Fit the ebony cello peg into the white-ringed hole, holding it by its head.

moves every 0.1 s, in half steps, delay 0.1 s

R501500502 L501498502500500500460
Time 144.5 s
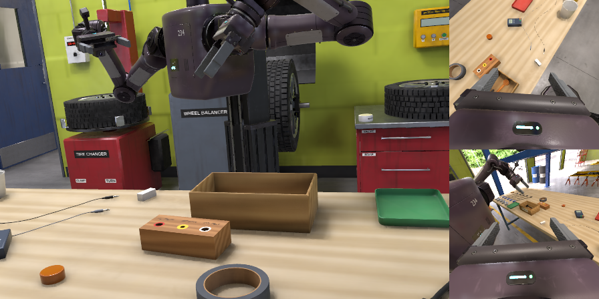C514 R415494587558520421419510442110e400533691 L486515480436574482479506598110e582494539

L503500501500498500460
L504502498503494501460
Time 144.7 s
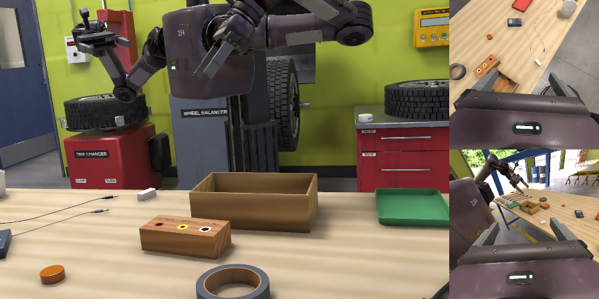C514 R415494587558520421419510442110e400533691 L486515480436574481478506597110e582494539

L505504493505488502460
L510508488508480503460
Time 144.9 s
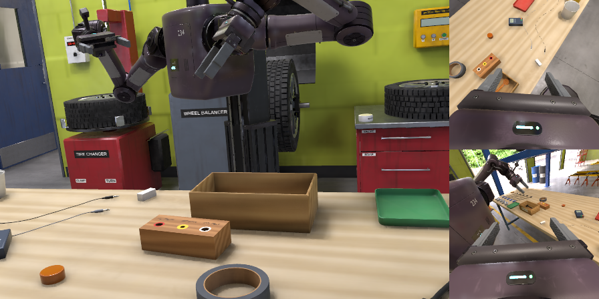C514 R415494587558520421419510442110e400533691 L487515480436574481477505597093e582494539

L514512484509474504460
L513512482512472505460
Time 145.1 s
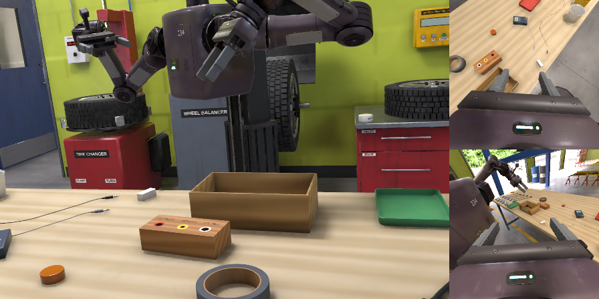C514 R415494587558520421419510442110e400533691 L487516478437574479469501595064e583494539

L514514479513470504460
L516516478513466504464
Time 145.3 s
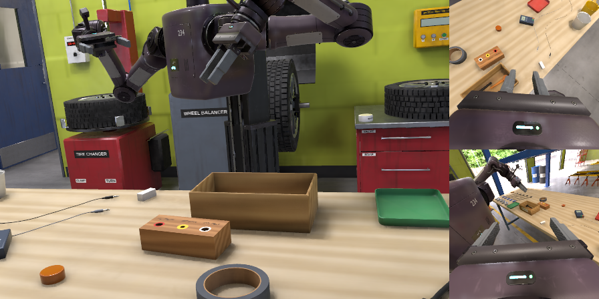C514 R415494587558520421419510442110e400533691 L489518475438574474457495590028e583495540

L516516478513466504500
R502498504 L516514478513468504500
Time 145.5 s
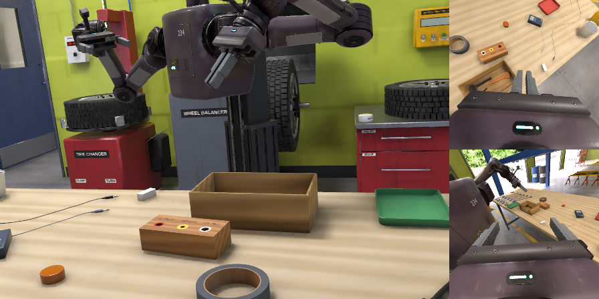C514 R415494587558521421419510442110e400533691 L491520473441575470445489583000e583495541

L517516480513468504500e500504496
L515516481513466504500e498506492
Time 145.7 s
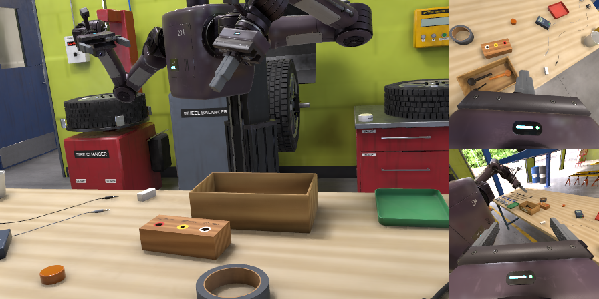C514 R415494587558521421419510442110e400533691 L492522470443575467436484575000e583494541

L514516479513466504500
L516514478512468505500
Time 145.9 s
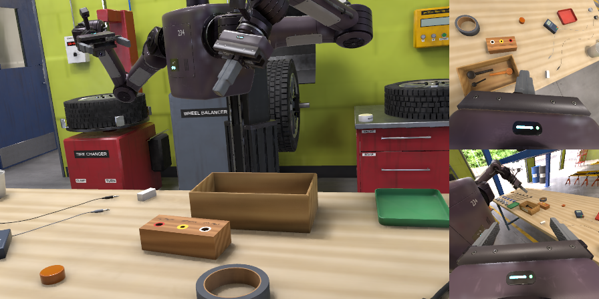C514 R415494587558521421419510442110e400533691 L494524468446576464427479564000e583495540

L517516480512468505500
L518516482513468504500
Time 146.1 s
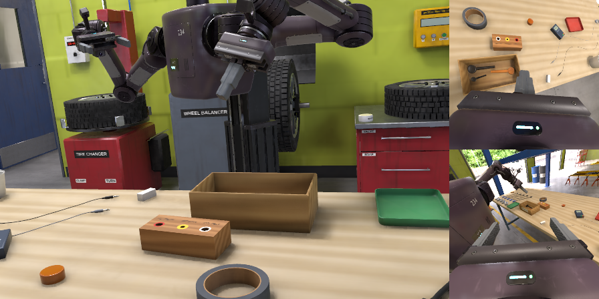C514 R415494587558521421419510442110e400533691 L496526465449577461420474554000e583495540

L515514481513468504500
L515516481513468504500
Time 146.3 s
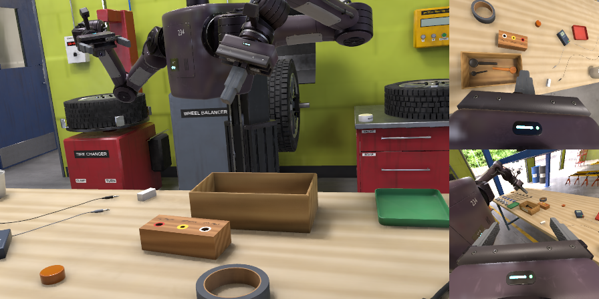C514 R415494587558520421419510442110e400533691 L498528463453578459414470542000e582494539

L517516480513466504500
L517516480513466504500
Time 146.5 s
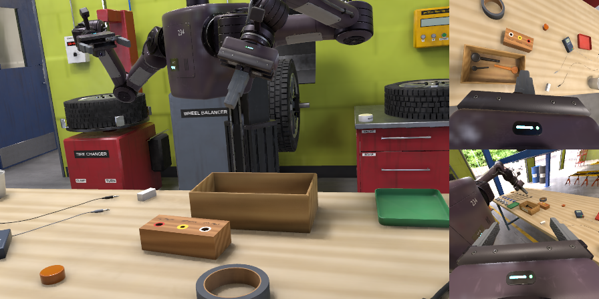C514 R415494587558520421419510442110e400533691 L499530460457580458410467529000e582493537

L515518481513468504500e493500477
L516520483513468503500e496494479
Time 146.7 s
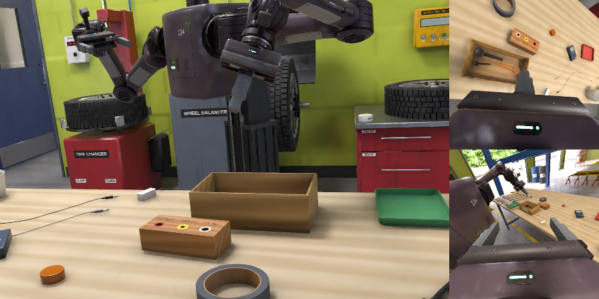C514 R415494587558520421419510442110e400533691 L501532458461581457408464515000e582492536

L518520482513468503500e495470487
L518522482513468504500e493468486
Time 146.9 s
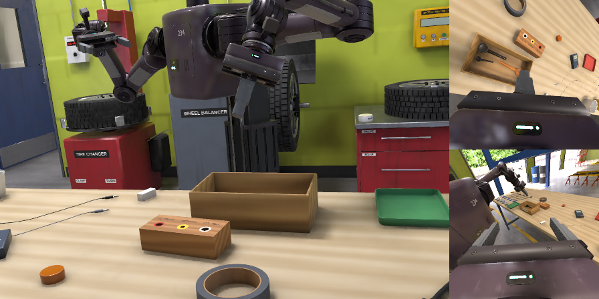C514 R415494587558521421419510442110e400533691 L503534455466583457407462501000e581492533

L516522483513466504500
L515522481512466505500
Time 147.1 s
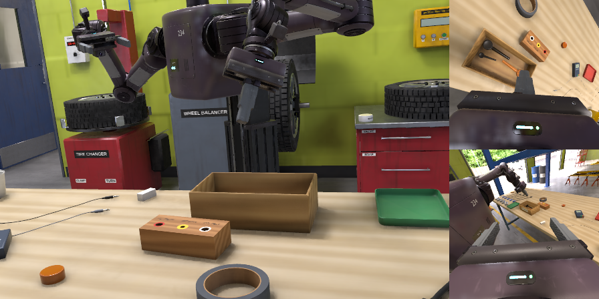C514 R415494587558520421419510442110e400533691 L504537453470585457409461487000e580488532

L515524481512468505500
L516524483513468504500
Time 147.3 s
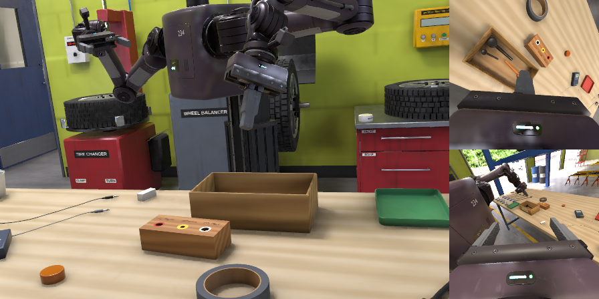C514 R415494587558520421419510442110e400533691 L506540451473586457412460474000e579487529

L517522485513468504500e487484475
L516522483513468504500e489476479
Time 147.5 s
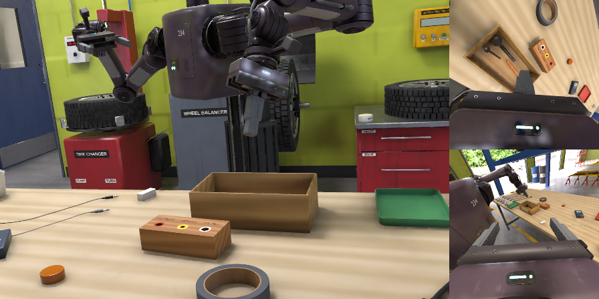C514 R415494587558521421419510442110e400533691 L507542449476588459416460464000e578487527

L516522483513468504500
L514522484513466504500
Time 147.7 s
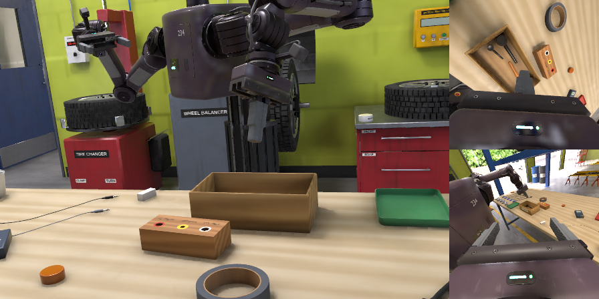C514 R415494587558521421419510442110e400533691 L509546446480590462423461448000e577484524

L514522484513466504500
L517522485513468504500
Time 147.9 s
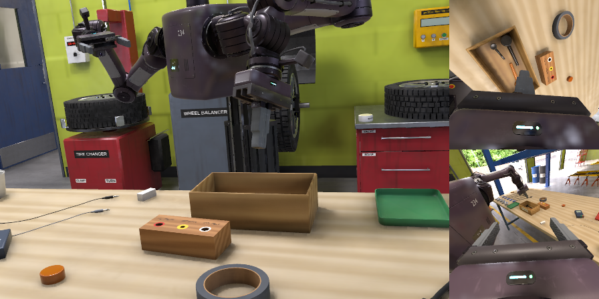C514 R415494587558521421419510442110e400533691 L511548444484592464432463437000e575483521

L517522485513468504500e482486473
L515524486513468504500e483484475
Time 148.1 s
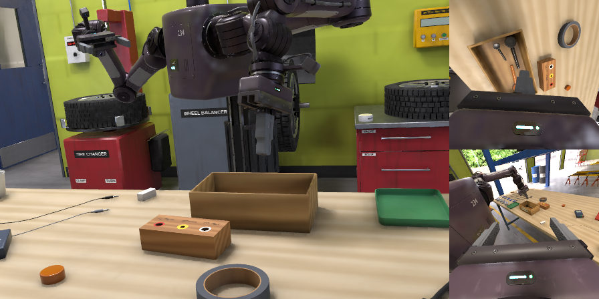C514 R415494587558521421419510442110e400533691 L513551442486594467441466427000e574483518

L513522486511470504500e484490477
L512518487511472504500e485490479
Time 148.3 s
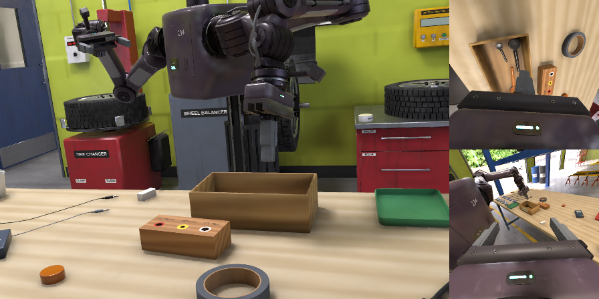C514 R415494587558521421419510442110e400533691 L514554440489595471451469418000e572481515

L510514488509476504500e486494480
L508510494506484504500e487498484
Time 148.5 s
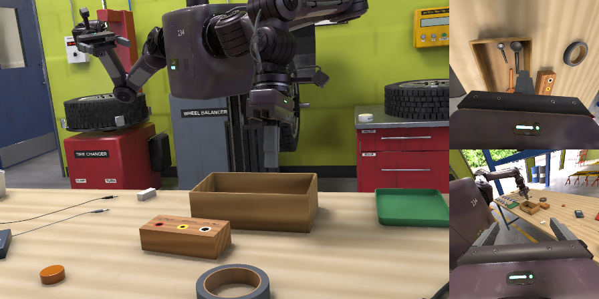C514 R415494587558521421419510442110e400533691 L515556439490596474461472412000e570480513

L505506497504490500500
hold
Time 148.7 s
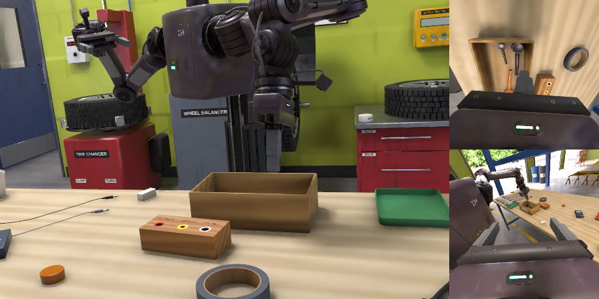C514 R415494587558521421419510442110e400533691 L516557438491596475466474410000e569480512

L501498502500498500500
hold
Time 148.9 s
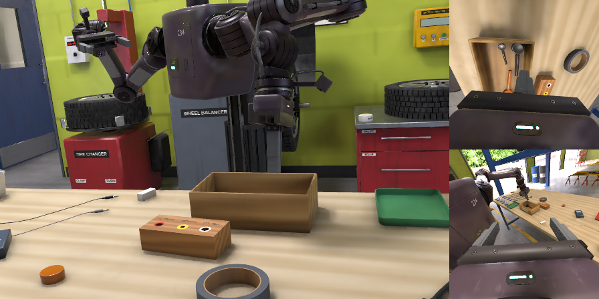C514 R415494587558521421419510442110e400533691 L516558437491597476467474409000e569480511

hold
hold
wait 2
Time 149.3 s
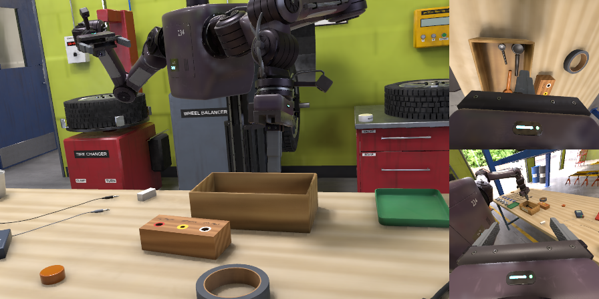C514 R415494587558521421419510442110e400533691 L516557437491597476467474409000e569480511

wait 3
L501496506
hold
hold
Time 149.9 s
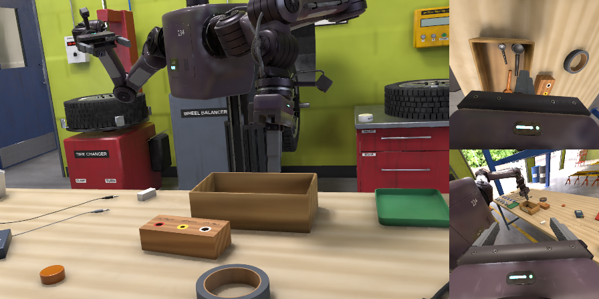C514 R415494587558521421419510442110e400533691 L516557438491597476467474409000e569480511

hold
L507508501504500498500
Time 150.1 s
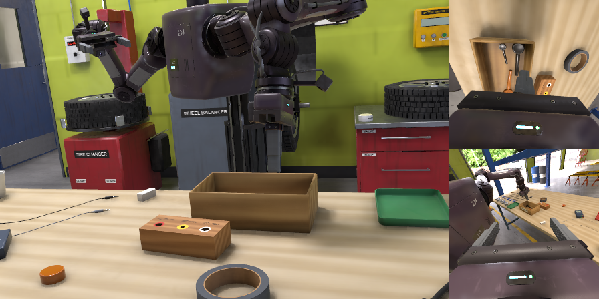C514 R415494587558521421419510442110e400533691 L516557438491597476467474409000e569480511

L513522498510502497500
L521540494516502496500
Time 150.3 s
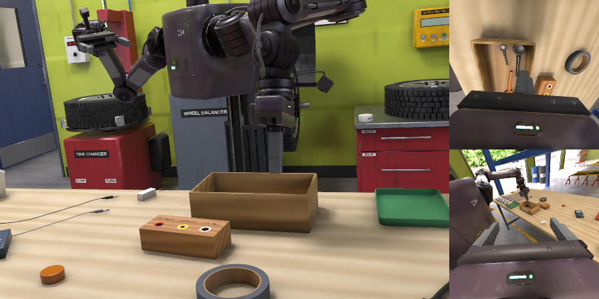C514 R415494587558521421419510442110e400533691 L517558438492597477467475409000e568480511

L527554491521500494500e466502459
L526556489521500494500e462508456
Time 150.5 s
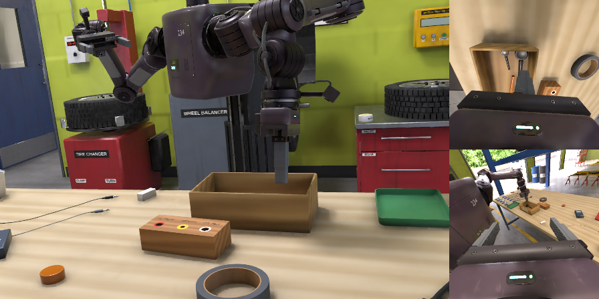C514 R415494587558521421419510442110e400533691 L520564437494599485466484407000e566481508

L521550492518502495500e468516464
L516538496510500497500
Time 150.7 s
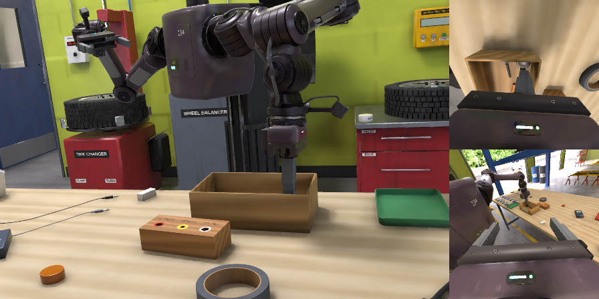C514 R415494587558521421419510442110e400533691 L523571435496600493466492406000e562481503

L512528501
L505520502500500500500
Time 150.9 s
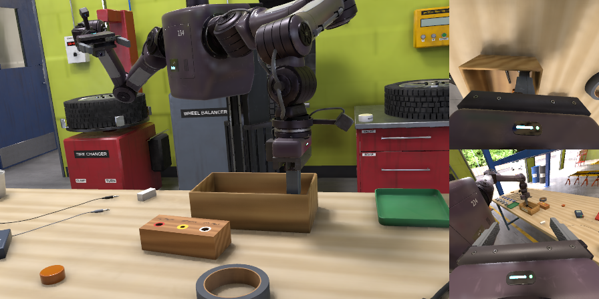C514 R415494587558521421419510442110e400533691 L524575434497600497466496406000e559483500

L505516502
R501500502 L503510501
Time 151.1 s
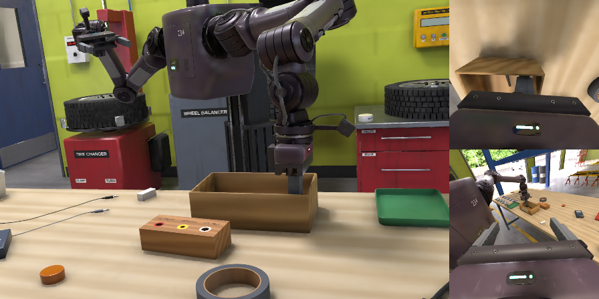C514 R415494587558521421419510442110e400533691 L525577434496600497465496406000e559483499

L501504502
L494500505500494500500
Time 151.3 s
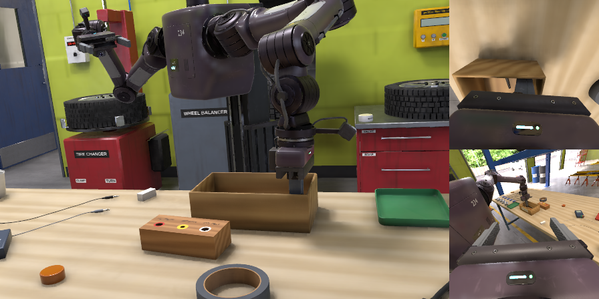C514 R415494587558521421419510442110e400533691 L525578434497600497465496406000e559484499

L486500512500488500500
L476500519500484500500
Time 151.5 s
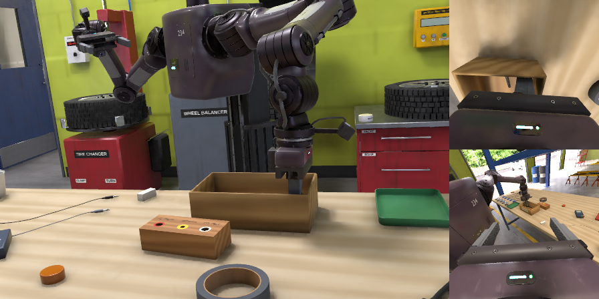C514 R415494587558521421419510442110e400533691 L524578435497600497468496405000e559484499

L472500523500480500500
L469500523500478500500
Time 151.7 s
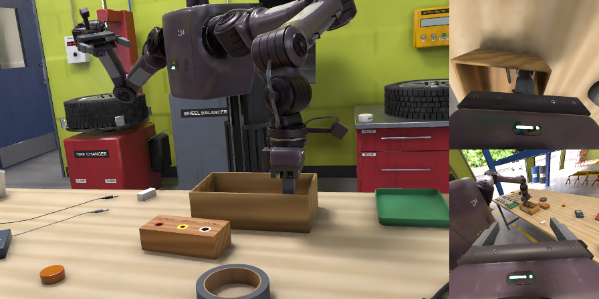C514 R415494587558521421419510442110e400533691 L521578437497600496475496403000e559484499

L469500523500478500500
L470500524500478500500
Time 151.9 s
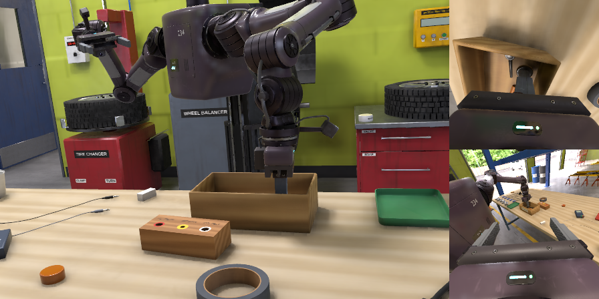C514 R415494587558521421419510442110e400533691 L519578438497600496481496402000e559484499

L472500523500480500500
L478500518500486500500
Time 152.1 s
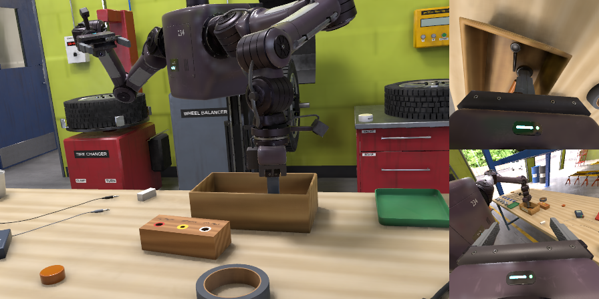C514 R415494587558521421419510442110e400533691 L516578441498600496490495401000e559484499

L488500511500492500540
L496494505500496500540
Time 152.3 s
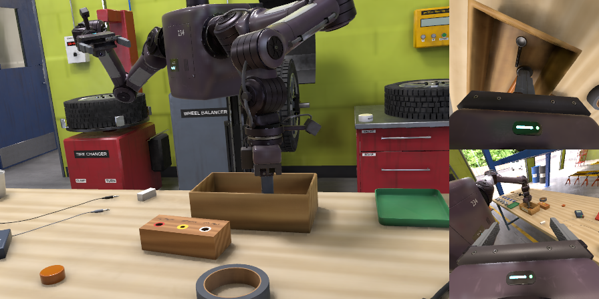C514 R415494587558521421419510442110e400533691 L513578443498600495496495400000e559484499

L499488503501498502540
L501486502501500511540
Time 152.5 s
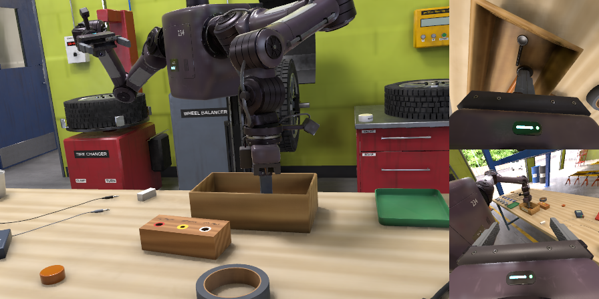C514 R415494587558521421419510442110e400533691 L512578443498600495497495400000e559484499

L504490503499502521540
L505494504499502530536
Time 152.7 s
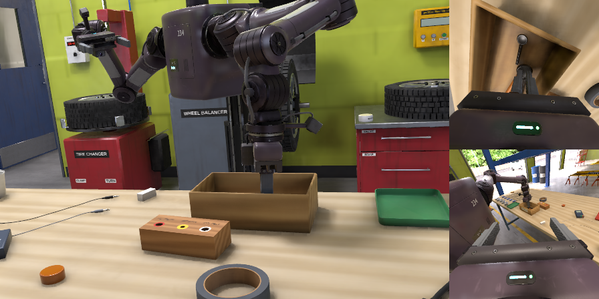C514 R415494587558521421419510442110e400533691 L512576442493600496497496400015e560484500

L505492504501502533500
L504492503500500527500
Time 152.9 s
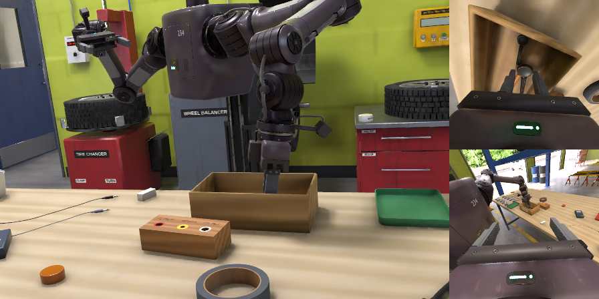C514 R415494587558521421419510442110e400533691 L513576443481598496497496400043e563481504

L503494501499500521500
hold
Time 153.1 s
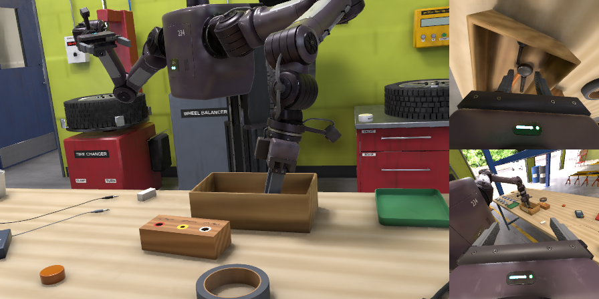C514 R415494587558521421419510442110e400533691 L513575443474596496498495400043e565480507

hold
hold
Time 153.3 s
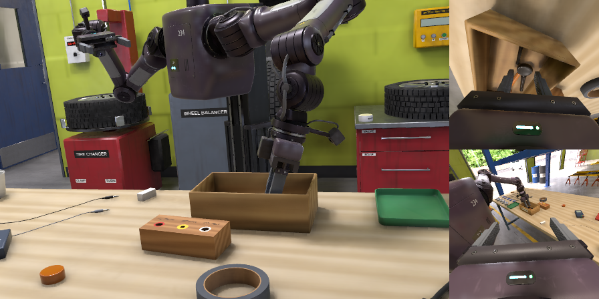C514 R415494587558521421419510442110e400533691 L513575443469595496498495400043e566480508

hold
hold
L499502503500502500500
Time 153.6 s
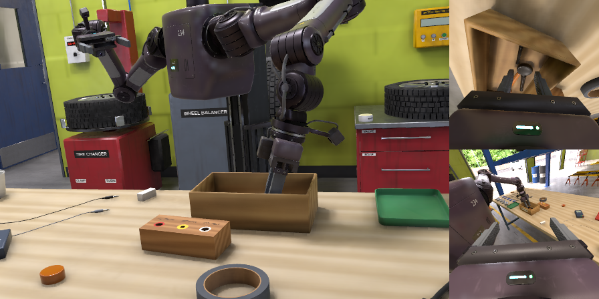C514 R415494587558521421419510442110e400533691 L513575443469595496497495400043e566480508

L498510501
L496516500501502502500
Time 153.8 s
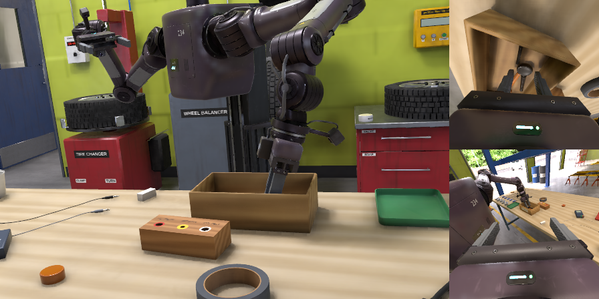C514 R415494587558521421419510442110e400533691 L513576443469595496497495400043e566480508

L496516500501504502500
L498512501
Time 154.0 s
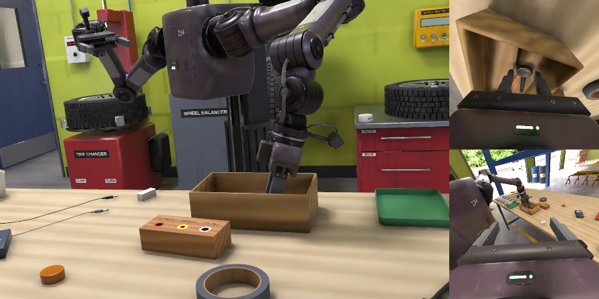C514 R415494587558521421419510442110e400533691 L513578442468595497496496400043e565481507

L498506501499502498500
hold
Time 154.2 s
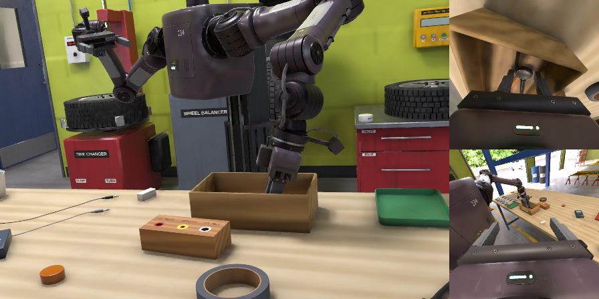C514 R415494587558521421419510442110e400533691 L512579442468595498495496400043e565481506

L499498503500500500500
hold
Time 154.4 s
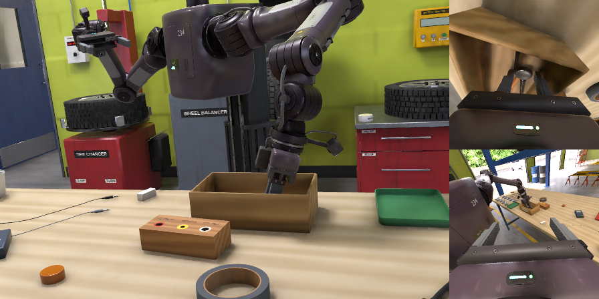C514 R415494587558521421419510442110e400533691 L512580442469595498494496400043e564482505

L502498504500500500460
L502498504500500500460
L501498502500500500460
hold
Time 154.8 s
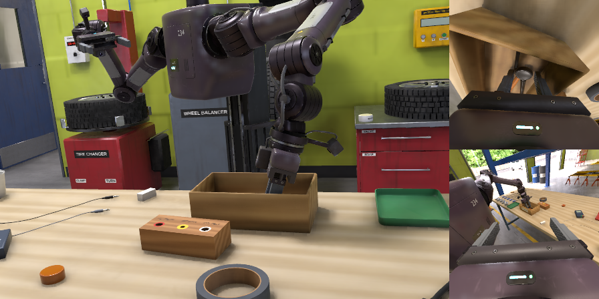C514 R415494587558521421419510442110e400533691 L512580442469595498494496400043e565481505

hold
L502498504500500500463
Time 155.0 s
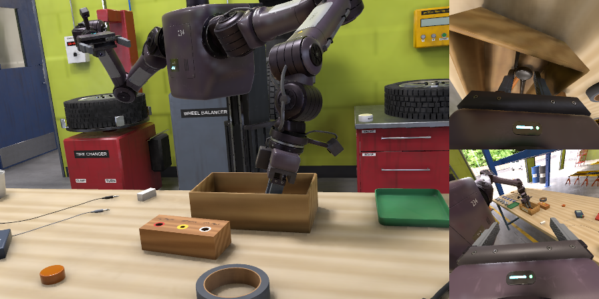C514 R415494587558521421419510442110e400533691 L512580442469595498494496400037e564482505

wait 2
L499498503
hold
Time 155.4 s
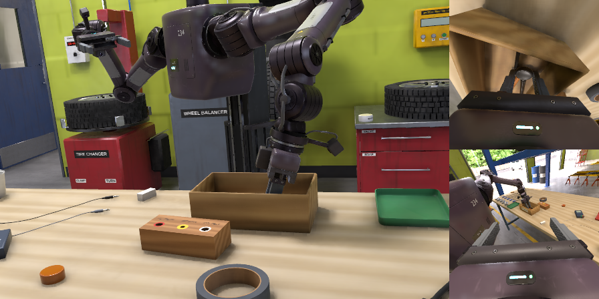C514 R415494587558521421419510442110e400533691 L512580442469595498494496400037e564482505

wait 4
L501486502
L500472504
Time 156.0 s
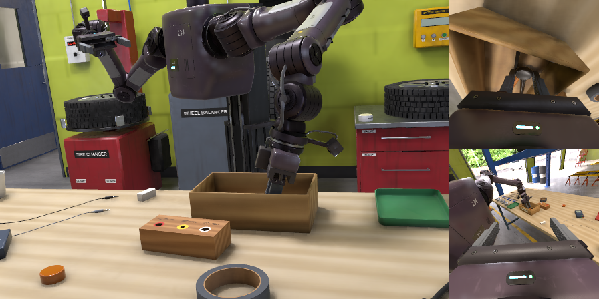C514 R415494587558521421419510442110e400533691 L512580442469595498494496400037e564482505

L501454506497500499500e512498514
L497436504497502499500
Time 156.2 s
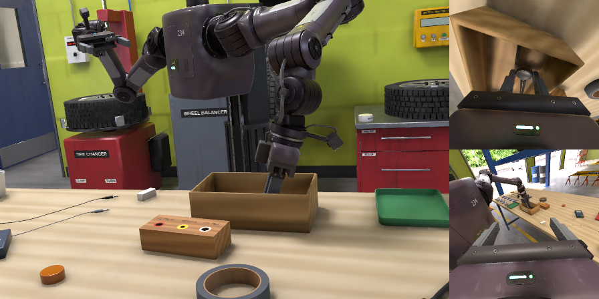C514 R415494587558521421419510442110e400533691 L512576442469595498494496400037e565481506

L497432499496504497500
L495438496492508493500
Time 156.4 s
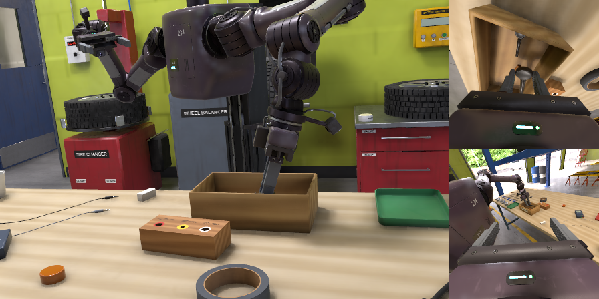C514 R415494587558521421419510442110e400533691 L512568442469595497493495400037e567480508

L492450488486512487500
L492462484483516484500
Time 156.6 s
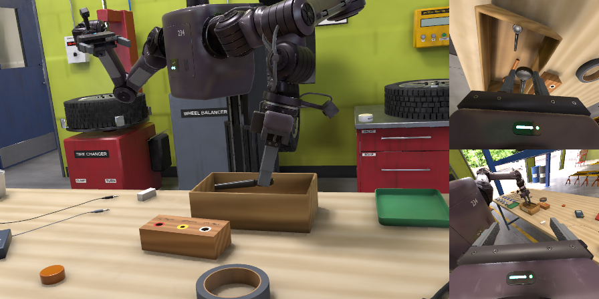C514 R415494587558521421419510442110e400533691 L511562441473596494489491401037e567479509

L489472479479520481500
L488474477477522480500
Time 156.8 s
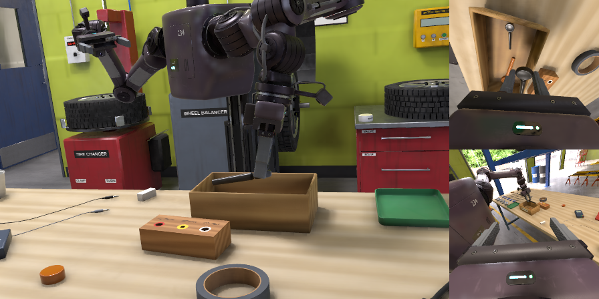C514 R415494587558521421419510442110e400533691 L510558439479597489482485403037e566478508

L488474477477522480500
L488474477478522480500
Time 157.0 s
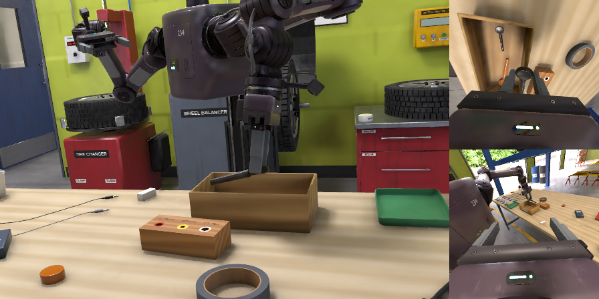C514 R415494587558521421419510442110e400533691 L509556437483597484474480406037e565478507

L488474477478520480500e483492484
L488474477477520480500e486486489
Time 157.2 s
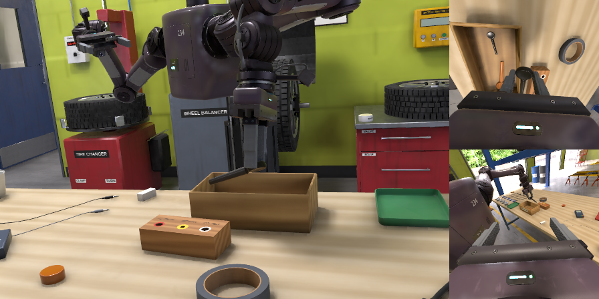C514 R415494587558521421419510442110e400533691 L508554434489597477464474410037e563478505

L487474475477522480500
L487472475477522480500
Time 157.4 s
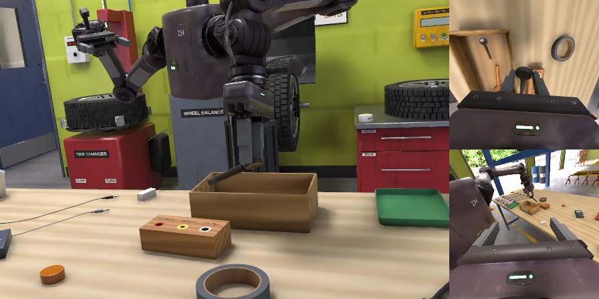C514 R415494587558521421419510442110e400533691 L506550430496594467453469417037e562476504

L486472478477522480500
L486472478477520480500
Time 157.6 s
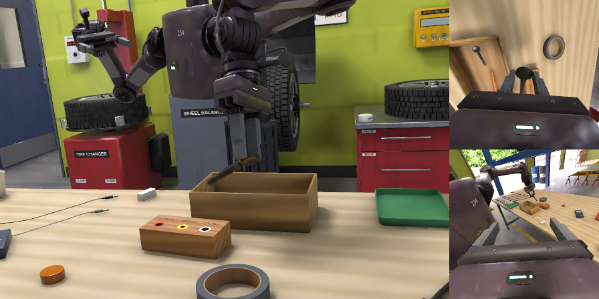C514 R415494587558521421419510442110e400533691 L505548428499592461446467423037e561476503

L486476478477520480500
L486480482478522480500
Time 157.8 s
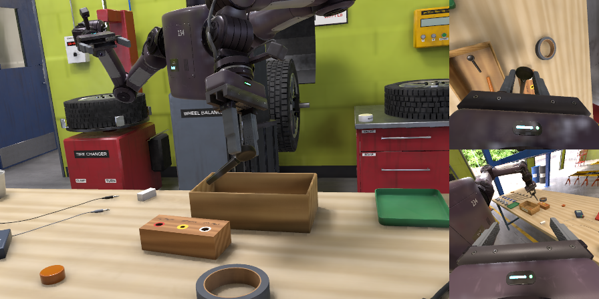C514 R415494587558521421419510442110e400533691 L503545424503587451435464433037e560476502

L484486486478522480500
L483492488477520480500
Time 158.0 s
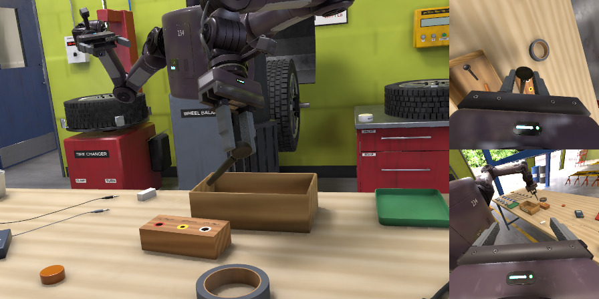C514 R415494587558521421419510442110e400533691 L501543422505582444427465442037e559476501

L482496491477520480500
L481500494477522480500
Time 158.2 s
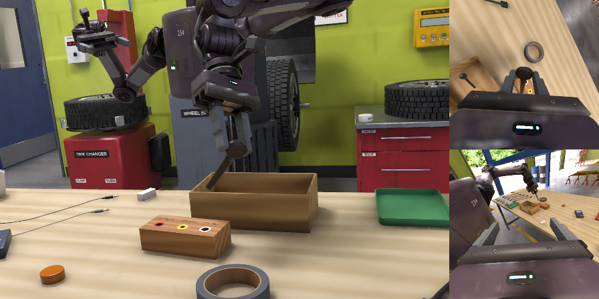C514 R415494587558521421419510442110e400533691 L499542421507578438422466448037e558476500

L480502497477522480500
L482500496477522480500
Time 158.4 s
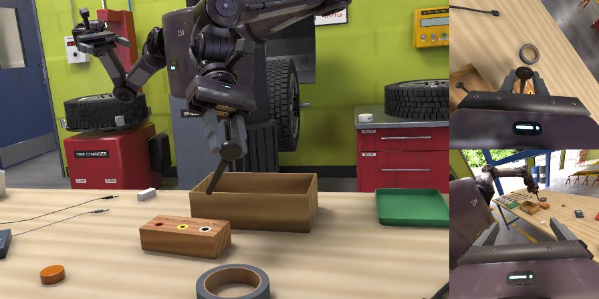C514 R415494587558521421419510442110e400533691 L497543420507572431415468458037e558476500

L481498494477522480500
L479498495478522480500
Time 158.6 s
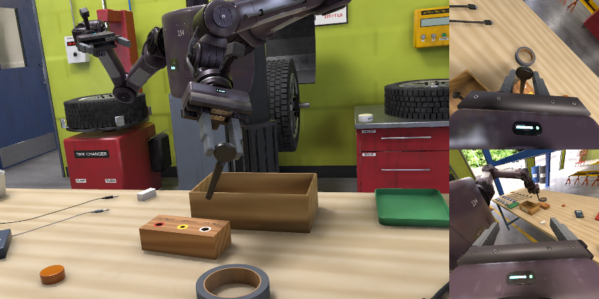C514 R415494587558521421419510442110e400533691 L494543419506563422408473471037e557476500

L479500495478522480500
L479500495477522480500
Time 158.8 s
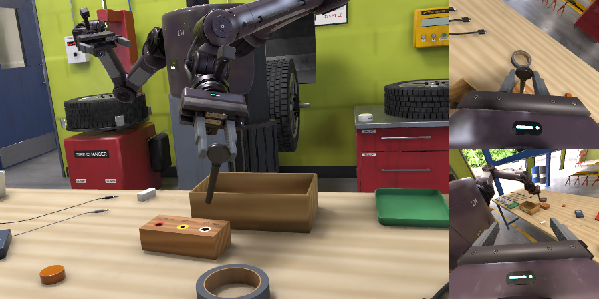C514 R415494587558521421419510442110e400533691 L492543418504556417404479481037e557475500

L480498497477522480500
L479498497478522482500
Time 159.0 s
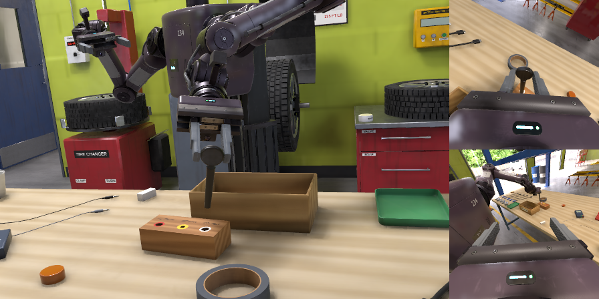C514 R415494587558521421419510442110e400533691 L490543417501548412402485491037e556474499

L479502497480520483500
L481506498481518485500
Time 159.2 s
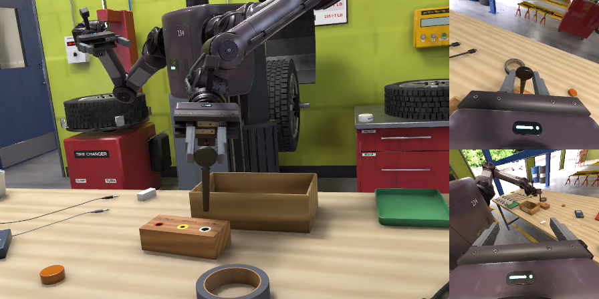C514 R415494587558521421419510442110e400533691 L487544416497541409400492500037e555472499

L487512500486512489500
L494514501493508495500
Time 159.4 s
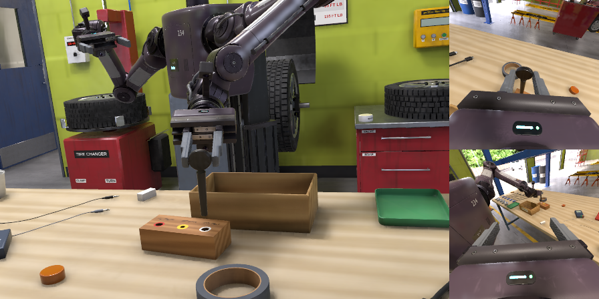C514 R415494587558521421419510442110e400533691 L485545416494535407400498506037e554471499

L498514501496504497500
L501512502
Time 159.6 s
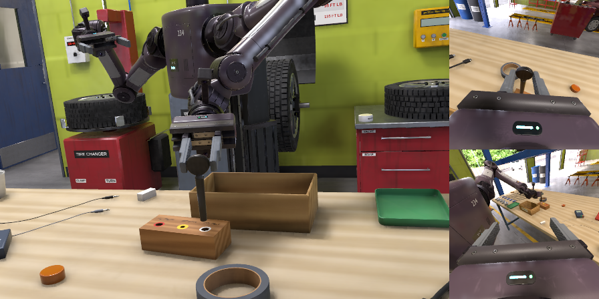C514 R415494587558521421419510442110e400533691 L485547415492533406400500508037e552470498

L501508502
L501502502
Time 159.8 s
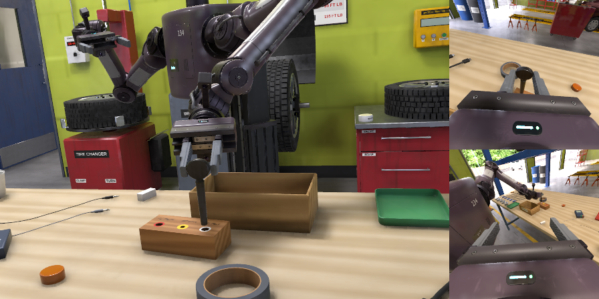C514 R415494587558521421419510442110e400533691 L485548415492533406400500508037e551471497

hold
hold
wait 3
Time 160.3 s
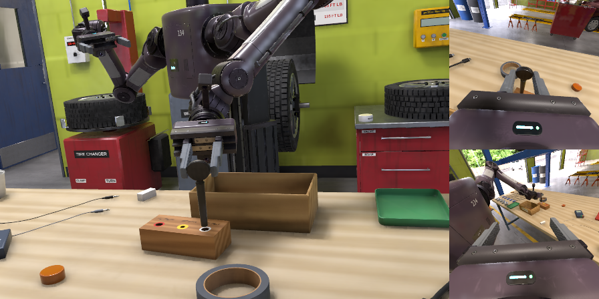C514 R415494587558521421419510442110e400533691 L485549415492533406400500508037e551471497

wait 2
L500500504
L501504506
L503506505
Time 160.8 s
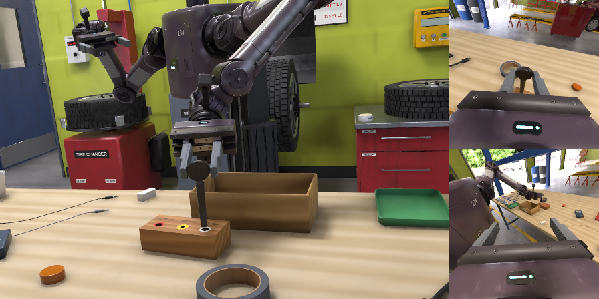C514 R415494587558521421419510442110e400533691 L484549416492533406400500508037e551471496

L503506505
L502506504
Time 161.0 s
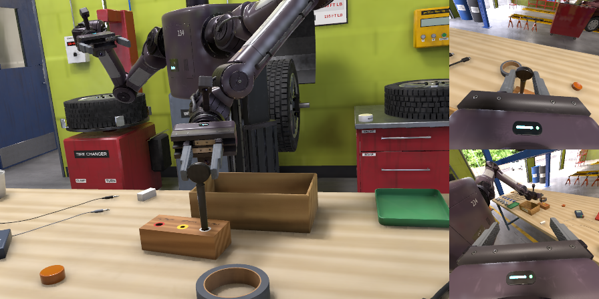C514 R415494587558521421419510442110e400533691 L485550416492533406400500508037e551472496

L501506502
L501506502
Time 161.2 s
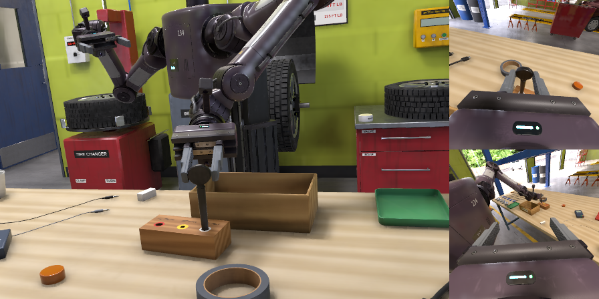C514 R415494587558521421419510442110e400533691 L485551416492533406400500508037e551472496

L501508502
L502508504
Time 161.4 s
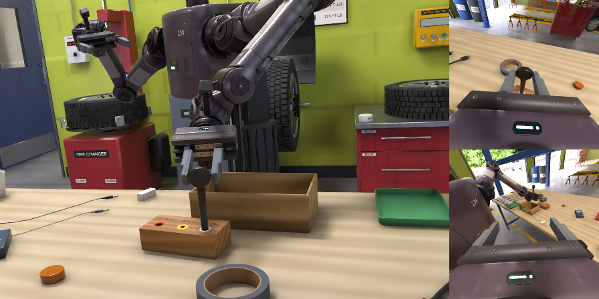C514 R415494587558521421419510442110e400533691 L485552416492533406400500508037e551473496

L502508504
L499508503
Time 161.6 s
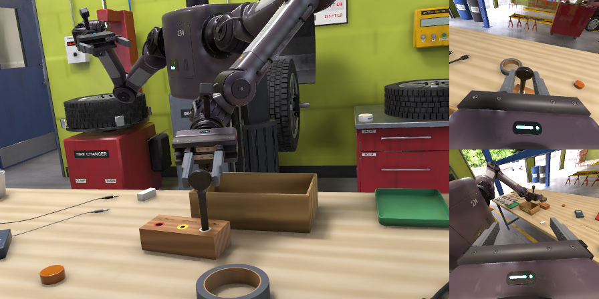C514 R415494587558521421419510442110e400533691 L485553416492533406400500508037e550473495

L499510503
L501510502
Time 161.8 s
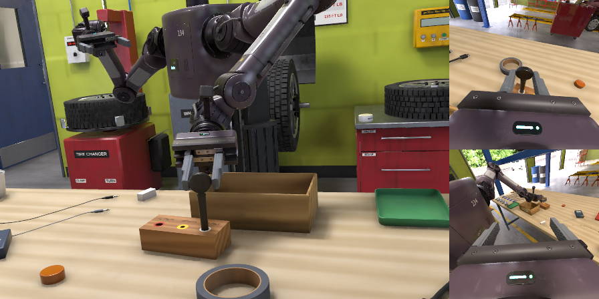C514 R415494587558521421419510442110e400533691 L485554416492533406400500508037e550474495

L501508502
L501506502
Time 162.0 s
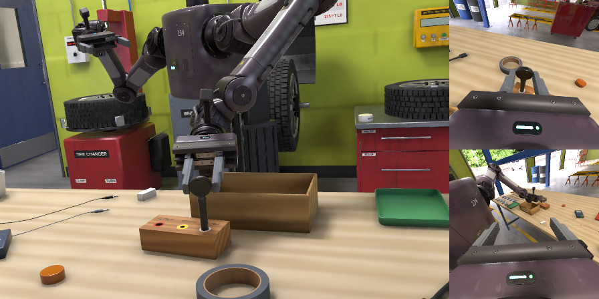C514 R415494587558521421419510442110e400533691 L485556416492533406400500508037e550475494

L502508504
L502512504
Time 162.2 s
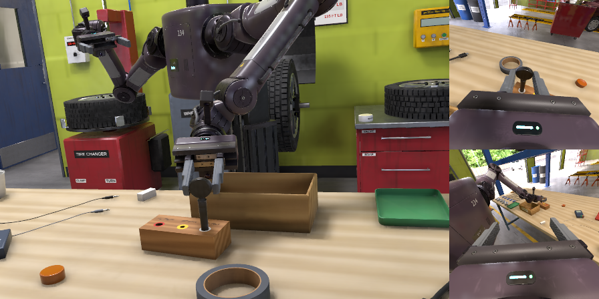C514 R415494587558521421419510442110e400533691 L485556416492532406400500508037e549476494

L502514504
L500518504
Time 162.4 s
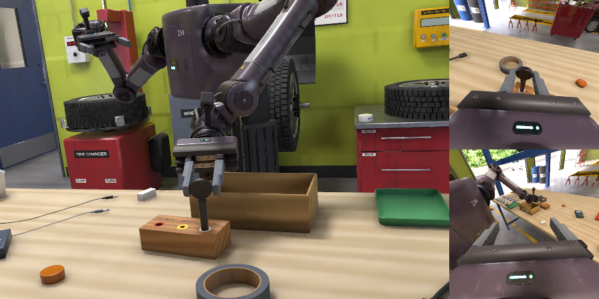C514 R415494587558520421419510442110e400533691 L485556416492532405400499508037e549476493

L500520504
L502522504
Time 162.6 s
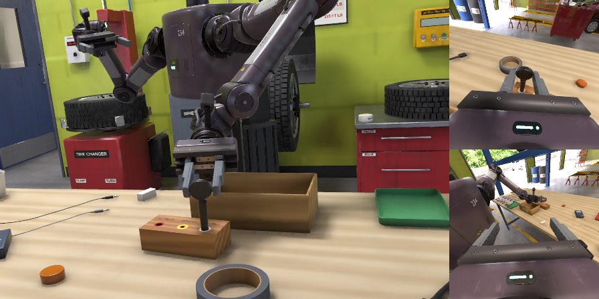C514 R415494587558520421419510442110e400533691 L485557416492531405400499508037e549477493

L501498502502500499500
hold
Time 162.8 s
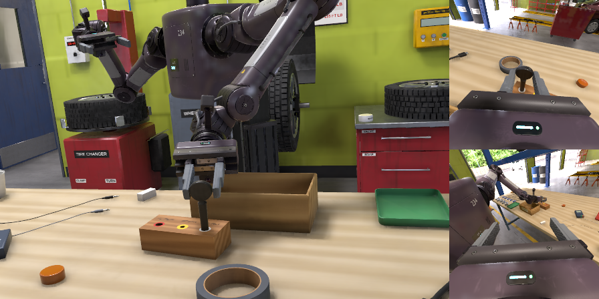C514 R415494587558520421419510442110e400533691 L485558416492531405400499508037e549478493

L501494502
hold
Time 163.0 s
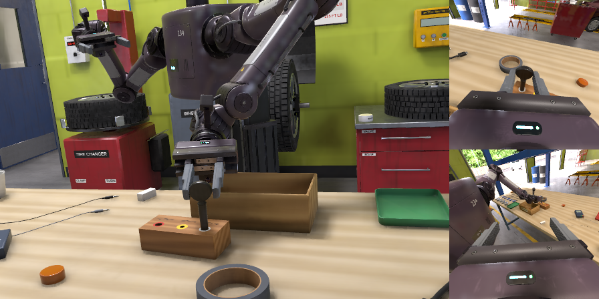C514 R415494586558521421419510442110e400533691 L485558416492532406400500508037e549477493

hold
hold
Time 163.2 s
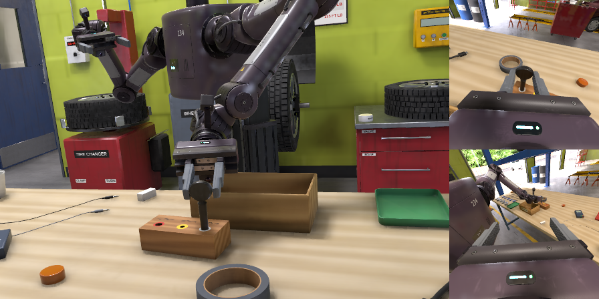C514 R415494587558521421419510442110e400533691 L485558416492532406400500508037e549477493

L500494504502502499500
L500492504
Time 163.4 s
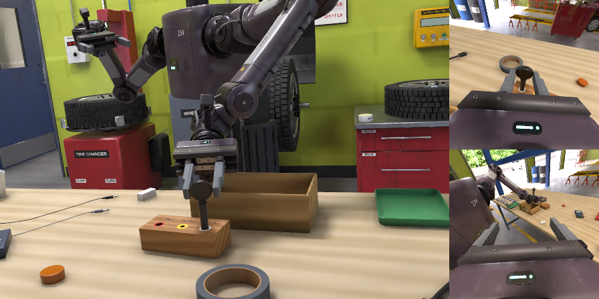C514 R415494587558521421419510442110e400533691 L485557416492532406400500508037e549477493

hold
hold
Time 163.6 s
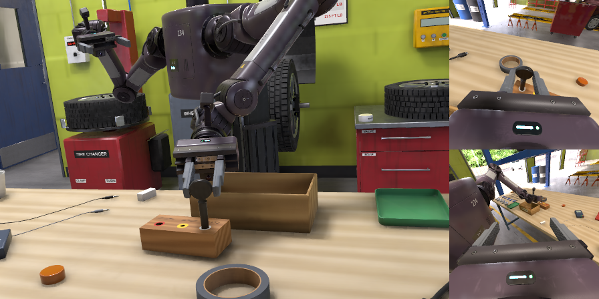C514 R415494587558521421419510442110e400533691 L485557416492533406400500509037e549476494

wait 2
L502500504
L502502504
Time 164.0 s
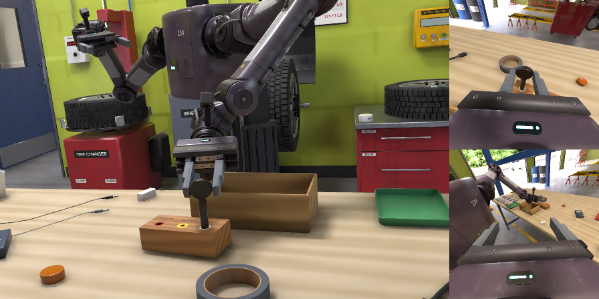C514 R415494587558521421419510442110e400533691 L485557416492533406400500509037e549476494

L501504502
L499504503
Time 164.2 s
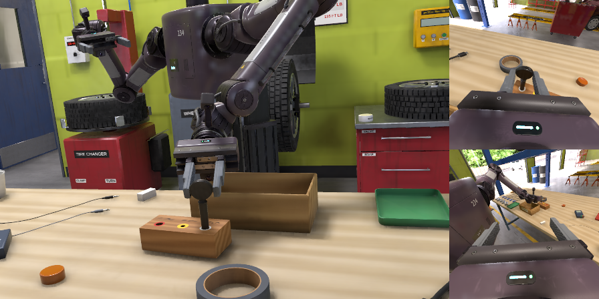C514 R415494587558521421419510442110e400533691 L485557416492533406400500509037e549476493

L500504504
L500506504
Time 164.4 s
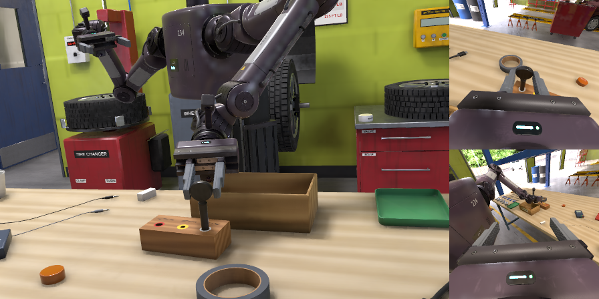C514 R415494587558521421419510442110e400533691 L485558416492533406400499509037e549476493

L500508504
L500510504
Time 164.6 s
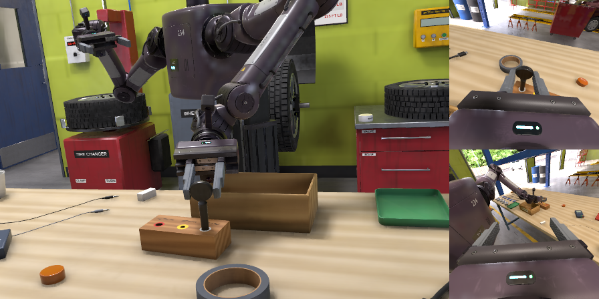C514 R415494587558520421419510442110e400533691 L485558416492532406400499508037e549477493

L500512504
L500514504
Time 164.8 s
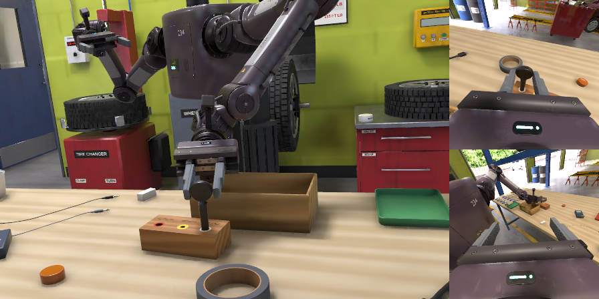C514 R415494587558520421419510442110e400533691 L485558416492532405400499508037e549477493

L500516504
hold
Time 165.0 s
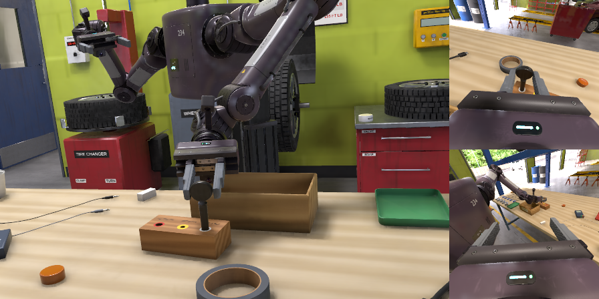C514 R415494587558520421419510442110e400533691 L485558416492531405400499508037e549477493

L500512504
L500510504
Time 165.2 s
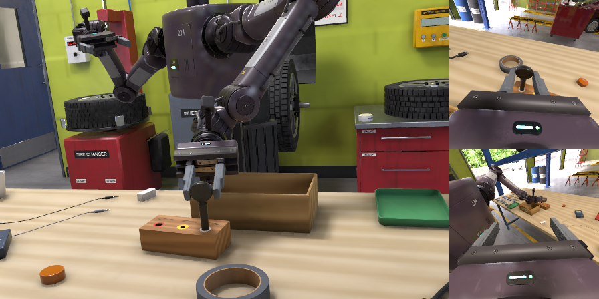C514 R415494587558520421419510442110e400533691 L485558416492531405400500508037e548478493

hold
hold
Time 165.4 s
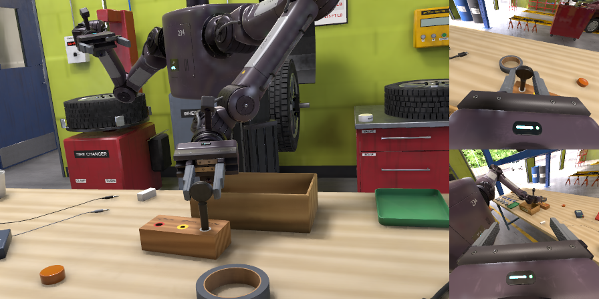C514 R415494587558520421419510442110e400533691 L485558416492531405400500508037e548478493

L500506504
L500500504
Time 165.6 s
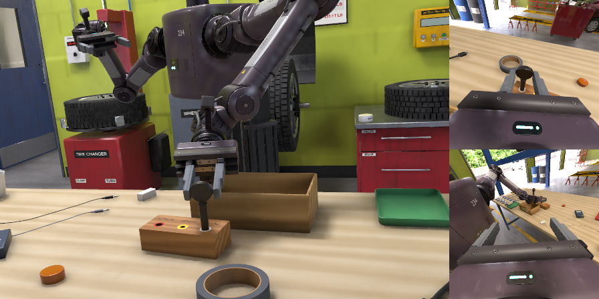C514 R415494587558520421419510442110e400533691 L485558416492531405400500508037e548477493

L500496504
L500494504
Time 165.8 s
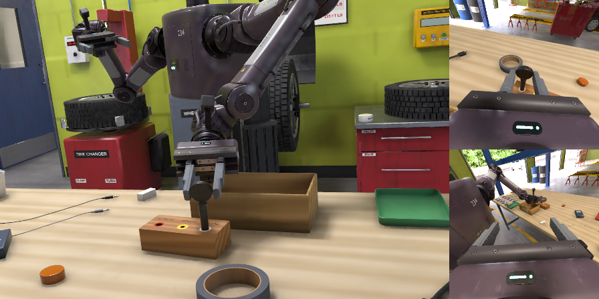C514 R415494587558521421419510442110e400533691 L485558416492533406400500509037e549477493

L502492504
hold
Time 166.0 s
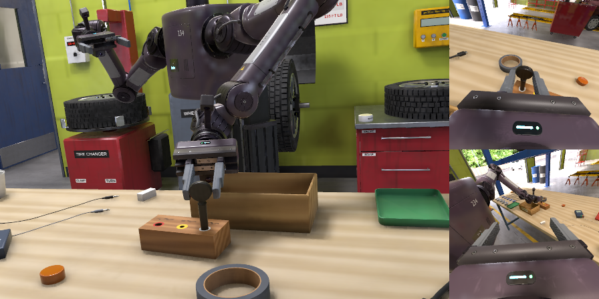C514 R415494587558521421419510442110e400533691 L485558416492533406400500509037e549476493

hold
L501496502
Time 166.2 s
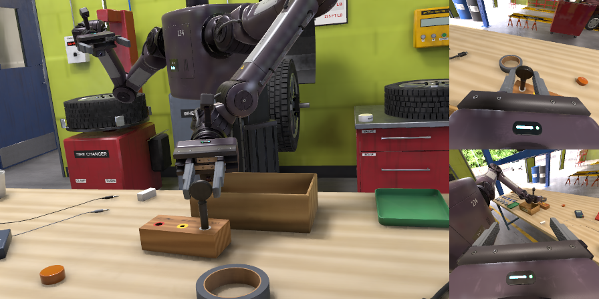C514 R415494587558521421419510442110e400533691 L485558416492533406400500509037e549476493

hold
L499498503
L499500503498500501527
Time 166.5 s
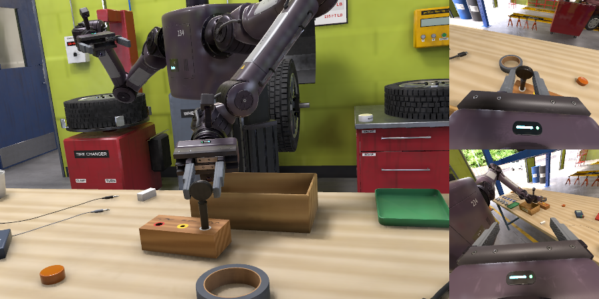C514 R415494587558521421419510442110e400533691 L485558416492533406400500509037e549476493

hold
L502498504500500500500
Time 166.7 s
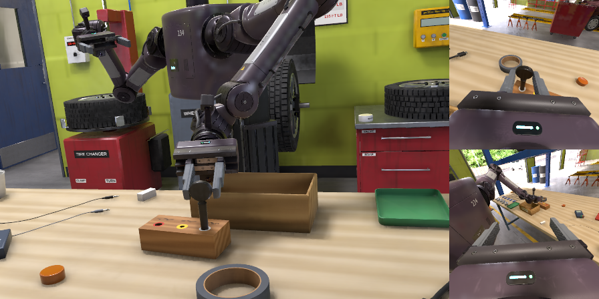C514 R415494587558521421419510442110e400533691 L485558416492533406400500509037e549476493

hold
hold
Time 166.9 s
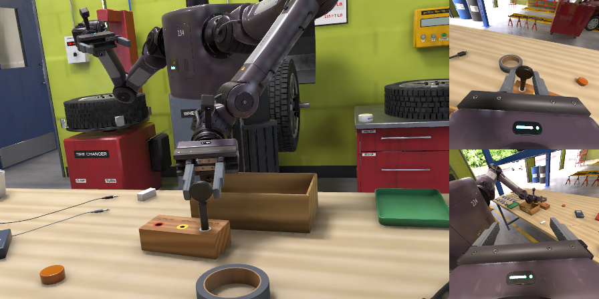C514 R415494587558521421419510442110e400533691 L485558416492533406400500509037e549476493

hold
hold
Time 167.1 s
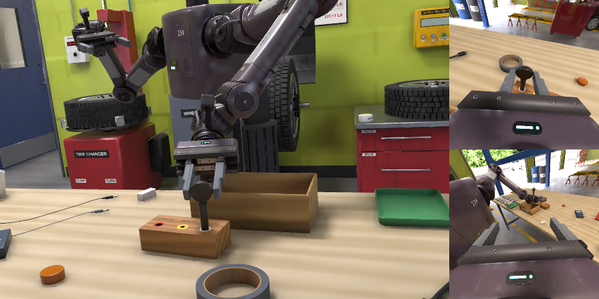C514 R415494587558521421419510442110e400533691 L485558416492533406400500509045e549476493

hold
L500498504
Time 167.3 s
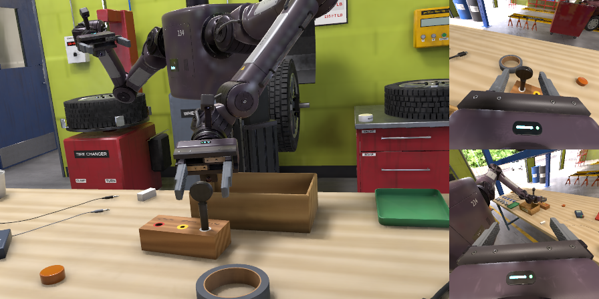C514 R415494587558521421419510442110e400533691 L485558416492533406400500509064e549476493

L500490509504500500500
L501478515511500499500
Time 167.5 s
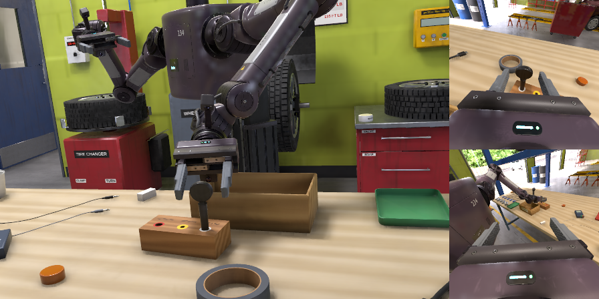C514 R415494587558521421419510442110e400533691 L485558416492534406400500509064e549476493

L502464526520500499500
L503452537528500497500
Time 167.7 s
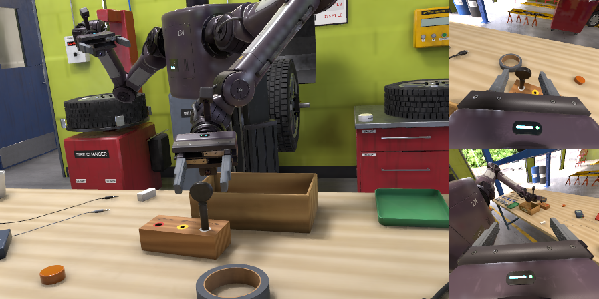C514 R415494587558521421419510442110e400533691 L485555418492539408400500509064e550474495

L506444542529500496500
L508442543532498497500
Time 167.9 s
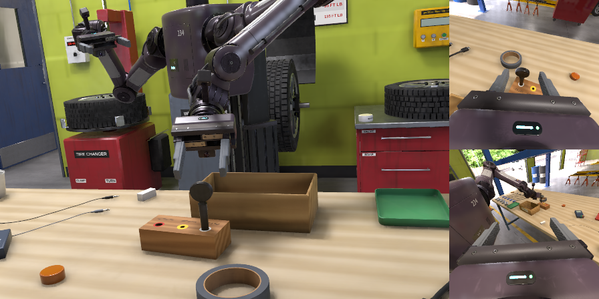C514 R415494587558521421419510442110e400533691 L485549422492548413400500509064e554471499

L507448539529498496500
L506458533523498497500
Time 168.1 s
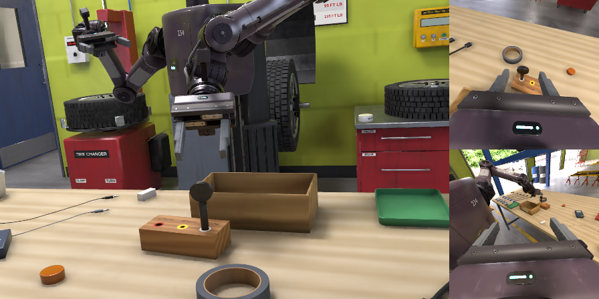C514 R415494587558520421419510442110e400533691 L485544426492556418400499509064e557469502

L504474521515500499500
L503486510
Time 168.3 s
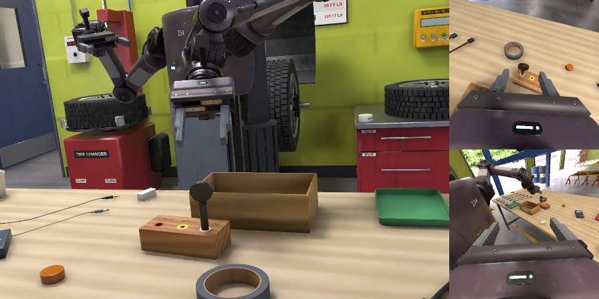C514 R415494587558520421419510442110e400533691 L486539430493564424400500508064e558468504

L502494504502500499500
hold
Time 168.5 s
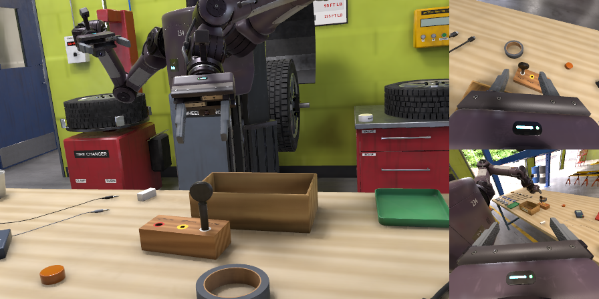C514 R415494587558520421419510442110e400533691 L486538431493566425400500509064e559467505

hold
hold
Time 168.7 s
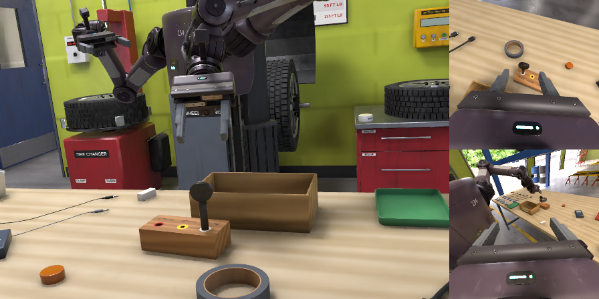C514 R415494587558521421419510442110e400533691 L486538430494566425400500509064e559468504

hold
hold
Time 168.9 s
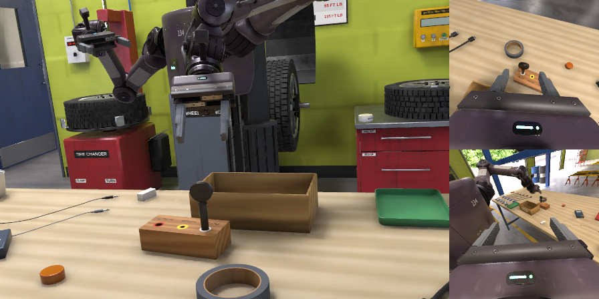C514 R415494587558521421419510442110e400533691 L486538430494566425400500509064e559468504

hold
hold
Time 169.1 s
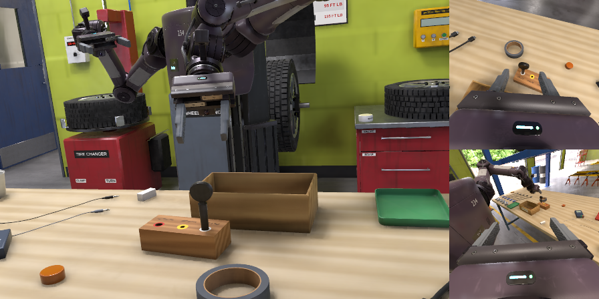C514 R415494587558521421419510442110e400533691 L486538430494566425400500509064e559468504

hold
hold
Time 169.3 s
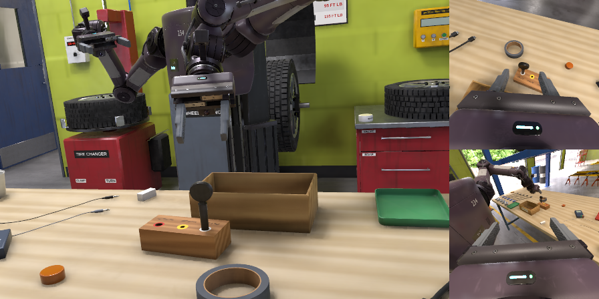C514 R415494587558521421419510442110e400533691 L486538430494566425400500509064e559468504

done
